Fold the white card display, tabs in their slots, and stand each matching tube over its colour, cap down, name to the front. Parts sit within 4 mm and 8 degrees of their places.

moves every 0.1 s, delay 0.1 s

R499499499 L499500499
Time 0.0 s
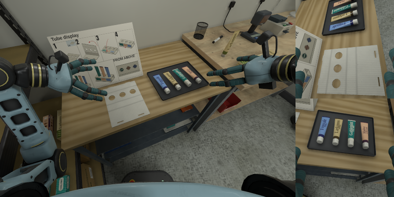C554 R569569329473567569589489545112t519434631i519566631m481566631r481434631e622576242 L455575326566558547539527412112t519566631i519434631m481434631r481566631e419609263

R499497499 L499497499
R500490499e500491500 L499490499e500491500
R500481499e500482500 L500481499e500481500
R500472498e500473500 L500473499e500474501
R499468498e502469502 L500468498e499471504
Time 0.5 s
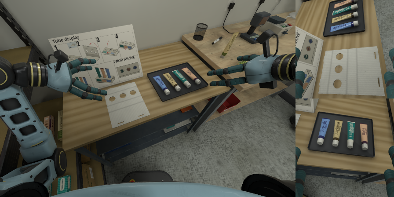C554 R569568329473567569589489545112t519434631i519566631m481566631r481434631e622575242 L455574326566558547540527412112t519566631i519434631m481434631r481566631e419609264

R499468498e502469502 L499468498e499471505
R499472499e501472501 L499472499e500473502
R499476499e500475499 L499476499e500475498
R500482499e498481497 L500482499e502479493
hold
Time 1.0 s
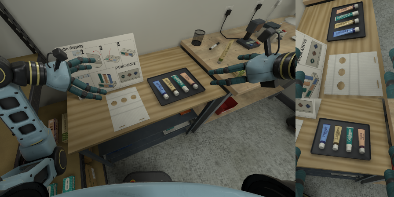C554 R569568329473567569589489545112t519434631i519566631m481566631r481434631e623576242 L455573326566558547539527412112t519566631i519434631m481434631r481566631e418610265

hold
hold
hold
B500499502
R499498499 B501493510
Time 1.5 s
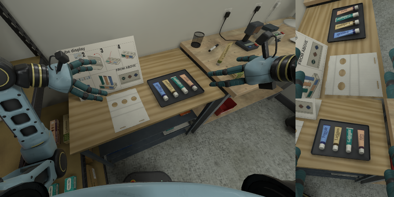C554 R569569329473567569589489545112t519434631i519566631m481566631r481434631e622576242 L455575326566558547539527412112t519566631i519434631m481434631r481566631e419610263

B501484525
B502474540
B504465553
B505459562
B505456568
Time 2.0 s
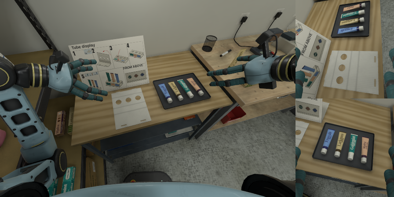C554 R569569330473567569589489545112t519434631i519566631m481566631r481434631e623576242 L455575326566558547539527412112t519566631i519434631m481434631r481566631e419610264

B506455569
B506456567
B505460562
B504467553
B503475540
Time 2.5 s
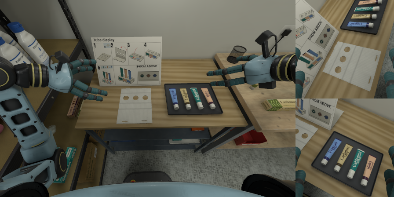C554 R569569330473567569589489545112t519434631i519566631m481566631r481434631e621576242 L455575326566559547539527412112t519566631i519434631m481434631r481566631e418610263

B501483525
B500493511
hold
hold
hold
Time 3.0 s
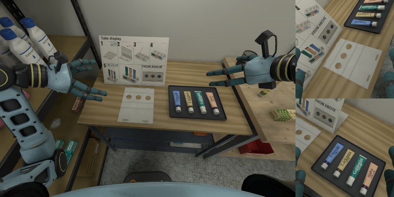C554 R569569329473567569589489545112t519434631i519566631m481566631r481434631e623575242 L455575326566558547540527412112t519566631i519434631m481434631r481566631e419610263

hold
hold
hold
hold
hold
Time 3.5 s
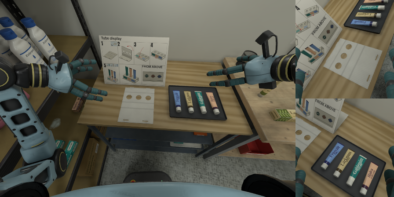C554 R569569329473567569589489545112t519434631i519566631m481566631r481434631e622576242 L455575326566558547539527412112t519566631i519434631m481434631r481566631e419610263

hold
hold
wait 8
L502499500500501500500
L509497502500504500500
L520495506501509501500
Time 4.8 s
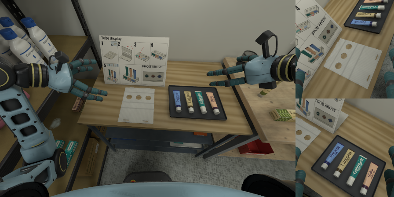C554 R569569330473567569589489545112t519434631i519566631m481566631r481434631e622576242 L455575326566558547539526412112t519566631i519434631m481434631r481566631e419609264

L532492509501514502500e498487523
L544492510501518504500e497481529
L553493510500522506500e496475535
L559497510499524509500e497469539
L561503509498524513500e497463542
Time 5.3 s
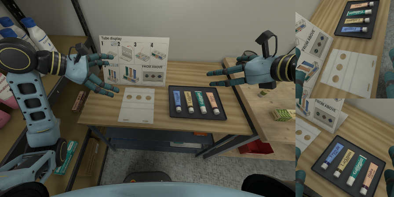C554 R569569329473567569589489545112t519434631i519566631m481566631r481434631e622576242 L470572329572562533519528406112t519566631i519434631m481434631r481566631e418603273

L558512509497522517500e497457541
L549522510496519520500e496451539
L536531513496515523500e495447535
L518538520496509526500e494444530
L499541527496503527500e494443524
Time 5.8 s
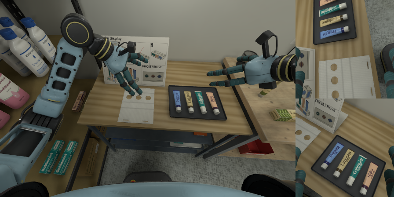C554 R569569329473567569589489545112t519434631i519566631m481566631r481434631e622576242 L494580334556583505479521405112t519566631i519434631m481434631r481566631e417580294

L480540535498497527500e493444518
L463534540499493526500e493445513
L449526543501489524500e492449508
L442517543502487522500e494455504
L441509539503487518500e494461501
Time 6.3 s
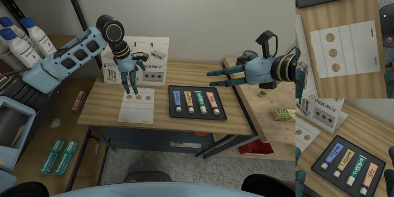C554 R569569329473567569589489545112t519434631i519566631m481566631r481434631e622576241 L483596350520598504479509403112t519566631i519434631m481434631r481566631e414557299

Re500499501 L446502532504488514500e495468499
L456499523504490511500e496477499
L470497514503493507500e498484499
L484498506e500491500
Le500498500
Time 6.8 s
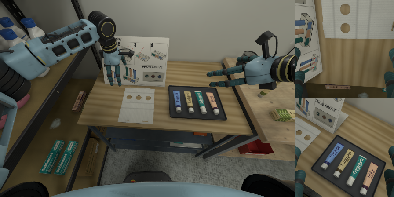C554 R569569329473567569589489545112t519434631i519566631m481566631r481434631e622576242 L464598362502599510492510401112t519566631i519434631m481434631r481566631e412547299

L498499500
hold
hold
hold
hold
hold
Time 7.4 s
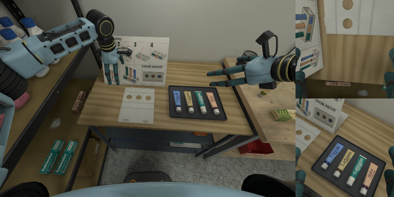C554 R569569329473567569589489545112t519434631i519566631m481566631r481434631e622576242 L463598363501599510493510401112t519566631i519434631m481434631r481566631e412547299

L499499497
hold
hold
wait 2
R500506505499500503500t500511500i500490500m500490500r500510500 Lt500489500i500511500m500511500r500489500
R502512511499501506500t500512500i500488500m500488500r500512500 L499499499t500488500i500512500m500512500r500488500
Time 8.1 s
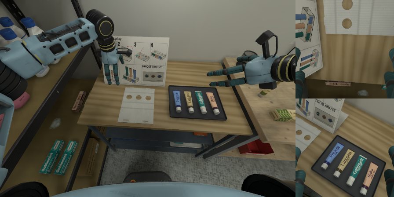C554 R569569330473567569589490545111t519437632i519564631m481564631r481436631e622576242 L463598362501599510493510401111t519563631i519436631m481436631r481564631e412547298

R502520517498501508500t500511500i500489500m500489500r500511500 Lt500489500i500511500m500511500r500489500
R502525520498502510500t500511499i500490499m500490499r500510499 Lt500489500i500511500m500511500r500489500
R500532523498503511500t500511498i500489499m500489499r500511499 Lt500489500i500511500m500511500r500489500
R497538526499504513500t500511492i500489495m500489495r500511495 Lt500489500i500511500m500511500r500489500
R492544527499505513500t500515484i500488488m500488488r500512488 Lt500489500i500511500m500511500r500489500
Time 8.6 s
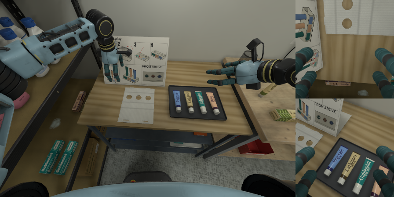C554 R569581339465564568590505542072t519457629i519545630m481545630r481455630e620580241 L463597362501599510493510401074t519544631i519454631m481454631r481546631e412547298

R486548528499505513500t500515484i500483483m500483483r500517483 Lt500489500i500511500m500511500r500489500
R480549527499506512500t500512488i500486485m500486485r500514485 Lt500489500i500511500m500511500r500489500
R475549527499506510500t500509492i500489488m500489488r500511488 Lt500488500i500511500m500511500r500489500
R468547527498506508500t500508496i500492493m500492493r500508493 Lt500488500i500512500m500512500r500488500
R462545528497506506500t500502498i500493496m500493496r500507496 Lt500494500i500512500m500512500r500488500
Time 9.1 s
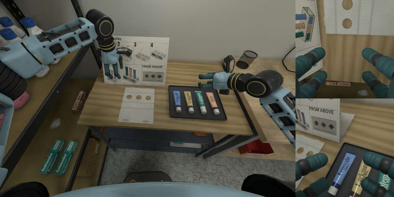C554 R561602352460559570592521534034t519476610i519526611m481526611r481474611e615589246 L463597362501599510493510401040t519526632i519470632m481470632r481530632e412547298

R456542529496506504500t500503499i500498498m500498498r500502498 Lt500495499i500506499m500506499r500494499
R452539529494506502500i500497499m500497499r500503499 Lt500498499i500503499m500503499r500497499
R448535529492505499500t500503498i500497498m500497498r500503498 Lt500493499i500508498m500508498r500492498
R445531528490506497500t500501500i500499500m500499500r500501500 Lt500499500i500503500m500503500r500497500
R442527527488506495500i500499500m500499500r500501500 Lt500495499i500509498m500509498r500491498
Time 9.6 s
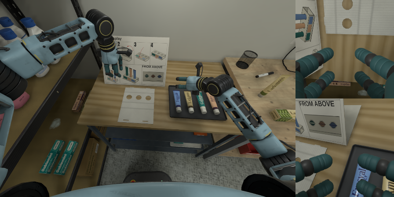C554 R542620365464566567593526524025t519480608i519521608m481521608r481479608e596602263 L463597362501599510493510401023t519519631i519480630m481480630r481520630e412547298

R440524524487507494500 Lt500502501i500499501m500499501r500501501
R439520520486507492500
R440518516485508491500
R442516510485508490500e439484542 Lt500501500
R446515504485508490500
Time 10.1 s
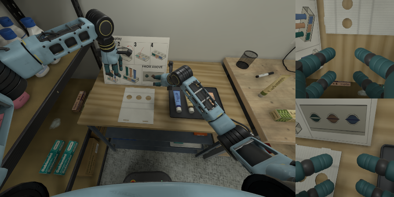C554 R517631374479582553598520509025t519479609i519521609m481521609r481479609e571602282 L463597362501599510493510401025t519521631i519480631m481480631r481520631e412547298

R452514498486508489500
R457514494486507490500
R464515490488506491500
R470516487490505492500
R477517486492504493500 L500499499500500501500
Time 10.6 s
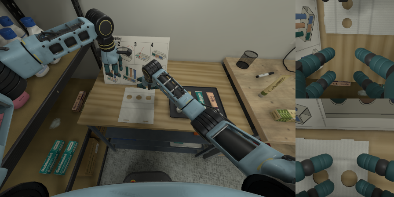C554 R499638372496593537600506496025t519479609i519521609m481521609r481479609e549593291 L463597362501599510493510401025t519521631i519480631m481480631r481520631e412547298

R483515486493503494500
R490510490
R496504494
hold
hold
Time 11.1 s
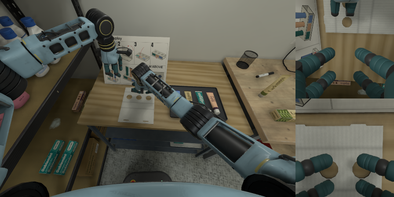C554 R495642368502595531600500493025t519479609i519521609m481521609r481479609e542590291 L463597362500599510493510401025t519521631i519480631m481480631r481520631e413547298

hold
L501500498
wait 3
R501499498500501500500
L502499499
R502499498
hold
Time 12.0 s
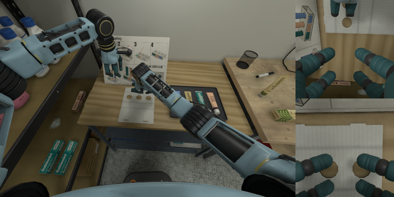C554 R495642368503595531600500492025t519479609i519521609m481521609r481479609e542590291 L463597362500599510493510401025t519521631i519480631m481480631r481520631e413547298

hold
hold
hold
R500509498
R500519499
R499525499
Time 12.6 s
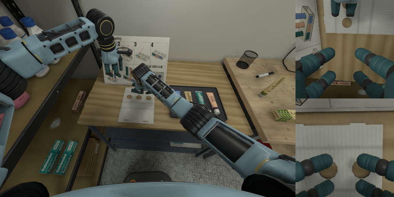C554 R495645368503595531600500492025t519479609i519521609m481521609r481479609e542590291 L463597362500599510493510401025t519521631i519480631m481480631r481520631e413547298

R500524499
R500520499
R501516498
R501512498
R501510498
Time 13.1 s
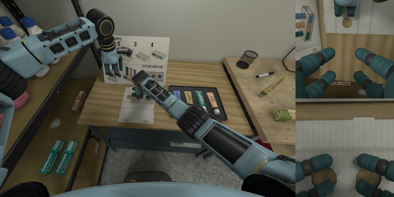C554 R495654368503595531600500492025t519479609i519521609m481521609r481479609e539590290 L463597362500599510493510401025t519521631i519480631m481480631r481520631e413547298

R501506499
hold
hold
Rt500505500i500495500m500496501r500504501
hold
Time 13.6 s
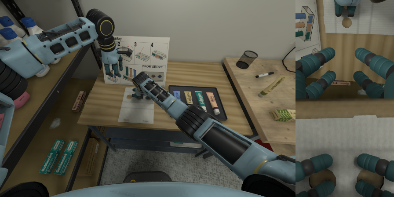C554 R494655368503595531600500492023t519481609i519520609m481520608r481480608e538590291 L463597362500599510493510401025t519521631i519480631m481480631r481520631e413547299

Rt500505500i500495500m500496501r500504501
Rt500505500i500495500m500496501r500504501
Rt500505500i500495500m500496501r500504501
Rt500505500i500495500m500501501r500499501 L501499499
Rt500505500i500495500r500499500
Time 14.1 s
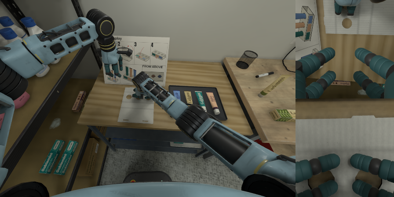C554 R494655369503595531600500492007t519489609i519512609m481517609r481484609e538589291 L463597362500599510493510401025t519521631i519480631m481480631r481520631e413547299

Rt500505500i500495500
Rt500505500i500495501
Rt500504500i500495500
Rt500500499i500500499m500499500r500500501
Rt500500499i500499498m500498500r500502500
R501501498
R501497498502500500500t500503499i500496498m500496499r500504499 L504500499498500500500
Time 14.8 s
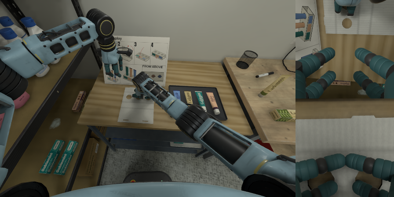C554 R494655368503595531600500492000t519494609i519508609m481517608r481484608e538590291 L463597362500599510493510401025t519521631i519480631m481480631r481520631e413547298

R501491498504500500500t500504497i500494496m500493497r500507497 L507499499496500500500
R501483497508500500500t500501499i500498499m500497499r500502499 L510499499494500500500
R502474495512500499500t500501499m500498499r500502499e521515494 L510499499494500501500
R501467492516500499500 L510499498493500501500
R500462489519500499500t500501499i500499499 L510499498494500501500
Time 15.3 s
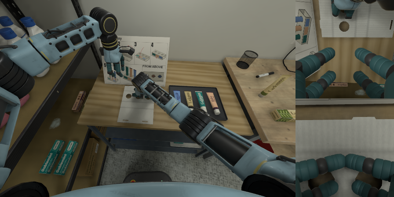C554 R494649368503591540600500492000t519494609i519507609m481516608r481484608e545596287 L466597362500600503493503400025t519521631i519480631m481480631r481520631e419547300

R500460486521500499500 L510499499494500500500
R500459483523500498500 L509500499494500500500
R499459480523500498500 L509500499493500500500
R499461477523500498500 L510500499494500501500
R499463473523500499500 L510499499494500501500
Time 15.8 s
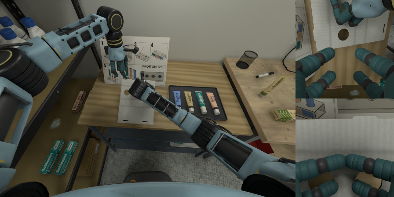C554 R494634363505576565600500493000t519494608i519507608m481516608r481484609e553602283 L469597362500600494492494400025t519521631i519480631m481480631r481520631e425547302

R498465471523500499500e511515481 L510499499494500501500
R498467469523500498500e505518474 L509499498494500501500
R498470469522501498500e502517474 L508500498494500500500
R499479477516501499500 L506500498496500500500
hold
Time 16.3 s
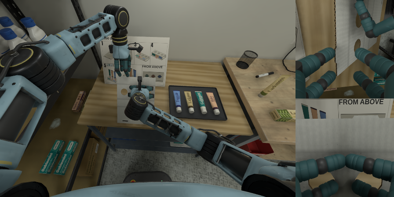C554 R493618351506550586600500493000t519494608i519507608m481516608r481484609e558609274 L473597362499599484493484402025t519521631i519480631m481480631r481520631e435547304

hold
R500499499
Ri500499499
hold
hold
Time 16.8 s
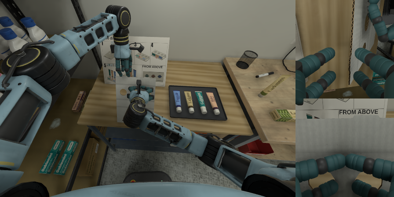C554 R493616349507544590600500493000t519494608i519507608m481516608r481484609e558610272 L474597362499598483493483402025t519521631i519480631m481480631r481520631e437547304

L500499498
hold
L499499498
hold
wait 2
L500504494
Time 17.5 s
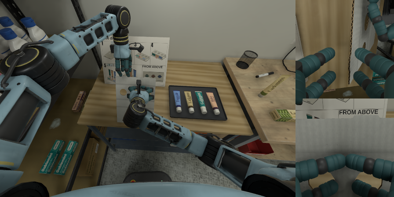C554 R493616349507544590600500493000t519494608i519507608m481516608r481484609e558610272 L474597362499598483493483402025t519521631i519480631m481480631r481520631e437547304

L500508491499500500500t500495500i500505500m500505500r500495500
L499512489
L499513488t500499499i500502499m500502499r500498499
L499513488t500494498i500510497m500510497r500490497
Ri500498499 L500512488t500499500i500501500m500501500r500499500
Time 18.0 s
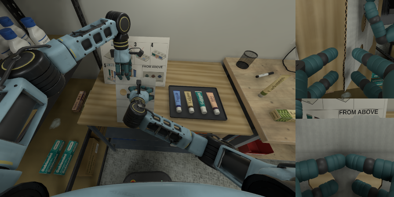C554 R493616349507544590600500493000t519494608i519507608m481516608r481484609e558610272 L473602358499598482492482402015t519516630i519485630m481485630r481515630e432550304

L500508492t500494498i500509497m500509497r500491497
L500504495t500490496i500515493m500515493r500485493
Lt500501501i500497501m500497501r500503501
Lt500503503i500494503m500494503r500506503
Lt500499500i500505499m500506499r500494499
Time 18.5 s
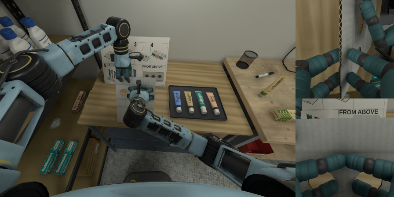C554 R493616349507544590600500493000t519494608i519507608m481516609r481484608e558610272 L473604356499598482493482402008t519513630i519489630m481488630r481512630e430551303

Lt500488494i500520490m500520490r500479490
Lt500481490i500529483m500529483r500471483
Lt500501501i500500501m500501500r500498500
Lt500494498i500510495m500512494r500488494
Lt500487494i500521488m500523487r500477487
Lt500484492i500525485m500526484r500474484
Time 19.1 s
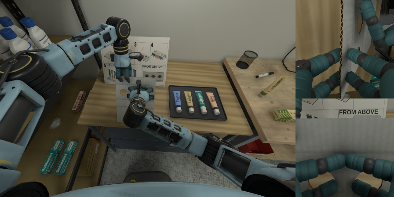C554 R493616349507544590600500492000t519494608i519507608m481516608r481484609e558610272 L473604356499598482493481402000t519509629i519493629m481493629r481508629e430551303

Ri500499499 Li500524485
Rt500496500i500503500m500500499r500500499 Lt500486493
Rt500489501i500510501m500503500r500497500
Rt500486501i500513501m500506501r500494501
Rt500488500i500512500
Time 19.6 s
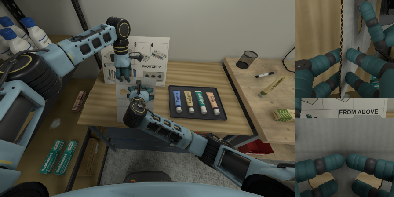C554 R493616349507544590600500492009t519487609i519513609m481517608r481483609e558610272 L473604356499598481493481402000t519508629i519494629m481493629r481507629e430551304

Ri500507500r500496500
Rt500497500
hold
R501499498t500497500i500504500m500504500r500497500
R500496492t500497500
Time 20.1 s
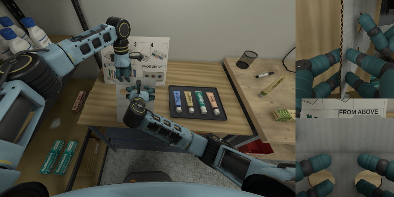C554 R493616349507544590600500493028t519478609i519522609m481522609r481478609e558610272 L473604356499598481493481402000t519508629i519494629m481493629r481507629e430551304

R501493485 L500500500501501500500
R505492482500498499500m500501500 L501505506505501500500
R511494484500496498500 L501511513510500499500
R522498489500493498500 L502516518515500499500
R532502495500490497500 L502518520517500499500e491504498
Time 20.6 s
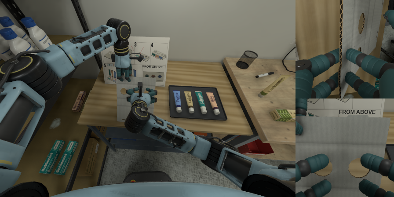C554 R496613343503544590600499497034t519475609i519525609m481525609r481475609e563611269 L473608360499600490492490401000t519508629i519494629m481493629r481507629e429553304

R540505499500487496500e558493492 L502519520518500499500e490504498
R543507501500486496500e563487492 L502520519519500499500i500525484m500526483r500476485
R541508503500485496500e562482491 L502522517520500498500
R535509504500485496500e556478491 L501523515520500498500t500487494i500526483m500528482
R526511507500484495500 L500524513521500498500
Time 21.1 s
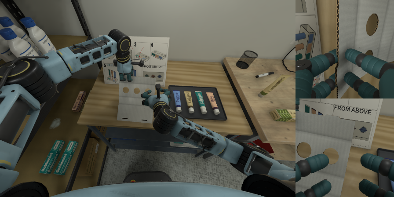C554 R512617344487544589598493518034t519475609i519525609m481525609r481475609e588606265 L474617369501599517492517402000t519507628i519493630m481492630r481506628e423555302

R518512510500483495500 L500525512521500498500
R511514514499482495500 L501526510522500498500
R505515516499482495500 L500527508522500499500
R502516517499481495500 L500528506522500499500
R500517517500481495500 L500529505523501498500
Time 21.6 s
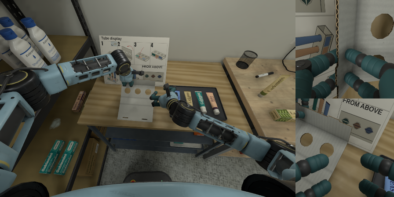C554 R517623350468547582589486543034t519475609i519525609m481525609r481475609e601597266 L474628375503589545493545411000t519507628i519493630m481492630r481506628e417561300

R500516518500481495500 L500530503523501498500
R500516518500481495500 L501531502523501498500
R499516518499481495500 L501531500523500498500t500488495i500526482m500528481r500477486e498526492
R499516518499481495500 L500532499523500498500
R499516518499481495500e500471530 L500532498524500498500
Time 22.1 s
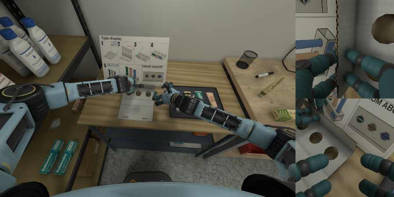C554 R516631357449551570572480567034t519475609i519525609m481525609r481475609e604589273 L474641377505570571495572430000t519507628i519493630m481492630r481506628e415571296

R500514517500483496500e498468531 L500531497523501499500
R502509513500488497500e497475523 L500522496517501499500
Re498485513
L500503497504500500500
Lt500489495i500527481m500528480
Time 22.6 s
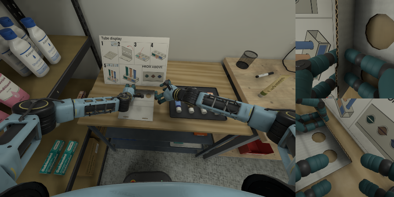C554 R516635362441553561560478577034t519475609i519525609m481525609r481475609e603581281 L475649377507554584496584446000t519507628i519492630m481492630r481506628e416581292

hold
R499500499
hold
hold
R498500499
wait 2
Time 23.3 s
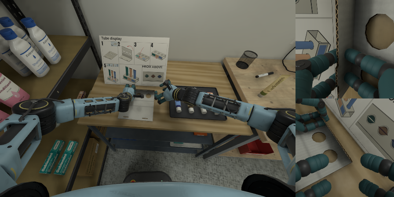C554 R516635363441553561559478577034t519475609i519525609m481525609r481475609e603581281 L475649377507554584496584446000t519507628i519493630m481492630r481506628e416581292

hold
Rt500500501i500500501m500500501r500499501 Lt500490495i500528480m500529479r500478487
Rt500495507i500505507m500505507r500495507
Rt500483517i500518517m500518517r500482517
Rt500470519i500532520m500532520r500468520
Rt500467513i500531515m500531515r500469515
Rt500479506i500525506m500525506r500475506
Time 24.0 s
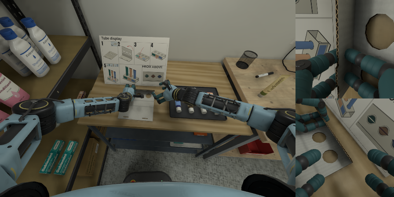C554 R516635363441553561559478577080t519451629i519547628m481547628r481453628e603581281 L475649377507554584496584446000t519507628i519493630m481492630r481506629e416581292

Rt500490501
Rt500496500
hold
R499501498t500505500i500493500m500494500r500507500
R495510497t500512500i500488500m500488500r500513500
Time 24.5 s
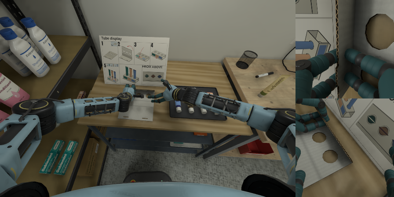C554 R516635362441553561559478577112t519436631i519565631m481565631r481436631e603581281 L475649377507554584496584446000t519507628i519493630m481492630r481506629e416581292

R492519495t500512500i500488500m500488500r500512500
R491524495t500502501i500497501m500497501r500503501
R493524496t500509501i500485502m500485502r500515502
R496521497t500503500i500495501m500495501r500505501
R498518498t500512500i500482500m500482500r500518500 L500500499
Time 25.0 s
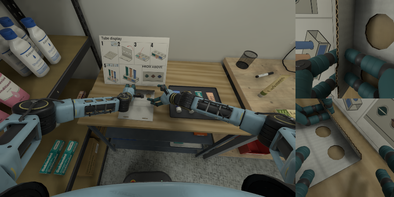C554 R513644361441553561559478577082t519450632i519548633m481548633r481452633e599587280 L475649377507554584496584446000t519507628i519493630m481492630r481506629e416581292

R499512498t500498499i500503498m500503498r500496498 L500492497t500491496i500528479m500529478r500478488
Rt500505499i500494499m500494499r500507499 L500482494
Rt500495499i500509499m500508499r500491499 L499475492
Rm500506499r500489499 L499473490t500489495i500526481m500527480
Ri500507499m500507499r500487499 L499474486
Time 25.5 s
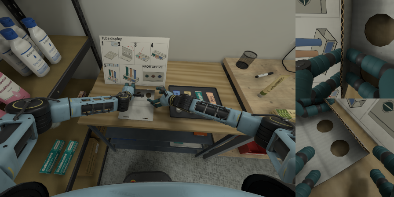C554 R512646361440552560560480578079t519452631i519547632m481546632r481456631e598588281 L475643375507553584496584447000t519508629i519494628m481494628r481507629e414579293

Rr500487499 L499475483e485487498
Rr500486499 L498478479
R501505498r500486499 L498480478
R501499495r500485498 L499487484
R500494490r500484498 Li500525483m500526482r500476486
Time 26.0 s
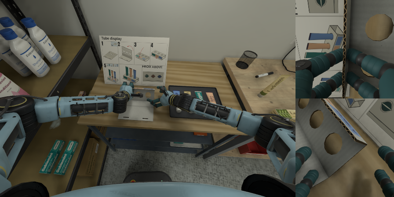C554 R512645361440553560560480578087t519449631i519551631m481551631r481452632e598588280 L474633366506553584496585447000t519508629i519495628m481495628r481508629e406574290

R499492480r500485497 L500497497
R498494471r500489498
R498496464
R498500462r500499500e510510477
R498508470r500506501e505510482
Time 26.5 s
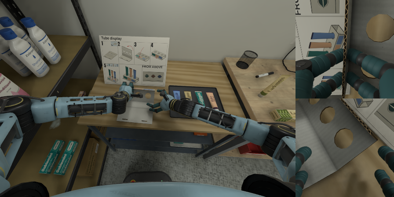C554 R512643349441553561560478577087t519449631i519552631m481551631r481438629e603591272 L474632365507553584496585447000t519509629i519495628m481494628r481508629e405574290

R498514480r500509501e500510488 L499499498
R499513489r500509501 L499493489502500500500
Rr500506501 L498485479504500500500t500487494i500523484m500525482
R501508498 L497482470505500499500e486497491
L497482465506500500500e485497490
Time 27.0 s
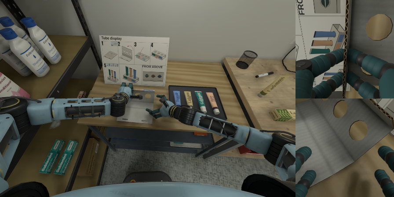C554 R511645344440552560560480578087t519449631i519552631m481551631r481451631e603593269 L473628360507551586496586449000t519509629i519495628m481495628r481508629e402573289

L498486462506500500500e486500489
Rr500498500 L498490460506500500500m500525483r500475485e488503488
L498495458505500500500
Rr500497500 L498499457505500500500
Rr500497501 L499505456505500500500i500522485m500523484r500474484
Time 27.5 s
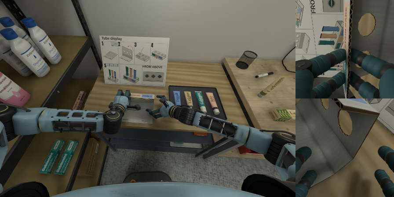C554 R511646344440553560560481578087t519449631i519552631m481551631r481451631e604593269 L472624343507543590496590457000t519509629i519496627m481496627r481508630e397575283

Rr500496501 L499510456505500500500e496515488
Rr500495501 L499515457505500500500e499516489
R502506501 L500517460505500500500t500486493i500521486m500522485r500473482e500517490
R505500501r500494500 L500513472m500521486r500472482e502513493
R510494500r500494499 L501508485
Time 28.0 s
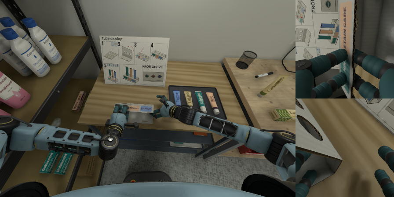C554 R511645344440553560560480578087t519449631i519552631m481551631r481451632e604593270 L470629327507536593497593464000t518510630i519497627m481497627r481509630e396581279

R520491498r500494499
R529488496r500496499
R535489494r500501500 Li500520487m500520487r500472481
R535490494r500503500
R525493496 L501502499
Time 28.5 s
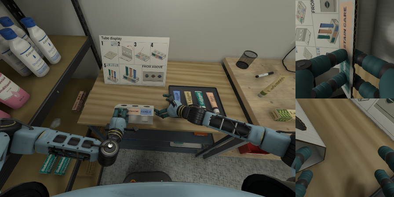C554 R521642343441553561559478577087t519449631i519552631m481551631r481446631e610587266 L470629325507536593497593465000t518510630i519497627m481497627r481509630e396581278

hold
hold
Li500519488m500520488r500471480
hold
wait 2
R500493502498499500500t500503500i500496500m500496500r500504500
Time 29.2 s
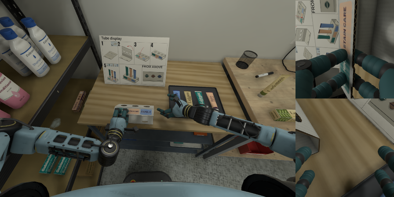C554 R526640342441553561559478577087t519449631i519552631m481551631r481448631e614583264 L470629325507536593497593464000t519509630i519496627m481496627r481509630e396581278

R501487504496499499500t500506501i500491501m500491501r500510501
R502483506495499499500t500503500i500497500m500497500r500503500 Lt500485492i500519489m500519489
R501482507494499499500t500508500i500488500m500488500r500512500
R499482507494498500500t500499500i500502500m500502500r500498500
R498483506493498499500t500498500
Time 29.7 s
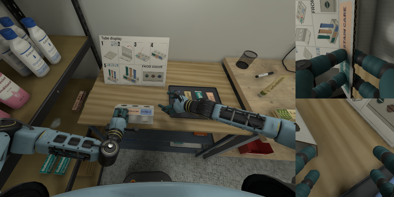C554 R526634345440558556558483580070t519456631i519542631m481542632r481457631e615576269 L470629325507536593497593465000t519509630i519496627m481496627r481509630e396582278

R497484506493498499500e499478517 Lr500470479
R495483505492498499500
R485482505489497499500
R473481504485496499500
R457483502482494498500
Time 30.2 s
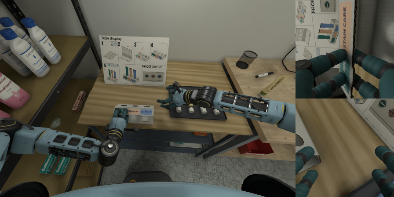C554 R523628347439564547555492583079t519453631i519548632m481548632r481452632e614569275 L470629325507536593497593465000t518509630i519496627m481496627r481509630e396582278

R445487499479494498500 L500502499t500488494i500514493m500514493r500476485
R439493498478494497500e453499545 L500505497500501500500t500496498i500505498m500505498r500491496
R438497497477494497500e446500543 L500508494t500501500i500499500m500499500r500501500
R442502497477494498500 L500510492t500501500i500499500m500499500r500501500
R447506498478494498500 L501510491500500500500
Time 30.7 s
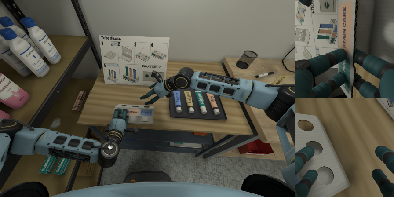C554 R498625347439578515547521586079t519453631i519548632m481548632r481452632e593567296 L470631323507535593497594465001t518512630i519494628m481494628r481511631e396582277

R454510499479494498500 L501510491
R460513499480494498500 L501510491r500499499
R467514498483495499500 L501510491500500501500m500502499
R474515498486497499500 L501510492t500505499i500495500m500496500r500506499
R483515496491498499500 L501509493t500508500i500491502m500491502r500508499
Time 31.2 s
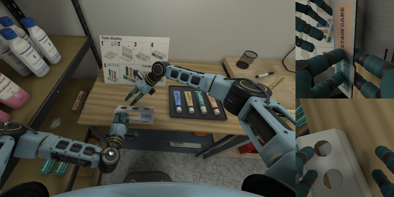C554 R481630346441579487541544580079t519452631i519548632m481548632r481452632e569572303 L471634320507534594497594466005t518513630i519492628m481492628r481513631e397585276

R490515495494499499500 L501509494500500500500t500508500i500488502m500488502r500508499
R496514494 L501508494t500504501i500489503m500489503r500504501
R499514493 L501508493499500500500t500501501i500491502m500491502r500501501
R500513493 L501507490497500500500t500499501
R500513494 L500507486494500501500e500500500
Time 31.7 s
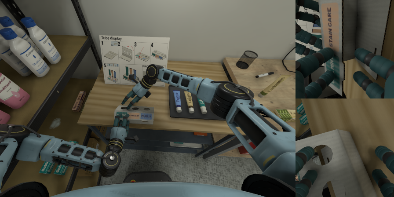C554 R478637344441579481541548578079t519452631i519548632m481548632r481451631e564576302 L470638317507535593497594465027t518520631i519477631m481477631r481520631e398587275

R500512495501500499500r500502500 L499507480491500501500i500502500m500502500
R500511496 L500507477489500501500i500504500m500504500
R500510496502500499500r500504500 L505503478487500501500
R501508497502501498500 L512498482487500501500t500495500i500506500m500506500r500495500
R503506497501505498500r500505500 L521491489487500501500i500506500m500506500
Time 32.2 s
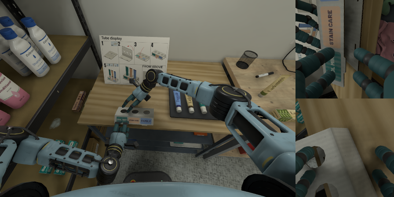C554 R477641342442580482541547578079t519452631i519548632m481548632r481450631e564577301 L472640309506550586496587450022t518518631i519480631m481480631r481519631e398587274

R505503497501510499500e514496500 L527487496487500501500t500499499i500502499m500502499r500499499e518503516
R507501497501514499500r500506501 L530485502487500501500t500494498i500510497m500509497r500491497e522501520
R508500496501515499500 L531484506488500501500t500499500i500501500m500501500r500499500
R507500496500515499500 L529485510489500501500t500495499i500508498m500508498r500493498
R506500496500515500500 L527486514489500501500t500491497i500513495m500513495r500487495
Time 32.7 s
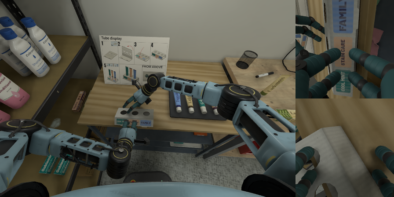C554 R479642342442581492554546570079t519452631i519548632m481548632r481451631e569576301 L482635309505564577495577436010t518513630i519487630m481487630r481513630e404589280

R506500496501515500500r500505501 L525488517489500500500t500502501i500498501m500498501r500502501
R506500496501515499500 L523490518490500500500m500494502
R507501496501516499500r500504500 L516493512t500506502
R506500496500515499500r500504500 L509496506497500500500
R504500497500510500500
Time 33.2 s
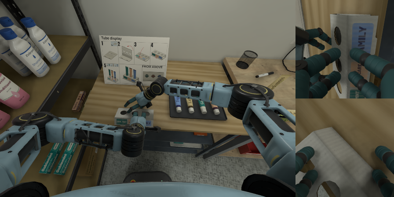C554 R482642341442581506569545556079t519452631i519548632m481548632r481453631e576574300 L492631315504574567495567426011t518514631i519487631m481486630r481513631e413588286

hold
hold
Rm500500499
Rr500503500
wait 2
Rr500502501
R500500498501500499500 L499500500
hold
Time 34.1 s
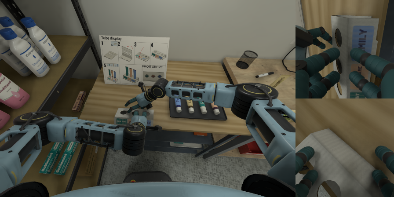C554 R483642340442581509573546551079t519452631i519548632m481548631r481453631e578573300 L492631315504574567495567426012t518515631i519486631m481486631r481514631e414588286

hold
Rr500502500
hold
hold
L500504502498500500500
Rr500501500 L500509504496500500500
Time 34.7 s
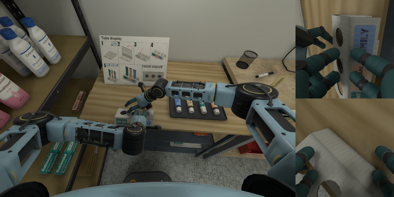C554 R483642340443582510573545552079t519452631i519548632m481548631r481453631e578573300 L492632316504575566495566425012t518515631i519486631m481486631r481514631e414588286

L500512506495500500500
L499512506e500498501
L500509506499500500500
Rm500500501r500499500 L500508507502500500500
R500499499500500501500 L500506508504500500500
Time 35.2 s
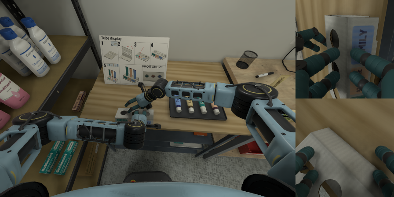C554 R483642340443582510573545552079t519452631i519548632m481549630r481453631e578573301 L492636318504578563495563423013t519515631i519486631m481486631r481515631e414588287

R500499499500501503500 L500506508505500500500
R500499499499501504500m500497501 L500506508506500500500
R500499498499501504500 L500506509506500500500t500499500
R500499498499500504500m500495501 L500506509507500500500
R499500497499500504500m500493501 L500505509506500500500t500498500r500498500
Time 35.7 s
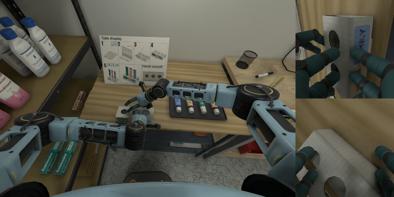C554 R483641341440579511571547552079t519452631i519548632m481552631r481453631e579573300 L492638321505573568494568427014t519516631i519486631m481486631r481516631e414589286

R499501497499501503500 L500504507505500500500
R499501496m500490501
Rm500489501 Lr500497500
Rm500488501 Lt500497499
Rm500487501 Lt500496499r500496500
Rm500486501
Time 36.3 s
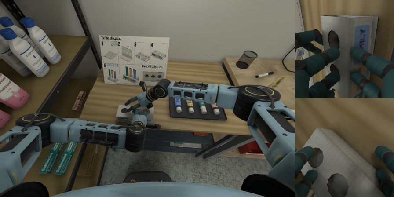C554 R483641341438578511570548554079t519452631i519548632m481553631r481453631e580574299 L492639322505570571494571430014t519516631i519486631m481486631r481516631e414590286

Rm500485500
Rm500485500 Lt500496499r500496500
Rm500484500
Lr500496499
Rm500483501
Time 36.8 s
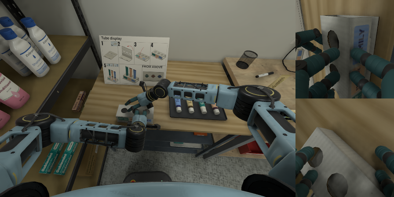C554 R483641341438578511569548554079t519452631i519548632m481551630r481453631e580574299 L492639322505570571494571430013t519515631i519486631m481486631r481515632e414590285

Rm500483501
Rm500482501
Rm500482501
Rm500481501
R499500494 L500500505
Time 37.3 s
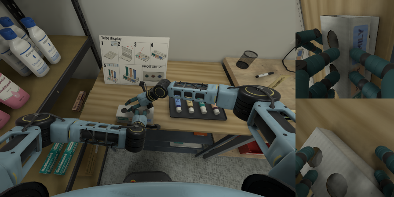C554 R483641341438578511569548554079t519452631i519548632m481550630r481453631e580574299 L492639322505570571494571430012t519514631i519486631m481486631r481514631e414590285

R498500493m500481501
R498500492 L500500506
R498500492m500481501 L500500506
Rm500480501
hold
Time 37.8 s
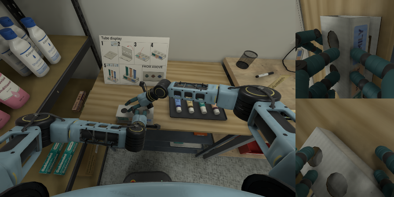C554 R483641341438578510569548554079t519452631i519548632m481550631r481453631e580574299 L492639322505571571494571430013t519515631i519486631m481486631r481515631e414589286

Rm500479501 L500500506
hold
Rm500478500 Lr500495499
Lt500496499
Rm500477500
Lr500494499
Rm500477500 Lt500498499i500497500m500497500r500497499
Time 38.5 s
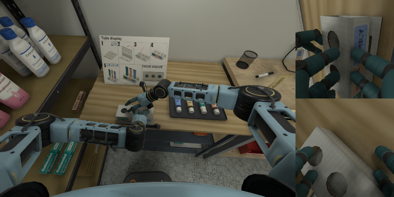C554 R483641341438578510569548554079t519452631i519548632m481550631r481453631e580574299 L492639322505571571494571429013t518515631i519486631m481486631r481516631e414589285

R498501493497503499500 L500499506503499499500t500500499i500496500m500496500r500499499
R498503493497503496500m500477500 L500499505506499499500t500501499i500496500
R497504494497503493500 L500499505507500499500r500498500
R498504494498503491500m500478500 L500500504508500499500t500499500r500497500
R498505495498503491500m500478499e487491507 L500499504508500499500
R498504495498503491500 L501499504509500499500t500499500r500497500
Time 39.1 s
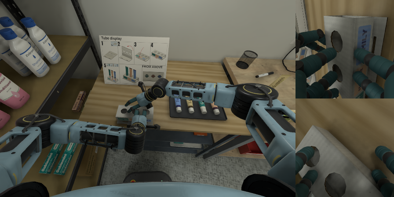C554 R483642341445583510573543554079t519452631i519548632m481546631r481453631e577572301 L492639322505566575495575434022t518520631i519481631m481482631r481520631e414590285

R498503495498503493500m500481499 L501502502510500499500t500496499i500506498m500504499r500494498
Rm500483500 L500506499512500499500t500494498i500509497m500508498r500490497e504505498
Rm500484500 L500508495514500499500e506507497
Rm500486500 L500509494515500499500
Rm500488500 L500510492515500499500
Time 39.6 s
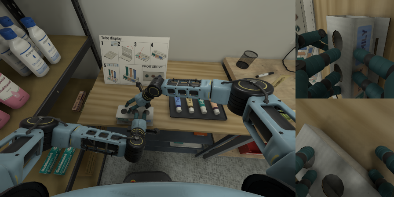C554 R483643341451586509576538553079t519452631i519548632m481542631r481451631e574570302 L492641321506555583496584445012t518517630i519489629m481488629r481517630e416593283

Rm500490500 L500511492515500499500
R499501497499502499500m500492500r500502500 L501508493511500499500i500499500m500499500r500498500
R499502497499501497500m500494500 Lt500502501i500498501m500497501r500501501
R499504498499501496500m500496500 L500502500t500503501i500497501m500496501r500503501
R499505498500501495500m500499500 L500501502i500497501r500504501
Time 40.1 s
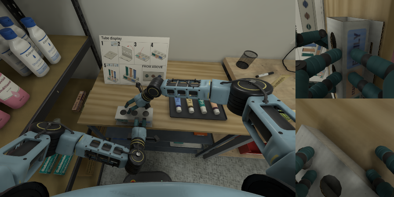C554 R483644340452587509577537552079t519452631i519548632m481539632r481451631e573570303 L492644318506541591497591459011t518516630i519488629m481488629r481513629e418597281

R500505498500501496500m500501500r500504501 L500501504t500502501i500497501m500497501r500503501
Rm500503500 L500501505t500502501i500497501m500497501r500502501
Rm500504500r500507502 L500501507501500500500t500501500i500499500m500499500
Rm500505500r500508502 L500501508t500499500i500501500r500499500
Rm500505500r500509502 L500501508m500502500r500497500
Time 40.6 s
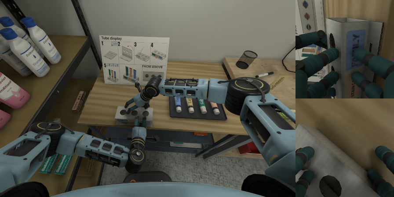C554 R483644340455589508578535551079t519452631i519548632m481541632r481448630e572570303 L492644319506541591497591459018t518519631i519485630m481484630r481518630e418596282

Rm500505499r500510502 L500501508t500496499i500505499m500505499r500493499
Rm500504499 L500500503i500506498m500505498
Rr500510501 L499499495t500497499i500504499m500504499r500494499
Rr500510501 L499498489499500500500t500499500i500502500m500501500r500496499e499500500
L499498485497500500500t500499500m500501500r500496499
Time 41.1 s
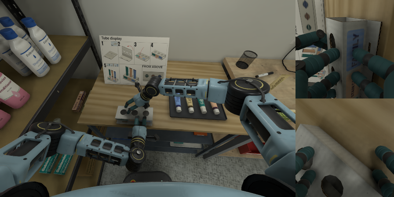C554 R482644340454589508578536551079t519452631i519548632m481548631r481450631e572570303 L492645320506541591497591459015t518517630i519486630m481486630r481517630e418597282

R500502499501501499500r500512502 L499499483494500500500t500498500i500504499m500504499r500496499
R500500500501501500500 L499501483491500501500t500496499i500506498m500505498r500495499
R500497500501501501500r500513502 L499502484489500501500t500496499i500506498m500506498r500495499
R501495501502501502500r500512501 L499502486487500501500t500496499i500506498m500506498r500495498
R501494501502500502500r500511500 L499502486486500501500t500502502i500497502m500497502r500503502
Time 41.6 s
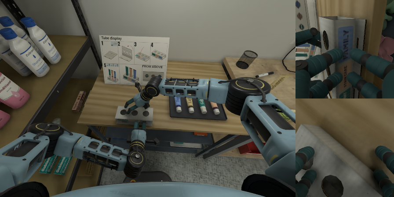C554 R483643340453588508578537551079t519452631i519548632m481549631r481453632e573570303 L491645313506551586496586449005t518513629i519492628m481491628r481510629e416597280

R501492501501500503500m500498500 L499502486486500501500t500496499i500506498m500506498r500493498
Rm500499500r500503499 L500502488489500501500t500502502i500493503m500493503r500506503e497497501
R500496500r500494500 Lt500502501r500505502
Rr500491500
Lm500497501
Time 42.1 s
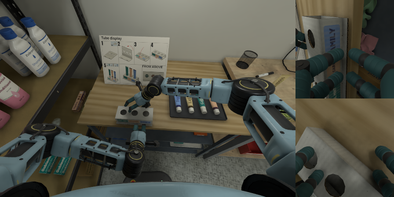C554 R483641341451587509577539551079t519452631i519548632m481548631r481459632e574570302 L491646308505564576495577436009t518514631i519488631m481488630r481512631e415596280

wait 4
R501499499
hold
hold
hold
R501490500t500507500i500493500m500491501r500507500 L497500500
R501480501501500500500t500511500i500489500m500487501r500510500 L494501502499500500500
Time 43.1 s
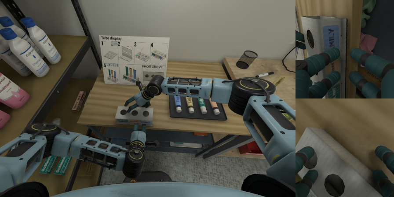C554 R483641341451587509577539551077t519454631i519547632m481547631r481454632e575569302 L491646308505564576495576436012t518515631i519486631m481486631r481514631e415596280

R502470504504497500500t500511500m500488500r500511500 L493501503498500500500
R503467506509493500500t500510500i500489500m500489500r500511500 L492501503
R505476510517486500500t500504499i500495499m500495499r500505499e509486501 L492501502498500500500
R507489513525480500500t500514497i500479496m500479496r500520496e511491499 L492501502498501500500
R509500513531475499500t500504499i500495499m500495499r500506499e513496497 L493501502498501500500
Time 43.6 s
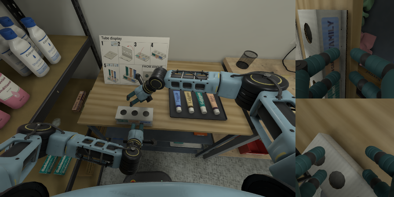C554 R484630345449584517569528567045t519469630i519531631m481530631r481470631e579564303 L488647310505567574495575434012t518515631i519486631m481486631r481514631e411594280

R510505513534472498500t500513498i500481496m500482496r500519496 L492501503498500500500
R511505512535471497500t500495501i500506501m500508501r500493501 L493501503498500500500
R512503511536471496500 L492501503498500500500
R513501510536471495500m500511502r500489502 L492501503
R515500510536471495500 L492501502498500500500
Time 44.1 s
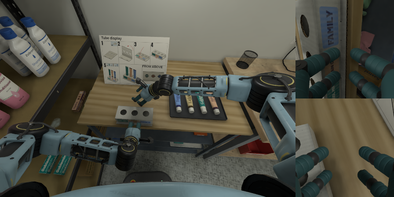C554 R489631350442574534537487592041t519470631i519528630m481528630r481472631e584564301 L485647311506569572495573432012t518515631i519486631m481486631r481514631e408592279

R516500509536471494500e515495494 L493501503
R517500508536471493500e514495494 L494501503498500500500
R518500506536471492500 L495500504
R519501504535471491500 L495500505
R519502501535471490500 L497500505
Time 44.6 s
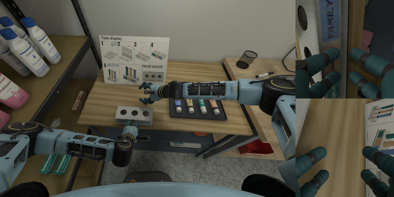C554 R496631355431558543489433574046t519469631i519531631m481531631r481469631e593563297 L482648313506570571495571430012t518515631i519486631m481486631r481514631e405590278

R520502500535471490500 L499500506
R522502499534471489500 L500500507
R523501499534471489500 L501500509e502495506
R524501499534471488500 L501499514
R525501499534471487500 L501499521
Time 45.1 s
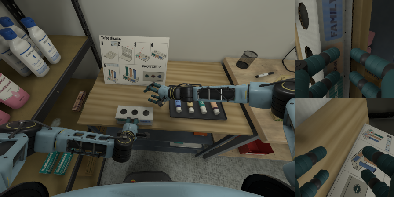C554 R505632355422549538454413519046t519469631i519531631m481531631r481469631e598562293 L481648317506570571495571430012t518515631i519486631m481486631r481514631e405589280

R526502499533471486500 L502499529
R527501498532470486500 L503500537
R527501498532470486500 L503500545
R528501497532470486500 L503499550e511490515
R528500497532469485500 L504499553500501500500
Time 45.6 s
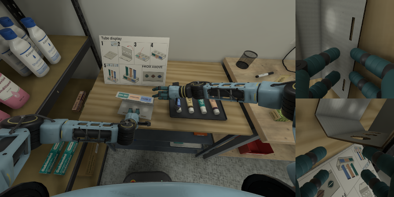C554 R517633354418550526444431454046t519469631i519531631m481531631r481469631e602560291 L483649334505571571495571430012t518515631i519486631m481486631r481514631e408587284

R529500497531469485500 L504499554
R528501497528471486500 L504498552
R526501498524473487500 L503498549500500500500
R523501498520477489500 L501498539e515493512
R519500498516481491500 L499496525
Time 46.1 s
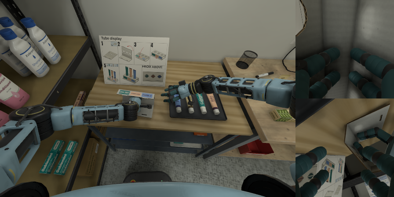C554 R529634353420559513463469413046t519469631i519531631m481531631r481469631e604558289 L484649356505571570494570429012t518515631i519486631m481486631r481514631e415584290

R512500498510488494500 L492488501
L483480479
R501499498 L477474465
L478474463
L490481475499500502500
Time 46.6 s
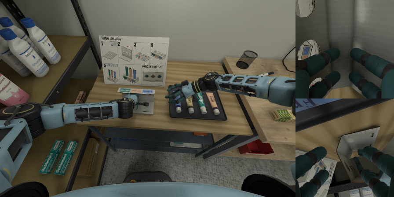C554 R532634352422562510471479407046t519469631i519531631m481531631r481469631e604557289 L479642351506571570494571429012t518515631i519486631m481486631r481514631e409581288

L503490489499501503500
L508496498499501503500
hold
hold
hold
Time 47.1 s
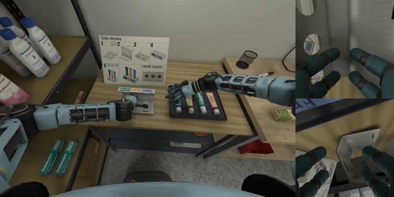C554 R532634352422562510471479407046t519469631i519531631m481531631r481469631e604557289 L479638347504572570491570429012t518515631i519486631m481486631r481514631e406579287

hold
hold
hold
B500501499
B501502499
B501504498
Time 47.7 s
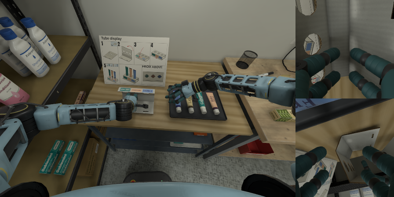C554 R532634352422562510471479407046t519469631i519531631m481531631r481469631e604557289 L479638347504572570491570429012t518515631i519486631m481486631r481514631e406579288

B501505497
B502506496
B502507496
B502509495
B503509494
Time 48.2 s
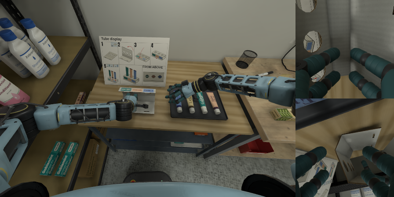C554 R532634352422562510471479407046t519469631i519531631m481531631r481469631e603557289 L479638347504572569491570429012t518515631i519486631m481486631r481514631e406579288

B503509494
B503510494
B502510494
B502510494
B503509495
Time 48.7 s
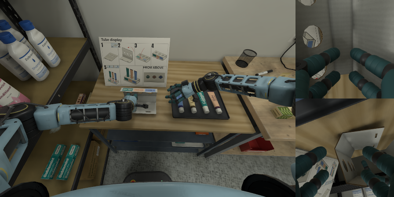C554 R532634352422562510471479407046t519469631i519531631m481531631r481469631e604557289 L479638347504572569491570429012t518515631i519486631m481486631r481514631e406579288

B503508495
B502507495
B502507496
B501505497
B501504498
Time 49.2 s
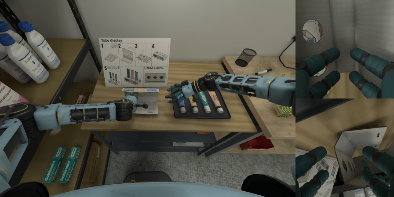C554 R532634352422562510471479407046t519469631i519531631m481531631r481469631e604557289 L479638347504572570491570429012t518515631i519486631m481486631r481514631e406579287

B501502498
hold
B500501499
B500503499
B501505497
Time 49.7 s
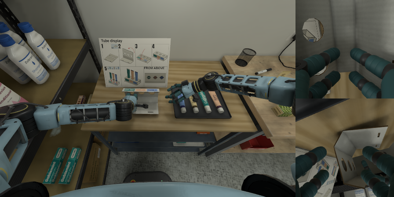C554 R532634352422562510471479407046t519469631i519531631m481531631r481469631e604557289 L479638347504572569491570429012t518515631i519486631m481486631r481514631e406579287

B502507496
B503508495
B503509495
B502509494
B502509494
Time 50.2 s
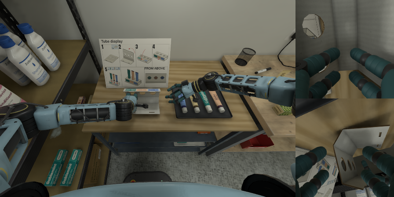C554 R532634352422562510471479407046t519469631i519531631m481531631r481469631e604557289 L479638347504572569491570429012t518515631i519486631m481486631r481514631e406579288

B502509495
B502508496
B502506496
B502504497
hold
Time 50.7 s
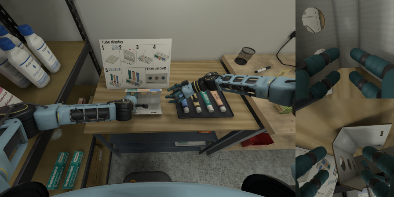C554 R533634353422562510471479407046t519469631i519531631m481531631r481469631e604557289 L480638347504572570491570429012t518515631i519486631m481486631r481514631e406579288

hold
hold
hold
hold
R500500499501499499500
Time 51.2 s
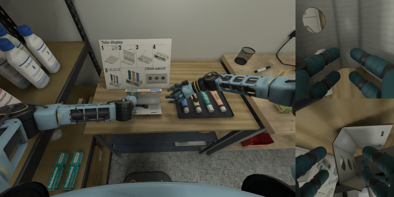C554 R532634353422562510471479407046t519469631i519531631m481531631r481469631e604557289 L479638347504572570491570429012t518515631i519486631m481486631r481514631e406579288

R505500499504495497500
R512501499508490495500
R519502499513483492500
R525504499516478489500
R531505499519473487500
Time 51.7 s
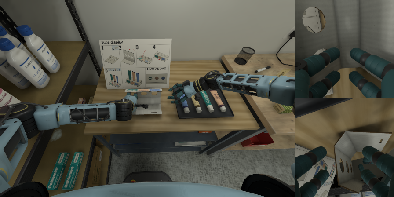C554 R537635352425566507483491402046t519469631i519531631m481531631r481469631e604557289 L479638347504572570491570429012t518515631i519486631m481486631r481514631e406579288

R536505499521468485500
R540504500522464483500
R543504501522462482500
R544503502520461482500
R545503502518460482500
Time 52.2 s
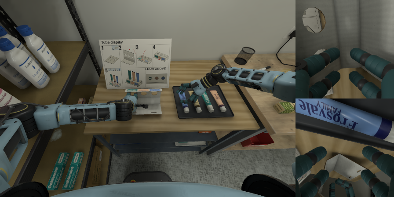C554 R552637352440580497528518406046t519469631i519531631m481531631r481469631e604555289 L479638347504572570491570429012t518515631i519486631m481486631r481514631e406579287

R546503503517459481500e492493508
R546502504515458481500e491491507
R547501504513458481500e492495507
R547500505511458481500e494499505
R544500505509460482500
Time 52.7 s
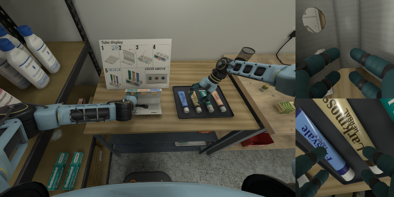C554 R575639354471595489585520451046t519469631i519531631m481531631r481469631e602552292 L479639347504572570491570429012t518515631i519486631m481486631r481514631e406580287

R540499506506463483500
R534498505504469485500
R527498504503475488500
R518499502502484492500
hold
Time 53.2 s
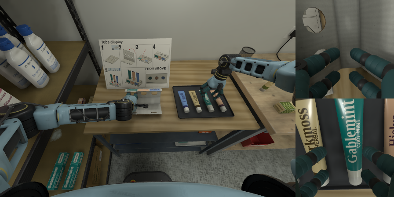C554 R592639356498599489600502498046t519469631i519531631m481531631r481469631e600551293 L479638347504572570491570429012t518515631i519486631m481486631r481514631e406579287

hold
hold
hold
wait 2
R498498498
hold
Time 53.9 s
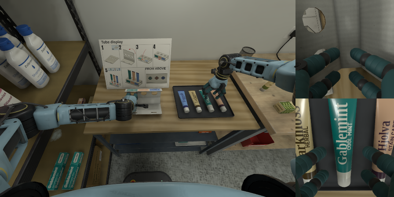C554 R593639356500599490600500502046t519469631i519531631m481531631r481469631e600551293 L479638347504572570491570429012t518515631i519486631m481486631r481514631e406579287

hold
hold
R499487499 L499499491
R498475499e506494496 L500498483
R494467498500498501500 L500497477
R489468497501495503500t500494500i500507500m500506500r500494500 L500496475502499500500t500506500i500494500m500494500r500506500
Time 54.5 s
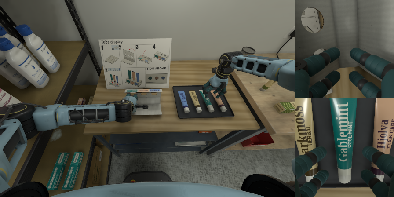C554 R593634356500599490600500502046t519469631i519531631m481531631r481469631e602549291 L479638343504572569491570429012t518515631i519486631m481486631r481514631e405580286

R479475496502490507500t500483500i500517500m500517500r500483500 L501495475503498499500i500493500m500493500r500507500
R469482497502485511500 L501495476505497499500
R461489496503482514500t500490500 L501494476508496499500
R456493495503479516500 L502493476510496498500
R453494495504478518500i500502500 L502491477511495498500e505510497
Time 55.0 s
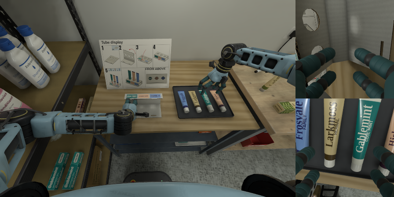C554 R581626356488599492597513521078t519452631i519547631m481547631r481453631e605547289 L480636334502567574495574433025t518520631i519479631m481479631r481520631e404584284

R452495495504478518500 L503490480512495498500e507509499
R452495495504478518500 L503490485512496499500
R452495495504478518500 L503490491511497499500
R452495496504478518500 L502490497511498499500
R451495496504478518500 L502489501510499500500
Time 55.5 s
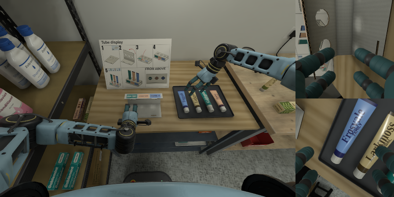C554 R562624354468594490581532549080t519452631i519548631m481548631r481452631e604550290 L481632327500554584500584446025t518520631i519479631m481479631r481521631e406586283

R452495495504478518500 L502488503510499500500
R451495495505477518500e482511513 L502488505510500500500
R452495495505478518500 L502488505510500500500
R455496496504479517500 L502489505510500500500
R468497497503486512500 L501492503507500500500
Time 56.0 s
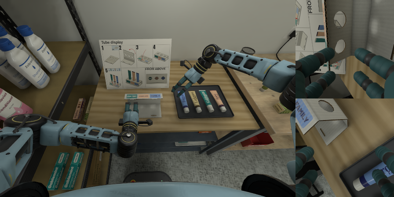C554 R539622353447583481545546576080t519452631i519548631m481548631r481452631e596556296 L482626329499540592501592460025t518520631i519479631m481479631r481521631e409588284

R483498498
hold
L500499499
R500499498500500500500
hold
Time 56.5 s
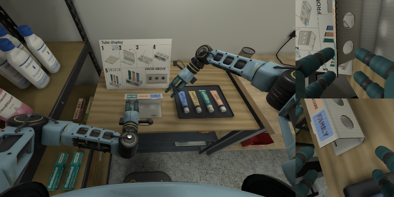C554 R533621352443579477534548581080t519452631i519548631m481548631r481452631e594558297 L483625330499536593501593464025t518520631i519479631m481479631r481521631e409588284

hold
hold
L499500500
R500499499
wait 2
L500499506
L500500513
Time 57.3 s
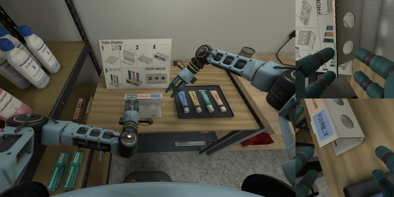C554 R533621352443579477534548581080t519452631i519548631m481548631r481452631e594558297 L483625331499536593501593464025t518521631i519479631m481479631r481521631e409588284

L501500518500499500500e503495506
L501500518t500495500i500505500m500505500r500495500e504495507
L500500516
L499500515i500505500m500505500r500495500
L499501513t500495499i500508498m500508498r500493498
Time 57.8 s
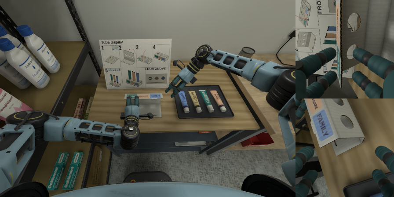C554 R533621352443579477534548581080t519452631i519548631m481548631r481452631e594557297 L483625338498536593501593464017t518516631i519483631m481483631r481517631e410586286

L499501512t500499500i500501500m500501500r500499500
L500500508
Lm500498501
Li500499500
Lt500495500i500505500m500504500r500496500
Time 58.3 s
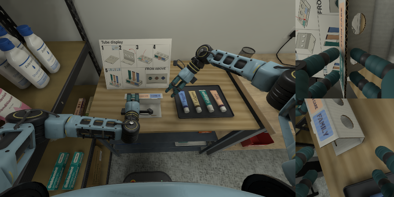C554 R533621352443579477534548581080t519452631i519548631m481548631r481452631e594557297 L483625342498536593501593464013t518515631i519485631m481485631r481515631e410585286

Lm500505500
Lt500495500i500505500m500505500r500496500
Lt500495500i500505500m500505500r500496500
Lt500495500i500505500m500505500r500496500
Lt500495500i500500499m500501500r500496500
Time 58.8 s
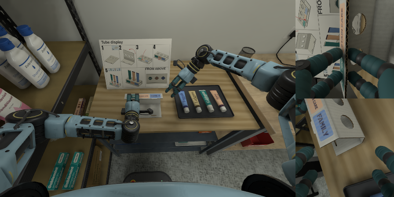C554 R533621352443579477534548581080t519452631i519548631m481548631r481452631e594557297 L483625342498536593501593464002t518509631i519490631m481490631r481511631e410585286

Lt500500499i500499500r500496501
Lt500498499i500504499m500503499r500499500
Lt500491495i500517493m500516493r500489494
Lt500483491i500527485m500527485r500478486
L500500498t500479488i500531480m500532480r500472481
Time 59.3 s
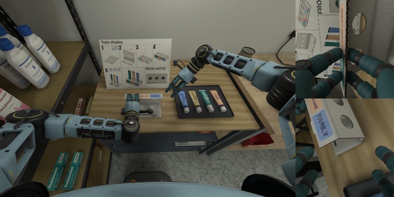C554 R533621352443579477534548581080t519452631i519548631m481548631r481452631e594557297 L483625342498536593501593464000t518507631i519492631m481492631r481507631e410585286

L503501493m500530480
L507503488
L510504484i500529481m500529481
L510504483
L511504482e511506501
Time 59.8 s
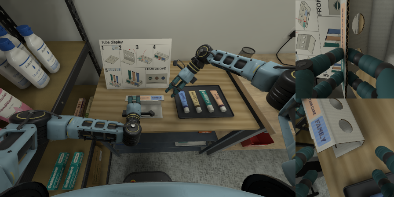C554 R533621352443579477534548581080t519452631i519548631m481548631r481452631e594557297 L485626339498536593501593464000t518506631i519493631m481493631r481506630e413588286

L511504482
L510505483
L510505483
L510504483
L511503483
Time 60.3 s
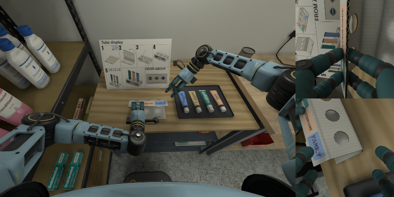C554 R533621352443579477534548581080t519452631i519548631m481548631r481452631e594558297 L490628331498536593501593464000t518506631i519493631m481493631r481506630e417591286

L507503488
hold
hold
hold
R484502498
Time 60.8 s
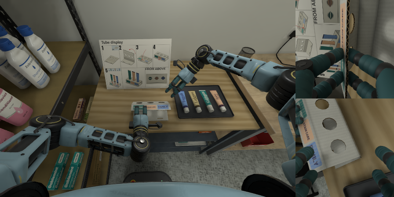C554 R533621352443579477534548581080t519452631i519548631m481548631r481452631e594558297 L492629328498535593501593465000t518506631i519493631m481493631r481506630e419593285

R470504497500499500500
R459506496
R456506496 L499500498t500484492i500523487m500523487r500478487
R456508495 L499503496t500495497i500508496m500508496r500492496
R457510495 L499507493t500501500i500499500m500499500r500501500
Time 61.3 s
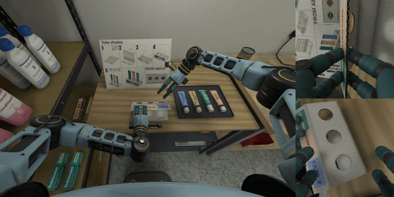C554 R519623352443579476533548581080t519452631i519548631m481548631r481452631e586560301 L492629328498536593501593464000t518506631i519493631m481493631r481506630e420593285

R459513495 L500509492501500500500t500503500i500497500m500497500r500503500
R461515495e473508508 L500510491t500504500i500495500m500496500r500505500
R466516495e474507507 L500509491t500505500i500495500m500495500r500505500e503503499
R471516494 L500509491t500505500i500495500m500495500
R479515494 L500509492t500503500i500498500
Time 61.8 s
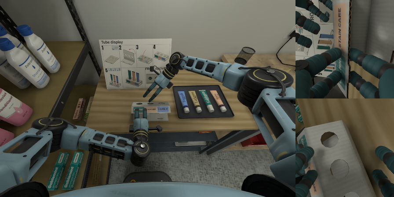C554 R502629350443579476533548581080t519452631i519548631m481548631r481452631e575563304 L492633325498535594501594465009t518512631i519487631m481487631r481512631e421595284

R486515493 L500509492t500506500i500495500m500494500r500506500
R493515493 L500509493i500495500m500494500r500506500
R497515492 L500508493501500500500t500504500i500495500m500496500
R499514493 L500507494t500502500m500499499
R500513493 L500507493499500500500i500499500m500501500
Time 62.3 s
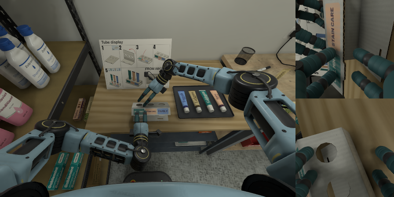C554 R498635348443579476533548581080t519452631i519548631m481548631r481452631e573565304 L492637322498534594501594466022t518519631i519480631m481480631r481518631e421596283

R500512494501500499500r500501500 L500507490497500500500i500501500
R500511495 L500507486494500500500
R500510496501500498500 L500507480492500500500
R500509497501501498500r500503500 L501506477489500500500e499502497
R502506497501505498500r500504501 L506503478487500499500
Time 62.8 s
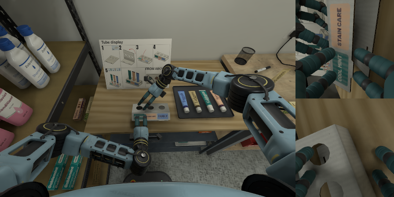C554 R497641346444580477534548581080t519452631i519548631m481548631r481449631e572568303 L492640316498541591501591459023t518520631i519480631m481481631r481520631e421599280

R503503497501510499500r500505501 L512498483486500499500t500495500i500505500m500505500r500495500
R506501497501514499500 L520491491487500499500
R507500496501515499500r500505501 L527486498487500500500t500498499i500504499m500504499r500497499
R507500496501515499500 L530484504487500500500t500492497i500513495m500513495r500487495
R506500497501515500500 L530484509488500500500t500497499i500506498m500506498r500495498e524497510
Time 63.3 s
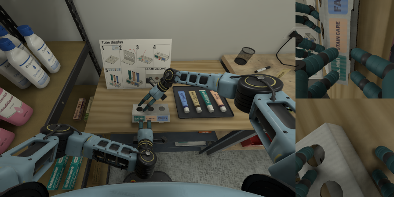C554 R499643345443581487548546575080t519452631i519548631m481548631r481452631e580566302 L500639311498558581501581442014t518515630i519485631m481485631r481515631e427600282

R506500497500515500500r500504500 L527485513489501499500t500493498i500511496m500511496r500489496e523495511
R506499497500515499500 L525486516489501499500t500503502i500495503m500494503r500505503e521493511
R506500496500515499500 L523488519489501499500i500493503m500493503r500506503
R505500496501514499500 L521489519490500499500
R504500497501510500500 L514493513i500496501
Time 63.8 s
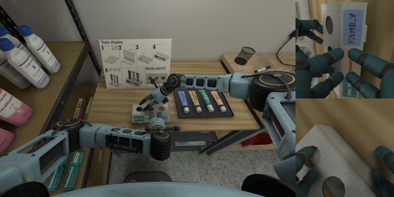C554 R502643344442582500564545562080t519452631i519548631m481548631r481453631e586561300 L511633318499572570501570428009t518513631i519488631m481488631r481512631e437597286

L507496506497500500500
Rr500502500
hold
R499500499500500499500
Rr500501500
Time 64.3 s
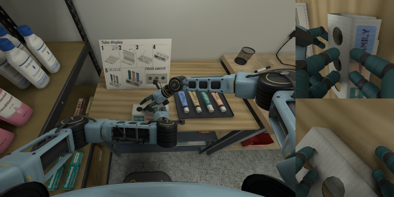C554 R503643344442581505568545558080t519452631i519548631m481548631r481453631e587560300 L514632320499574567501567426012t518514631i519486631m481486631r481514631e439597286

hold
hold
L498504497507501500500t500504500i500496500m500496500r500504500
Rr500501501 L498508495514502500500
L497512494519503500500i500497500
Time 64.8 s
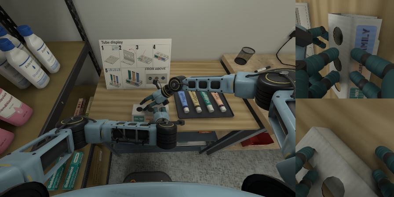C554 R503643344442582504568545558080t519452631i519548631m481548631r481453631e587560300 L514633320499570572501572430018t518517631i519483631m481483631r481517631e438597286

L498512494520504500500
R500500498500501499500r500501500 L498512495518503500500
R500501498500502498500 L499512497516503499500m500499500r500501500
R500501498500503497500 L499512499514502499500e502502498
R500501498500503496500r500501500 L499512501511501500500
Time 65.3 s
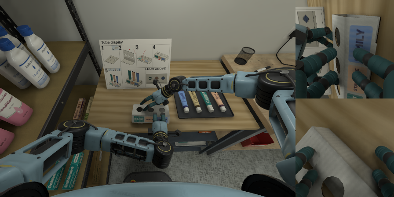C554 R503643344444583505570544556080t519452631i519548631m481548631r481452631e587559300 L513638319503549587499587451020t518518631i519482631m481482631r481518631e437599284

R500502497500504496500r500501500 L499510503508500500500
R501502497500504496500e493487504 L499509504506500500500t500501500
R501501497500504496500 L499508505
R501501497500503496500m500499500 L499507505502500500500
R500501497 L499506506
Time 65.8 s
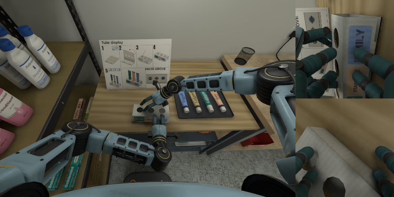C554 R504644344449586508575540553080t519452631i519548631m481549631r481453631e584555302 L513642321503541591499591459020t519519631i519482631m481481631r481519631e439600283

L499505506
hold
Rr500499500
Rm500498500 L499501502
Rm500497500 Lt500501501
hold
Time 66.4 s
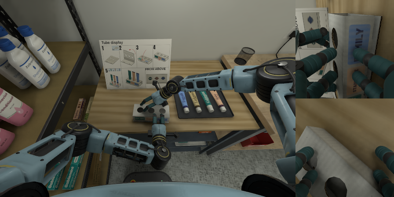C554 R504644344450586508575539553080t519452631i519548631m481549631r481452631e584554302 L514644322504541591499591459020t519518631i519482631m481481631r481519631e439600283

Rm500497501
R500500497 Lt500502501
Rm500496501 L499500502
R500501497499502499500 L499501503
R500502497499502498500 L499501504t500503501
R500502497499502497500 L499501505
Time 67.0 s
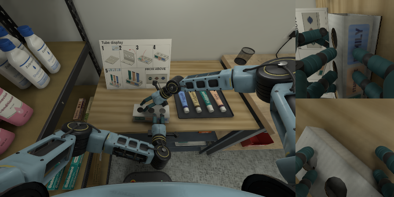C554 R504644344450586509576538553080t519452631i519548631m481549631r481452631e583554302 L514644322504541591498591459020t519518631i519482631m481481631r481519631e439600283

R500502498499502497500m500496500 L499501505t500502501
R500502498m500496500r500501500 L499501504
R500502497500502498500m500496500 L499501505
L499501506t500500501r500499500
R500502497499502499500 L499501506
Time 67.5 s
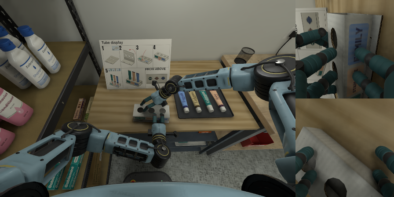C554 R504645344453588510578536552080t519452631i519548631m481549631r481451631e582552303 L514645324504541591498591459023t519521632i519482631m481481631r481519631e439600283

L499500505t500498500
hold
Rm500494501r500502501 Lt500496499
hold
Rm500493501r500503501 Lt500495499
L499499503500499500500
R500502496 L499498502495499500500t499494499
Rm500492500 L499497500489499500500r500499500
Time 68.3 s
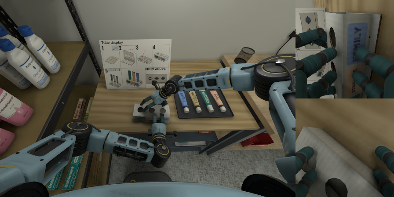C554 R504644344453588509578536552080t519452631i519548631m481549631r481451631e582552303 L514645324503542591498591458023t519521632i519482631m481481631r481519631e439600283

L499496499485499500500t499494498r500499500
Rr500504500 L499496497484500500500t500494498e494495506
L499497497486500500500
Rm500494501r500506500 L500499496489500500500r500501500
Rm500495501r500506501 L499501498492500500500r500501500
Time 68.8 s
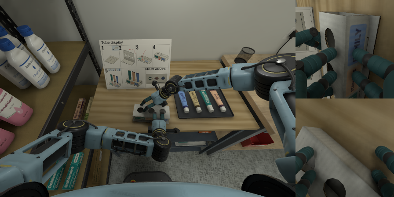C554 R504644344454588509578536550080t519452631i519548631m481546631r481450631e582552303 L513644323503560580498580440018t518516630i519482631m481481631r481518631e437599284

Rm500496501r500507501 L499504498
R499499499501500501500 L499505499t500502501
R499498499501500502500m500497501 L499505499t500503501
R500498500r500507501 L499505500t500503501
R500497500500500502500m500497500 L499505501m500502499
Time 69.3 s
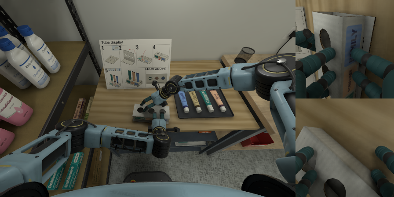C554 R504644344452587510578537551080t519452631i519548631m481546632r481453631e583552303 L513645322503564577498577436021t518517631i519480632m481479632r481519631e436599284

R500498500500500502500m500498500 L499506502m500503499
Li500503499m500504499
R499499500r500499500 Li500504499m500505499
Rr500497499 L499505502
Rm500499499r500496499 Li500505499m500506499
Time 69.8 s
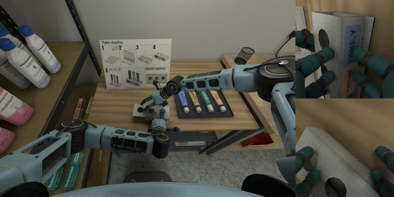C554 R504644344451586510577538551080t519452631i519548631m481546632r481455632e583553303 L514646323503563577498577437023t518518631i519479631m481479631r481519631e437599285

Li500505500
Rr500498500 Li500506500m500507500
Rm500499500
Rm500500501 Lm500508500
Li500506499m500508499
R501501501 Li500506499
R501501502m500501500 Li500506499
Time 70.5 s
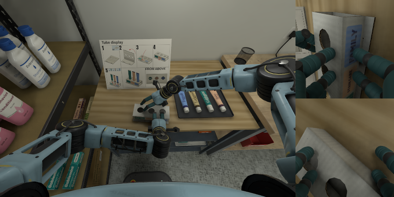C554 R504643344451586510577538551080t519452631i519548631m481547631r481452631e583553303 L514646323503563577498578437021t518518631i519480631m481480632r481519631e437599285

Li500506499
Lm500508498
Li500506499
hold
Li500506499
L499505502497500501500
L499505503496500501500i500506499
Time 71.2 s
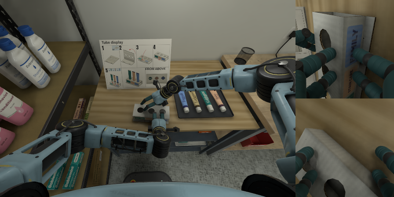C554 R505644345451586510577538551080t519452631i519548631m481547631r481452631e584553303 L514646323503563577498577437020t518518631i519481631m481481631r481519631e437599285

L499505503495500500500m500508498
L499505504495500500500
L499505504494500500500
L500506505494500501500m500507499
L499506504
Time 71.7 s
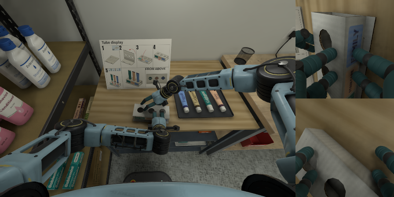C553 R505644345451586510577538551080t519452631i519548631m481547631r481452631e584553303 L514645324503568573498574432019t518518631i519482631m481482630r481519631e436598286

hold
Li500504500m500506500
Lm500505500
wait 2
L499503501i500503501
L499499498m500504500
L499496495
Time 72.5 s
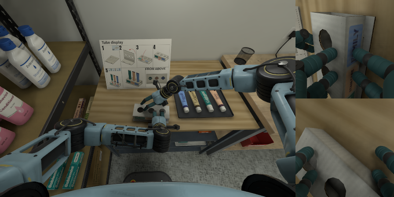C553 R505644345451586510577538551080t519452631i519548631m481548631r481452631e583553303 L514645324503569573497573431019t518518631i519483631m481483631r481519631e436598286

L499495491i500502500
R499498499 L499496485499499500500m500503499e500500500
R499496498 L499497481i500501499m500501499
R500496499 L499500480501500500500i500498499m500498500
R500496500 L499503482503500500500t500497500i500501500m500500501r500496500
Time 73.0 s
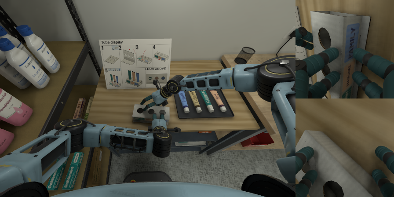C554 R504643344451586509577538551080t519452631i519548631m481548631r481452631e584553302 L513643318502570572498572430017t518518631i519485631m481486631r481519631e436598285

R500496501 L499505485506500500500t500495498i500509497m500507498r500492498
L500506488509500500500t500497500i500502500m500501500r500496500
R499498500 L500506489511500500500t500494498i500509497m500509497r500491497
L499506490511500500500t500502501i500498501m500498501r500501501
R499499499 Lt500501501i500497501m500497501
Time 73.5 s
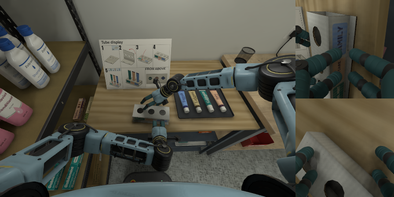C554 R504642345451586509577539551080t519452631i519548631m481548631r481452631e584552302 L513646313502561579498579439006t518512630i519490630m481490630r481511630e437601282

L499502496504500499500
Li500497501
hold
L500500499
hold
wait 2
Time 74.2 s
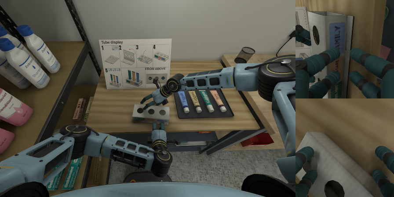C554 R504642345451586509577539551080t519452631i519548631m481548631r481452631e584552302 L513646312503557582498582443012t518514631i519486631m481486631r481514631e438602281

R499499498 L500499499
hold
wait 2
R500491499t500512500i500488500m500489500r500512500 L492502502496502500500
R501482501 L484503505492503501500
R507473505499502500500t500512500i500488500m500489500r500512500 L478504508489504501500e472489508
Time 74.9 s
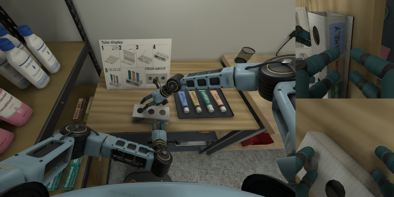C554 R504640345451586510577538551068t519458631i519543631m481543632r481457631e584551302 L512647312504559581497581441012t518514631i519486631m481486631r481514631e435601281

R516471509498503499500t500505500i500495500m500491500r500505500 L478504509489504501500
R534480515495505498500t500505500i500495500m500495500r500505500 L482504510491504500500
R551492520493507496500t500501500i500499500m500499500r500501500 L487502513493503500500
R565504522491509495500t500507499i500489498m500490498r500511498 L493501518
R572511520491510494500t500502500i500497500m500498500r500503500 L498500524
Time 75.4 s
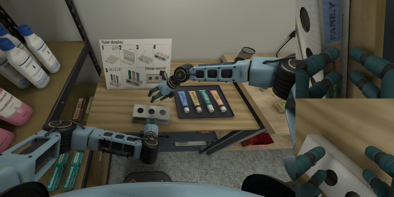C554 R518632351454588508582539543051t519467631i519534631m481533632r481466631e593549298 L505648317507570571493572431012t518514631i519486631m481486631r481514631e425597284

R576513518491511493500t500507499i500489498m500489498r500511498e516506490 L501500531499500500500
R577514514491511491500t500498501i500502501m500502501r500498501e511505493 L503500538
R577513511491510489500m500503500e507503495 L504499544
R578511508491510487500 L503499546
R578508505492510484500t500499500 L503499545e511489512
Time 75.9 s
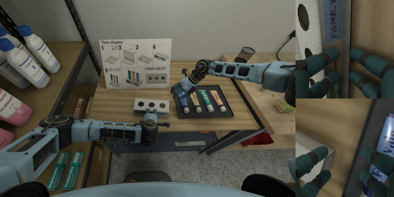C554 R551638358465594501591534524044t519469631i519530631m481530631r481470631e598551294 L505649332507571570493570429012t518514631i519486631m481486631r481514631e427594287

R578505502492511482500r500499500 L503499542e512489511
R573502498492510481500e501502498 L503499535
R565499496493509480500e500502500 L501497525
R554497495494508482500e500504500 L495493505
R544495495495506484500e499504501 L488486486
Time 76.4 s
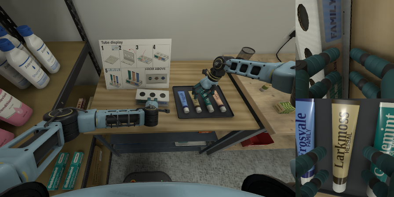C554 R583641357489599493599512507046t519469631i519531631m481531631r481469631e600552293 L507649348507571570493570429012t518514631i519486631m481486631r481514631e430590291

R527495496497504489500 L481479479499500500500
L476472484497499500500
R503498499 L470463497493498500500
L466455509490498500500
L462449518488498500500e470468506
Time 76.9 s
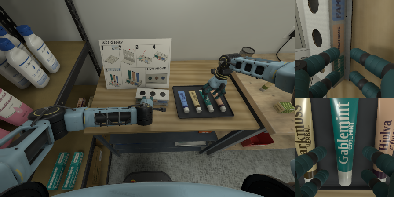C554 R593639357500599490600500502046t519469631i519531631m481531631r481469631e600552293 L498637344507574567494567426012t518514631i519486631m481486631r481514631e418585291

L461446522488498500500e473465506
L460445523487497500500e476465505
L460445523487497500500e480467504
L459445523487497500500
L460444523487498500500
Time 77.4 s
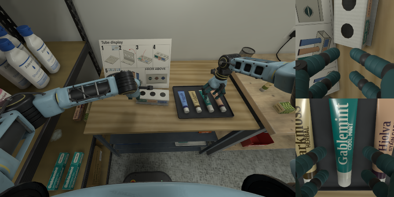C554 R593639357500599490600500502046t519469631i519531631m481531631r481469631e600552293 L481615353505585552497552415012t518514631i519486631m481486631r481514631e408571293

L460445523487498500500
L460445523487498500500
L460446523488497500500
L463449521488497499500
L474464514
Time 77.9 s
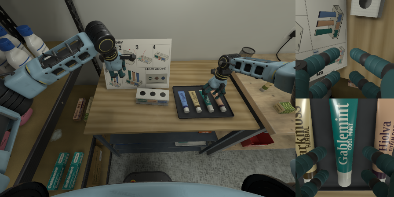C554 R593639357500599490600500502046t519469631i519531631m481531631r481469631e601552292 L464592363504594534500534406012t518514631i519486631m481486631r481514631e407559295

L486481506496499500500
hold
hold
hold
R498508498 L500500499
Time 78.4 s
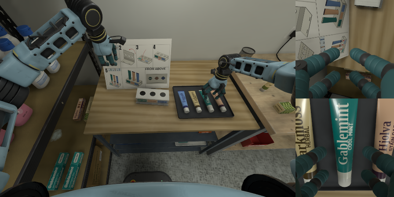C554 R593639356500599490600500502046t519469631i519531631m481531631r481469631e601552292 L459585366504596529501529404012t518514631i519486631m481486631r481514631e408556296

R497517497
R497523497
R498521498
R498519498
R499516498
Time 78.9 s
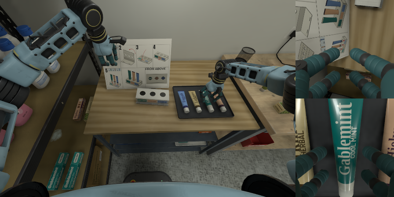C554 R592648356500599489600500502046t519469631i519531631m481531631r481469631e598557294 L459585366503596529501529404012t518514631i519486631m481486631r481514631e408556296

R499510498
hold
hold
Rt500506500i500494500m500494500r500506500
Rt500512500i500488500m500488500r500512500
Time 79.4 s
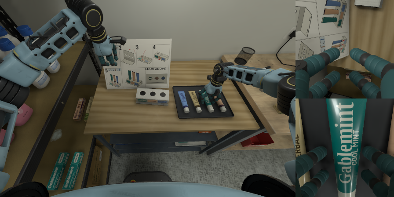C554 R592650356500599490600500502045t519470631i519531631m481530631r481470631e598558294 L459585366503596529501529404012t518514631i519486631m481486631r481514631e408556296

Rt500512500i500488500m500488500r500513500
Rt500512500i500487500m500488500r500513500
Rt500503499i500496499m500498499r500502499
Rt500505497i500490496m500493497r500506497
Rt500508496i500485494m500487495r500511495
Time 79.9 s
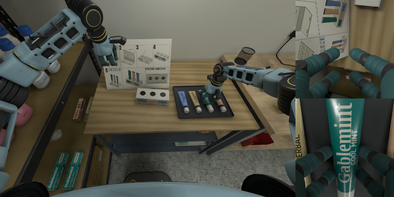C554 R592650356500600490600500502031t519477632i519525632m481523631r481479632e598558294 L459585366503596529501529404012t518514631i519486631m481486631r481514631e408556296

Rt500509497
Ri500487496m500489496
hold
hold
R500492498
R500484499
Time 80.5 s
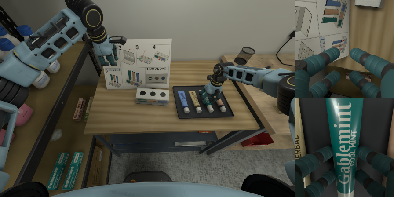C554 R592650356500599490600500502029t519478631i519523631m481521630r481480631e598558294 L459585366503596529501529404012t518514631i519486631m481486631r481514631e408556296

R498473500501500501500
R494467502504498504500
R488468508511495510500
R480473515518491517500
R470479520525487522500
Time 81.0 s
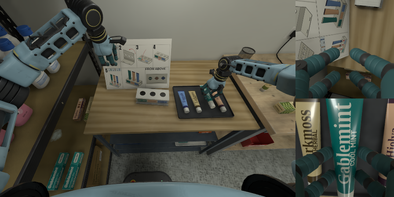C554 R588638359491600500599509508029t519478631i519523631m481521630r481480631e605552289 L459585366503596529501529404012t518514631i519486631m481486631r481514631e408556296

R463482522531486524500
R457482522535487523500
R454480521537489521500
R452480518536492518500
R451481515535495516500
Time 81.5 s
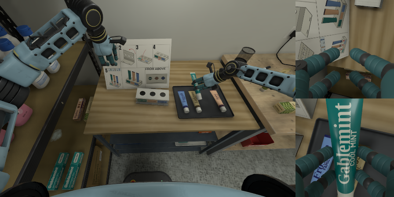C554 R570631370458581541589528536029t519478631i519523631m481521630r481480631e613556279 L459585366503596529501529404012t518514631i519486631m481486631r481514631e408556296

R451481512533499514500
R450482510531501513500
R449483509528503513500
R448484508526504512500e488513512
R449485507525506511500e483512518
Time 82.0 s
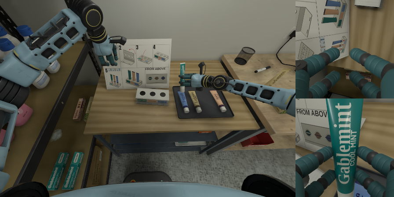C554 R548623377446546570584525548029t519478631i519523631m481521630r481480631e613562279 L459585366503596529501529404012t518514631i519486631m481486631r481514631e408556296

R450487506523508510500e478513522
R450492504522510508500e472517525
R450495502520511506500
R449497499519513504500
R448499496517515502500
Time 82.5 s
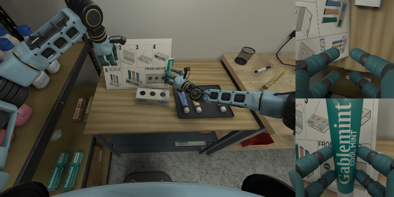C554 R527618380454515587588520543029t519478631i519523631m481521630r481480631e601568289 L459585366503596529501529404012t518514631i519486631m481486631r481514631e408556296

R448500491515518499500
R447501487512521497500
R448502481509523495500
R450502476506524494500
R456503473503523493500
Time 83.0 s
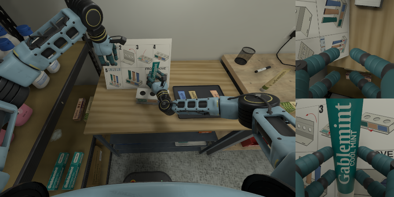C554 R506618375482500598598510518029t519478631i519523631m481521630r481480631e578581296 L459585366503596529501529404012t518514631i519486631m481486631r481514631e408556296

R462504472501521493500
R469504473499518493500
R476503475497515494500
R486502483497510496500
hold
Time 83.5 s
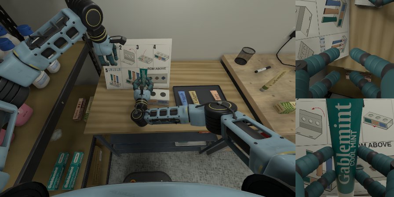C554 R494620365508502600600500492029t519478631i519523631m481521630r481480631e559589295 L459585366504596529501529404012t518514631i519486631m481486631r481514631e409556296

R499499497
hold
hold
hold
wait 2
R502499500501500500500
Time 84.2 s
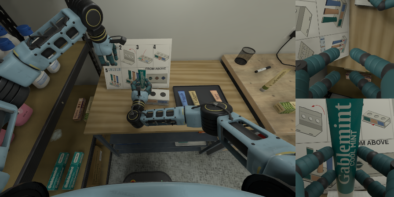C554 R493620364509502600600500491029t519478631i519523631m481521630r481480631e557589295 L459585366504596529501529404012t518514631i519486631m481486631r481514631e409556296

hold
hold
hold
R500503498
R499508497
R498513497
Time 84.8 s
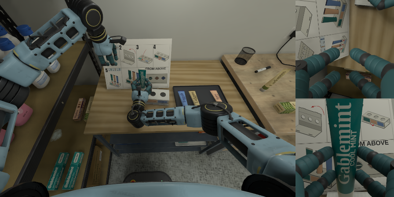C554 R493621364510501600600500490029t519478631i519523631m481521630r481480631e557590294 L459585366504596529501529404012t518514631i519486631m481486631r481514631e409556296

R499517497
R500519498
R501520498499499500500
R501519499
R501517499
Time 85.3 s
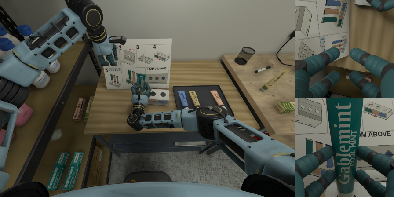C554 R493628364509502600600500491029t519478631i519523631m481521630r481480631e554593292 L459585366504596529501529404012t518514631i519486631m481486631r481514631e409556296

R501515499
R501512498
R501507499
R501503499t500506498i500491498m500492498r500507498
Rt500502499i500497499m500497499r500502499
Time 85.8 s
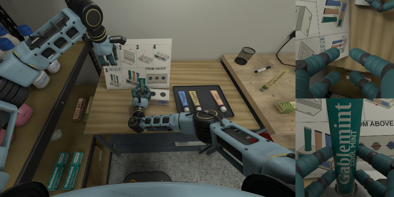C554 R493634364509502600600500491029t519478631i519523631m481521630r481480631e552594290 L459585366504596529501529404012t518514631i519486631m481486631r481514631e409556296

Rt500499500i500501500m500501500r500499500
Rt500497500i500503500m500503500r500497500
Rt500496500i500504500m500504500r500496500
hold
Ri500501500r500496500
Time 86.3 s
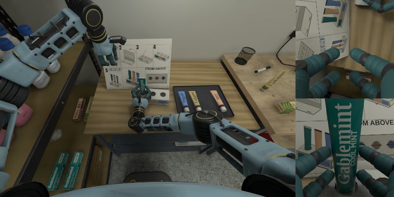C554 R493634364509502600600500491037t519474631i519527631m481526630r481476631e552595290 L459585366504596529501529404012t518514631i519486631m481486631r481514631e409556296

Rt500499500
Rm500501500r500497500
Rt500499500
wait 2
R500498487
R499497475
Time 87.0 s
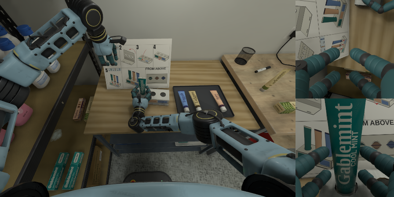C554 R493634363509502600600500491039t519473631i519528631m481527630r481472631e552595290 L459585366504596529501529404012t518514631i519486631m481486631r481514631e409556296

R500496464500499501500m500501500e510502499
R505495463501497502500
R521495478501490504500
R539495498500484506500t500496500i500504500m500504500r500496500
R554495519498479507500
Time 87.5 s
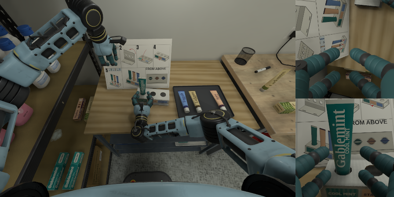C554 R496633352501502600600502499039t519472631i519528631m481528630r481472631e559595290 L459585366504596529501529404012t518514631i519486631m481486631r481514631e409556296

R560494531496478507500
R559494538493480506500
R556495540491482505500
R554498538489485503500
R553501535487486502500e537466493
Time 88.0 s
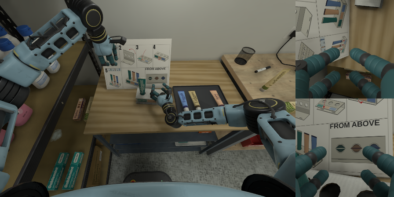C554 R521631368469511595595514529046t519469631i519531631m481531630r481469631e593578291 L459585366503596529501529404012t518514631i519486631m481486631r481514631e408556296

R553504530484488500500
R554506526482490498500
R553507521480492496500
R552507517480493494500
R551506514479495492500
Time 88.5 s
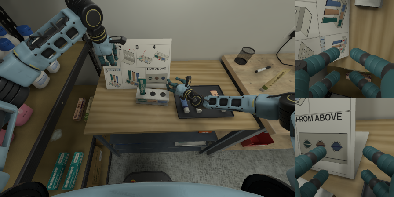C554 R544634379456535583590521539046t519469631i519531631m481531630r481469631e605566286 L459585366503596529501529404012t518514631i519486631m481486631r481514631e408556296

R551505511478496490500
R552503508477497488500
R554502504477498488500
R555501499475499488500
R555501494474500488500
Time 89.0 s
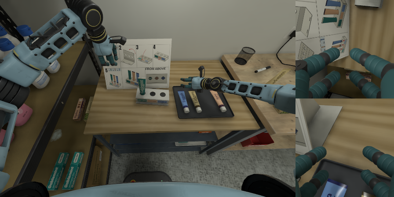C554 R567637382461567564591519536046t519469631i519531631m481531630r481469631e608559285 L459585366503596529501529404012t518514631i519486631m481486631r481514631e408556296

R556500487472502487500
R557501481470504486500
R558502474467506486500
R557502468466509485500
R554502463466511484500
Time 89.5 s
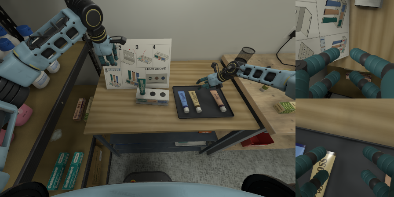C554 R593639373479594528596515522046t519469631i519531631m481531630r481469631e606553288 L459585366503596529501529404012t518514631i519486631m481486631r481514631e408556296

R548501460468511484500e485504514
R540499462472511485500e487508511
R532498467477510487500
R519498478485507491500
R508499488
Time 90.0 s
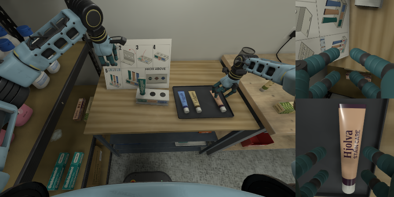C554 R610639358499600492600501503046t519469631i519531631m481531630r481469631e602554291 L459585366503596529501529404012t518514631i519486631m481486631r481514631e408556296

hold
hold
hold
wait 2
R498500498
R497500497
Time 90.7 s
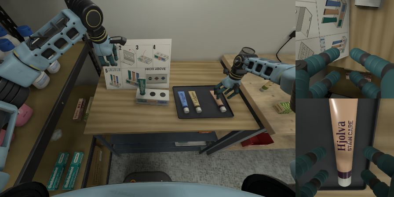C554 R611639357500599490600500502046t519469631i519531631m481531630r481469631e601555291 L459585366503596529501529404012t518514631i519486631m481486631r481514631e408556296

hold
hold
hold
R498508498
R498517498
R498522498
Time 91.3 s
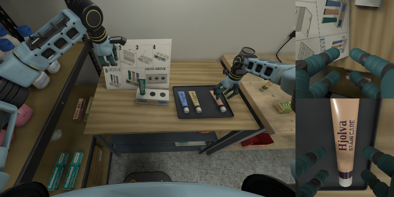C554 R610641356500599490600500502046t519469631i519531631m481531630r481469631e601556292 L459585366503596529501529404012t518514631i519486631m481486631r481514631e408556296

R498521498
R499519498500500500500
R499516498
R499510498
hold
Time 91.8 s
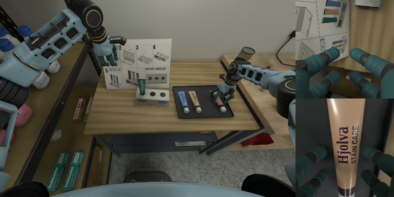C554 R610650356500599489600500502046t519469631i519531631m481531630r481469631e597562293 L459585366503596529501529404012t518514631i519486631m481486631r481514631e408556296

hold
Rt500505501i500495501m500495501r500506501
Rt500511501i500489501m500489501r500512501
Rt500512500i500488500m500489500r500512500
R500501498t500513500i500487500m500488500r500513500
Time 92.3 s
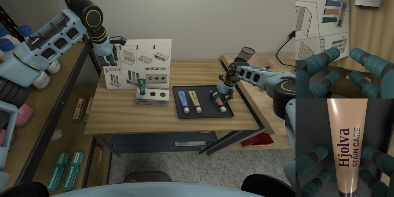C554 R610650357500599490600500502040t519473631i519528631m481527631r481473632e597562294 L459585366503596529501529404012t518514631i519486631m481486631r481514631e408556296

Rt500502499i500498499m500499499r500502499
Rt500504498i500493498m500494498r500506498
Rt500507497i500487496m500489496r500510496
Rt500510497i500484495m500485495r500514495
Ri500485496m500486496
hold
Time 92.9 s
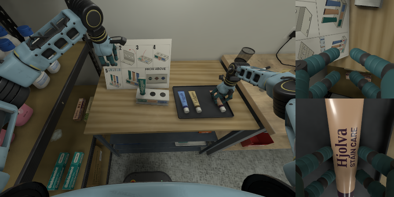C554 R610651357500600490600500502029t519478631i519523631m481521631r481480631e597562294 L459585366503596529501529404012t518514631i519486631m481486631r481514631e408556296

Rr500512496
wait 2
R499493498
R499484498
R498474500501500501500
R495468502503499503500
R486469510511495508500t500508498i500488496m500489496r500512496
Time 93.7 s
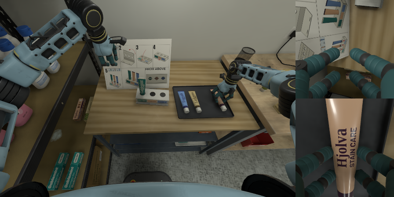C554 R610645357500600491600500502016t519484629i519516629m481515629r481486629e601557291 L459585366503596529501529404012t518514631i519486631m481486631r481514631e408556296

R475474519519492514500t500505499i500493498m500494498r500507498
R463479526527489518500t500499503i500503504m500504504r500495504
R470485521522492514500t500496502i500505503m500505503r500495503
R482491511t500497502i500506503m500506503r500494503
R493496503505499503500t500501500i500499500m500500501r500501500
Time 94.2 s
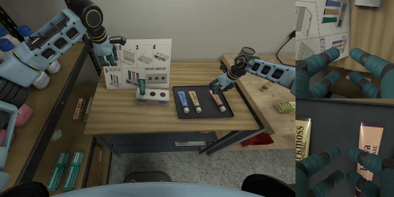C554 R599636366482597516597516516011t519485631i519512630m481512630r481489630e609554285 L459585366503596529501529404012t518514631i519486631m481486631r481514631e408556296

Rt500505498i500493498m500494498r500507498
Rt500500501i500501501m500501501r500498501
Rt500496501i500506501m500505501r500493501
R502500496498501498500t500483502i500519502m500518502r500480502
R507501493494502496500t500483500i500519501m500518501r500480501
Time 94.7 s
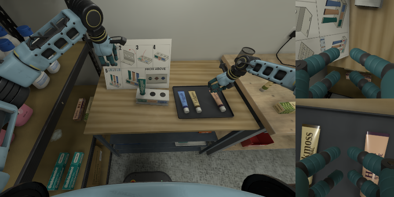C554 R598636366480596519597517516014t519484631i519514631m481514631r481486630e609554284 L459585366503596529501529404012t518514631i519486631m481486631r481514631e408556296

R510502491492503494500m500514500
R512503490490503493500r500493500
R512503490490503493500
R512503490490504493500
R512503489490504493500
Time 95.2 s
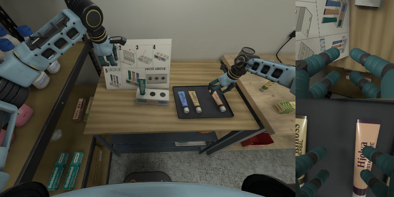C554 R603637363489599507599510511046t519469631i519531631m481531631r481469631e606554288 L459585366503596529501529404012t518514631i519486631m481486631r481514631e408556296

R512503489490504493500
R513503489490503493500
R512503490490503493500
R509502492492502495500
hold
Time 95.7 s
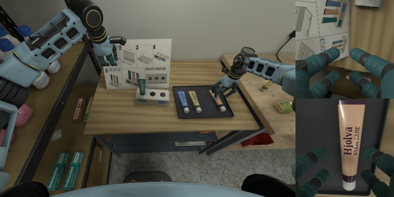C554 R609639358499600492600502504046t519469631i519531631m481531631r481469631e601556292 L459585366503596529501529404012t518514631i519486631m481486631r481514631e408556296

hold
hold
hold
hold
R499509497
R499518496
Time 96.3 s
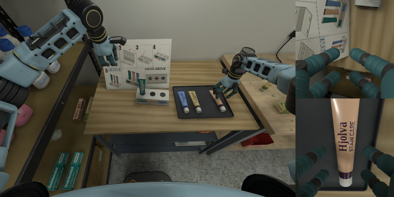C554 R610639358500599490600500504046t519469631i519531631m481531631r481469631e600556292 L459585366503596529501529404012t518514631i519486631m481486631r481514631e408556296

R499523496
R499521497
R499519498
R499516498
R499510498
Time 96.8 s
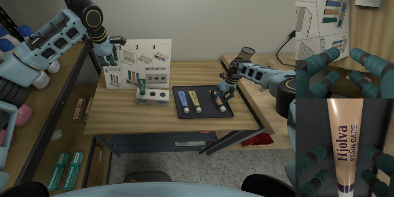C554 R610649357500599489600501504046t519469631i519531631m481531631r481469631e597563294 L459585366503596529501529404012t518514631i519486631m481486631r481514631e408556296

hold
hold
Rt500506500i500494500m500494500r500506500
Rt500512500i500488500m500488500r500512500
Rt500512500i500488500m500488500r500512500
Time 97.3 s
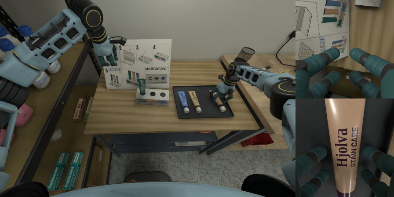C554 R610650357500599490600500504042t519472631i519530631m481528631r481472631e596563294 L459585366503596529501529404012t518514631i519486631m481486631r481514631e408556296

Rt500512500i500488500m500488500r500512500
Rt500502499i500496499m500497499r500502499
Rt500504498i500490497m500492497r500506497
Rt500507496i500485495m500486494r500511495
Rt500508497m500487495
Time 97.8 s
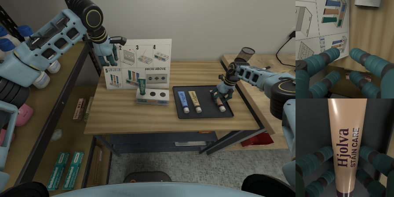C554 R610650357500599490600500504030t519478631i519525631m481522631r481479631e596563294 L459585366503596529501529404012t518514631i519486631m481486631r481514631e408556296

Ri500487496
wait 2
R498492498
R498484498500500500500
R498474499501500501500
R496469500503499502500
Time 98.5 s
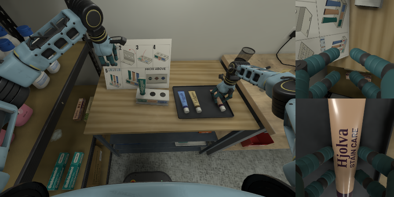C554 R610648357500599490600500504029t519479630i519524630m481521630r481480631e599560293 L459585366503596529501529404012t518514631i519486631m481486631r481514631e408556296

R486469509511496508500
R475473518519492514500
R463477526528489519500
R455479530534488521500
R449479529537489520500
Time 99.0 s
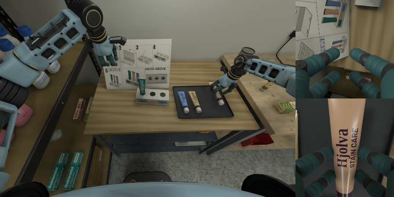C554 R600637365484598513598514515029t519479630i519524630m481521630r481480631e609555284 L459585366503596529501529404012t518514631i519486631m481486631r481514631e408556296

R447479526538491518500e518506478
R447481522536493515500e512508484
R447483518534496513500
R448487513532498511500
R448489509530500511500
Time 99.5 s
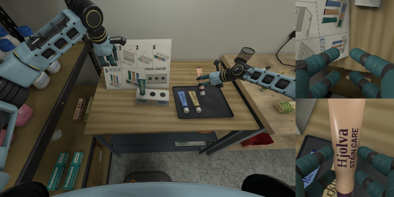C554 R580630376461576553591522536029t519479630i519524630m481521630r481480631e614557278 L459586366503596529501529404012t518514631i519486631m481486631r481514631e408556296

R449490504528502510500
R451490501526504509500
R451489498524505508500
R450489496523505508500e488515511
R451490495522507507500
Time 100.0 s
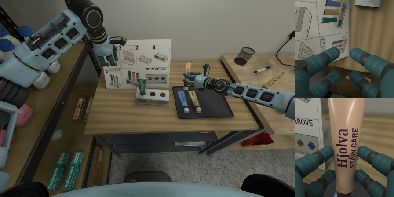C554 R556624380455539580589518541029t519479630i519524630m481521630r481480631e612564279 L459586366503596529501529404012t518514631i519486631m481486631r481514631e408556296

R451491494521509506500
R451492493520511504500
R451493491518513502500
R450494487515515500500
R450495484513517499500
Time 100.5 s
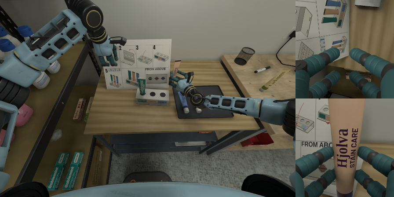C554 R536620378467511594594512532029t519479630i519524630m481521630r481480631e602574286 L459586366503596529501529404012t518514631i519486631m481486631r481514631e408556296

R450496479510519498500
R452498475507520496500
R457501473504520495500
R463502472501518495500
R469503473500516495500e456518505
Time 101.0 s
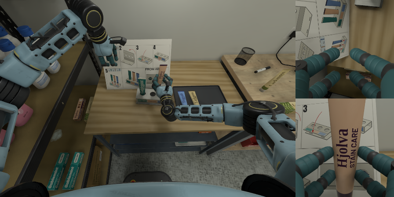C554 R516620369494500600600505506029t519479630i519524630m481521630r481480631e582586292 L459586366503596529501529404012t518514631i519486631m481486631r481514631e408556296

R476503477499513496500
R485502484499508497500
R494501492499504499500
R499499497
hold
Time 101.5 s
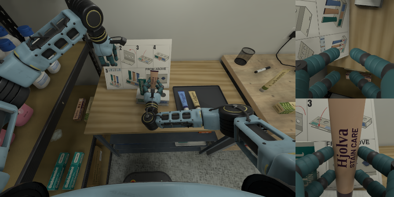C554 R508621362509502600600500491029t519479630i519524630m481521630r481480631e572590293 L459586366504596529501529404012t518514631i519486631m481486631r481514631e409556296

hold
hold
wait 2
R502499500
hold
hold
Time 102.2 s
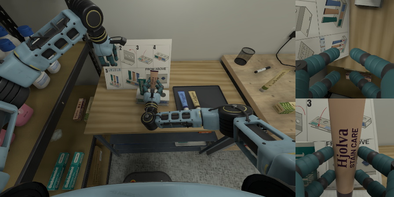C554 R508621362509502600600500491029t519479630i519524630m481521630r481480631e572590293 L459586366504596529501529404012t518514631i519486631m481486631r481514631e409556296

hold
hold
R501503499500500499500
R501508500500500498500
R501513500499500498500
R501517499
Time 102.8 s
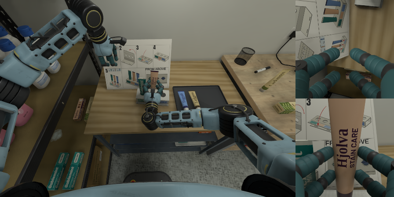C554 R509622363509502600600499491029t519479630i519524630m481521630r481480631e572590292 L459586366504596529501529404012t518514631i519486631m481486631r481514631e408556296

R501519499
R501520499500500499500
R501519499
R500517498
R500514498
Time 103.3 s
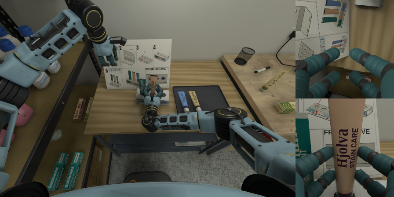C554 R509631363509502600600497491029t519479630i519524630m481521630r481480631e569593291 L459586366503596529501529404012t518514631i519486631m481486631r481514631e408556296

R500511499
R501507499
Rt500505499i500492498m500492498r500508498
Rt500502499i500497499m500497499r500503499
Rt500499500i500501500m500501500r500499500
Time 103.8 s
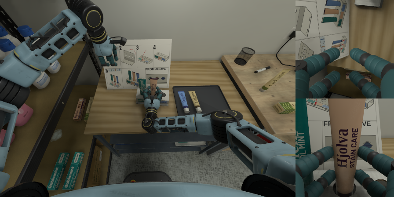C554 R509635363509502600600497491029t519479630i519524630m481521630r481480631e567595290 L459586366504596529501529404012t518514631i519486631m481486631r481514631e409556296

Rt500497500i500503500m500503500r500497500
R500499499t500496500i500504500m500504500r500496500
hold
Ri500501500r500496500
Rt500499500i500499500m500502500
Rt500499500
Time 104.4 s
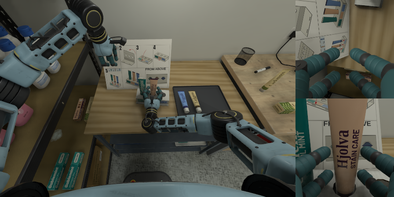C554 R509635363509502600600497491038t519474630i519528631m481526631r481474631e567595290 L459586366504596529501529404012t518514631i519486631m481486631r481514631e409556296

hold
Rr500499500
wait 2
R499498487
R498497474
R500495464500497502500
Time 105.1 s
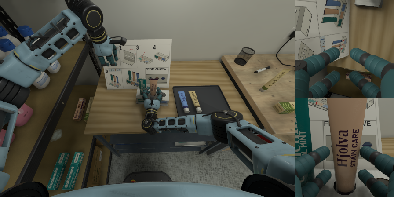C554 R508634359509502600600497491038t519473630i519527631m481527631r481472631e568595289 L459586366504596529501529404012t518514631i519486631m481486631r481514631e409556296

R504494464500493504500t500499500m500501500
R515493478500484509500i500500501
R525492494499476514500t500496500i500504500m500504500r500496500
R532493507496471517500i500504500
R535494513492471516500
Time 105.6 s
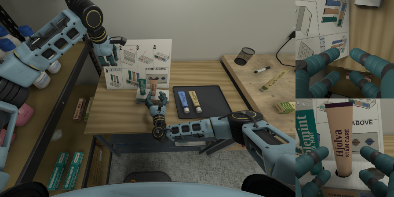C554 R513632351488503599599509512042t519471630i519529631m481529631r481471631e581592288 L459586366504596529501529404012t518514631i519486631m481486631r481514631e409556296

R535495516489474514500
R534495518487477511500
R532497519484480508500e535463491
R530498520482483506500
R528500520479486503500
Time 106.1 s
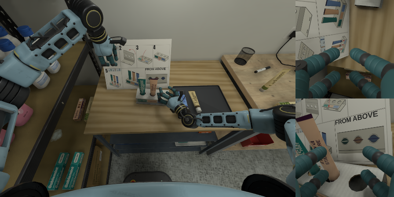C554 R527630359450516585584534543046t519469630i519531631m481531631r481469631e606573283 L459585366503596529501529404012t518514631i519486631m481486631r481514631e408556296

R526501519478488500500
R523503516477490497500
R522505513476492494500
R521507510474494491500
R520508508473496489500
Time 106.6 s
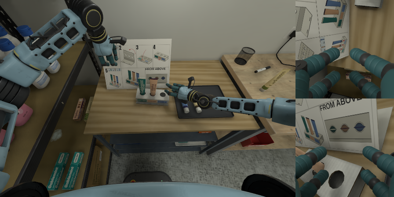C554 R537633366440545566579545540046t519469630i519531631m481531631r481469631e610564281 L459585366503596529501529404012t518514631i519486631m481486631r481514631e408556296

R519508504472497487500
R519507501471498486500
R520506498469500484500
R521505494467502482500
R521505490466505479500e472480525
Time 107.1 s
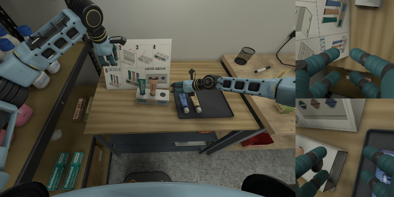C554 R546637366452580537588543522046t519469630i519531631m481531631r481469631e605553289 L459585366503596529501529404012t518514631i519486631m481486631r481514631e408556296

R520504486466507476500e469488525
R519504482468509474500e466492524
R517503480472510473500e467497521
R514501480477509475500e469499518
R510499482482508478500e473503515
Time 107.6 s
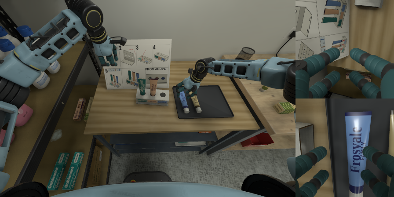C554 R555640358487599499599513496046t519469630i519531631m481531631r481469631e593549298 L459586366503596529501529404012t518514631i519486631m481486631r481514631e408556296

R506499488489505485500
hold
hold
hold
hold
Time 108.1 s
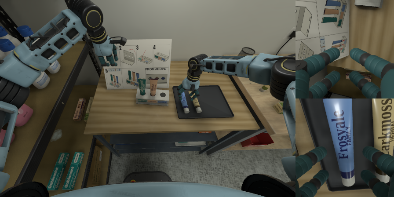C554 R557640355499599490600500491046t519469630i519531631m481531631r481469631e589549300 L459586366503596529501529404012t518514631i519486631m481486631r481514631e408556296

hold
hold
R499500498
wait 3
R499508498500495500500
R499517499500491500500
R499522499500490500500
R499521499500493500500
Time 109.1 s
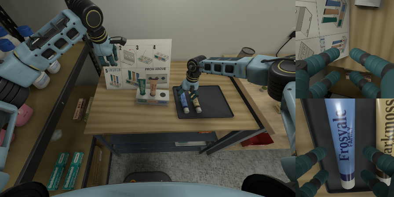C554 R557644355500599490600500498046t519469630i519531631m481531631r481469631e587552301 L459586366503596529501529404012t518514631i519486631m481486631r481514631e408556296

R499519498
R500516498
R500510498
R500505499
R500501499
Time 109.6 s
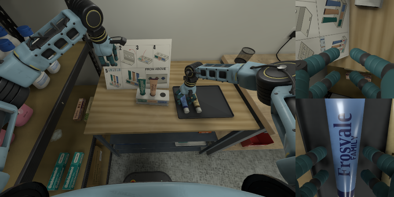C554 R556651355500599489600500502046t519469630i519531631m481531631r481469631e585556301 L459586366503596529501529404012t518514631i519486631m481486631r481514631e408556296

Rt500505500i500495500m500495500r500506500
Rt500511500i500489500m500489500r500512500
Rt500511500i500489500m500489500r500512500
Rt500511500i500489500m500489500r500512500
Rt500501500i500497500m500499500r500501500
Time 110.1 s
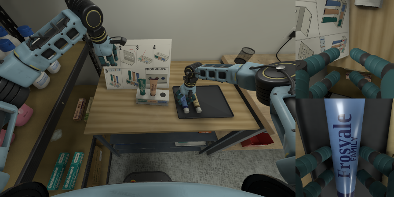C554 R556651355500599490600500502033t519477631i519526631m481523631r481478631e585556301 L459586366503596529501529404012t518514631i519486631m481486631r481514631e408556296

Rt500503499i500492498m500494498r500505498
Rt500506497i500487496m500488496r500510496
Rt500507497i500486496m500488496r500511496
Ri500488496
hold
Rr500509497
hold
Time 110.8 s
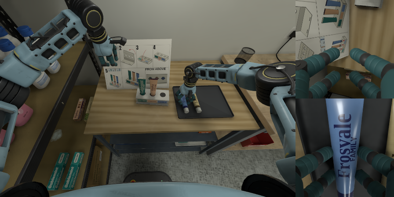C554 R556651355501599490600500502029t519478630i519523630m481521631r481480631e585556301 L459586366503596529501529404012t518514631i519486631m481486631r481514631e408556296

hold
R500492498
R500484499500499501500
R499473500501499502500
R498467500503498505500
R495469502507495512500
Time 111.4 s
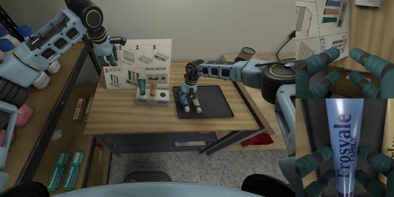C554 R556644355498600491600502503029t519478630i519523630m481521630r481480631e588552300 L459586366503596529501529404012t518514631i519486631m481486631r481514631e408556296

R492475505513492520500
R490481509520490526500
R488484511526490529500
R488485513530492529500
R488484515533494526500
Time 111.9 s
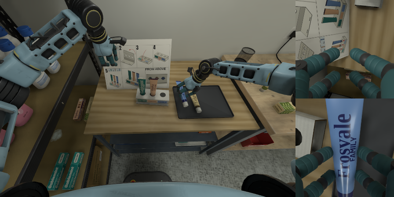C554 R551635360464591517592533522029t519478630i519523630m481521630r481480631e604553289 L459586366503596529501529404012t518514631i519486631m481486631r481514631e408556296

R489483516534498522500
R489484516534501518500
R489484515533504516500
R488484513531506514500
R488484511530507512500
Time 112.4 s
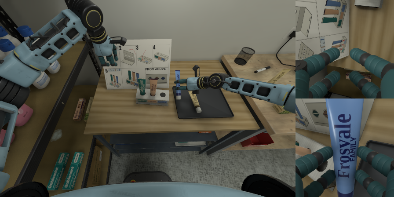C554 R545628369443560556582541540029t519478630i519523630m481521630r481480631e613560279 L459586366503596529501529404012t518514631i519486631m481486631r481514631e408556296

R488484509528508510500
R486485505526509509500
R485486503525510508500
R485489500524512505500
R485492498522513503500
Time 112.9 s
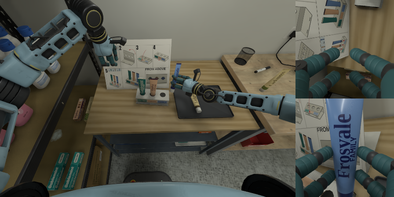C554 R541621372446529579583535544029t519478630i519523630m481521630r481480631e612563279 L459586366503596529501529404012t518514631i519486631m481486631r481514631e408556296

R484495495521515500500
R483497493519517498500
R481498490516519495500
R480498487514521493500
R479500485510523491500
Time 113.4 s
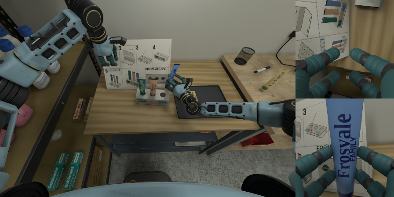C554 R533619370470504595594520529029t519478630i519523630m481521630r481480631e603573285 L459586366503596529501529404012t518514631i519486631m481486631r481514631e408556296

R479501483507524490500
R480502482504522490500
R482503482501520490500
R485503483499517491500
R488503484498514493500
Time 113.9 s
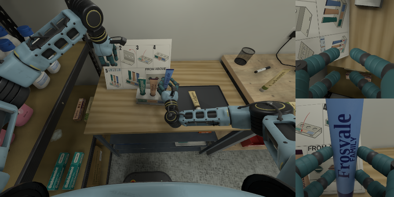C554 R526620363501500600600504499029t519478630i519523630m481521630r481480631e590583290 L459586366503596529501529404012t518514631i519486631m481486631r481514631e408556296

R492501489
R496500494499504498500
hold
hold
hold
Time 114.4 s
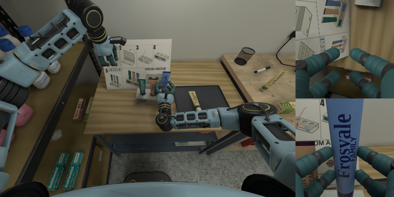C554 R524621361509502600600500491029t519478630i519523630m481521630r481480631e586585291 L459586366503596529501529404012t518514631i519486631m481486631r481514631e408556296

hold
hold
hold
R501498500
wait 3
R500503499
R501507499
R501513499499500500500
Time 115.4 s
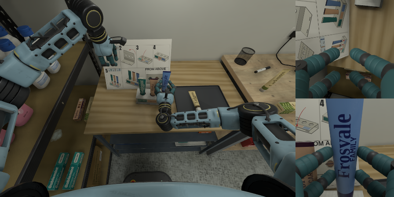C554 R524621361509502600600500491029t519478630i519523630m481521630r481480631e585585291 L459586366503596529501529404012t518514631i519486631m481486631r481514631e408556296

R501517499
R500519499
R500520499
R500519499
R500517498
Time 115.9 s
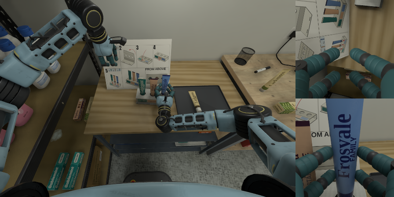C554 R524629361509503600600500491029t519478630i519523630m481521630r481480631e583589290 L459586366503596529501529404012t518514631i519486631m481486631r481514631e408556296

R500514498
R500512499
R500507499
Rt500504499i500492498m500492498r500507498
Rt500501499i500497499m500497499r500502499
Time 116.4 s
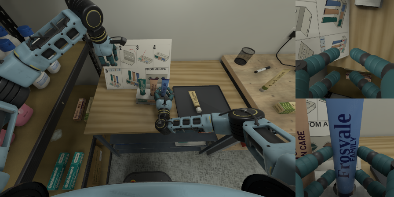C554 R524635361509503600600500491029t519478630i519523630m481521630r481480631e581591289 L459586366503596529501529404012t518514631i519486631m481486631r481514631e408556296

Rt500499500i500501500m500501500r500499500
Rt500497500i500503500m500503500r500497500
Ri500503500m500503500r500497500
Rt500498500r500498500
Rm500503500r500498500
Rr500497500
Rt500499500r500497500
Rt500499501m500502500
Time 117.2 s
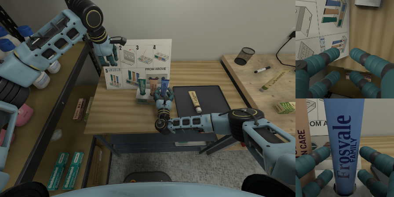C554 R524635361509503600600500491038t519473631i519527630m481527631r481473631e581591289 L459586366503596529501529404012t518514631i519486631m481486631r481514631e408556296

Rt500499501
Rt500499501i500501501
hold
R500499494r500499500 Lt500512500i500488500m500488500r500511500
R499498484 Lt500513500i500487500m500487500r500513500
R500497475
R501495470e507500497
R505493469499501500500t500491500i500509500m500509501r500491501
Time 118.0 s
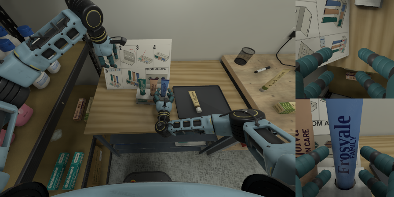C554 R524634356509503600600500491040t519472631i519528631m481528631r481472631e583591288 L459586366504596529501529404036t518526631i519474631m481474631r481526631e408556296

R511490470497500500500
R519486471495500500500m500508500r500492500
R526483471494500500500
R532480471493501501500
R534478471493501501500
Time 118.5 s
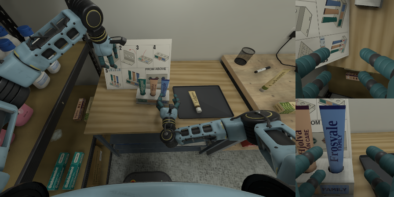C554 R530629343508510599600500492057t519464631i519536631m481537631r481463631e595586284 L459586366504596529501529404038t518527631i519473631m481473631r481527631e408556296

R529480476494501501500
R518488486
R508494494
hold
R500499499500500500500
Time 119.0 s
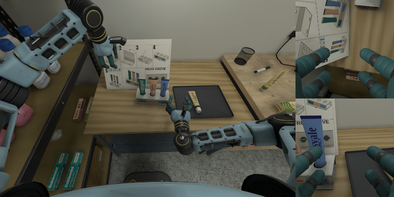C554 R539623336509517598600500491057t519463631i519537631m481537631r481463631e603582280 L459586367503596529501529404038t518527631i519473631m481473631r481527631e408556296

hold
hold
hold
hold
hold
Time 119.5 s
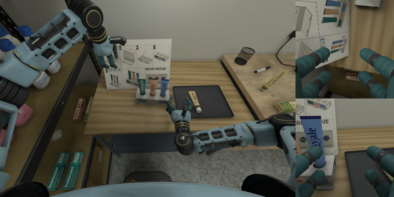C554 R539623336509517598600500491057t519463631i519537631m481537631r481463631e603582280 L459586366503596529501529404038t518527631i519473631m481473631r481527631e408556296

hold
hold
hold
hold
hold
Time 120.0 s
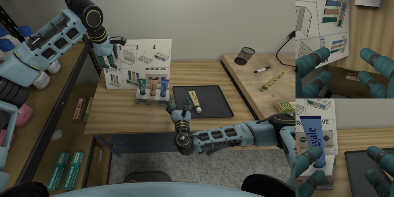C554 R539623336509517598600500491057t519463631i519537631m481537631r481463631e603582280 L459586366503596529501529404038t518527631i519473631m481473631r481527631e408556296

done
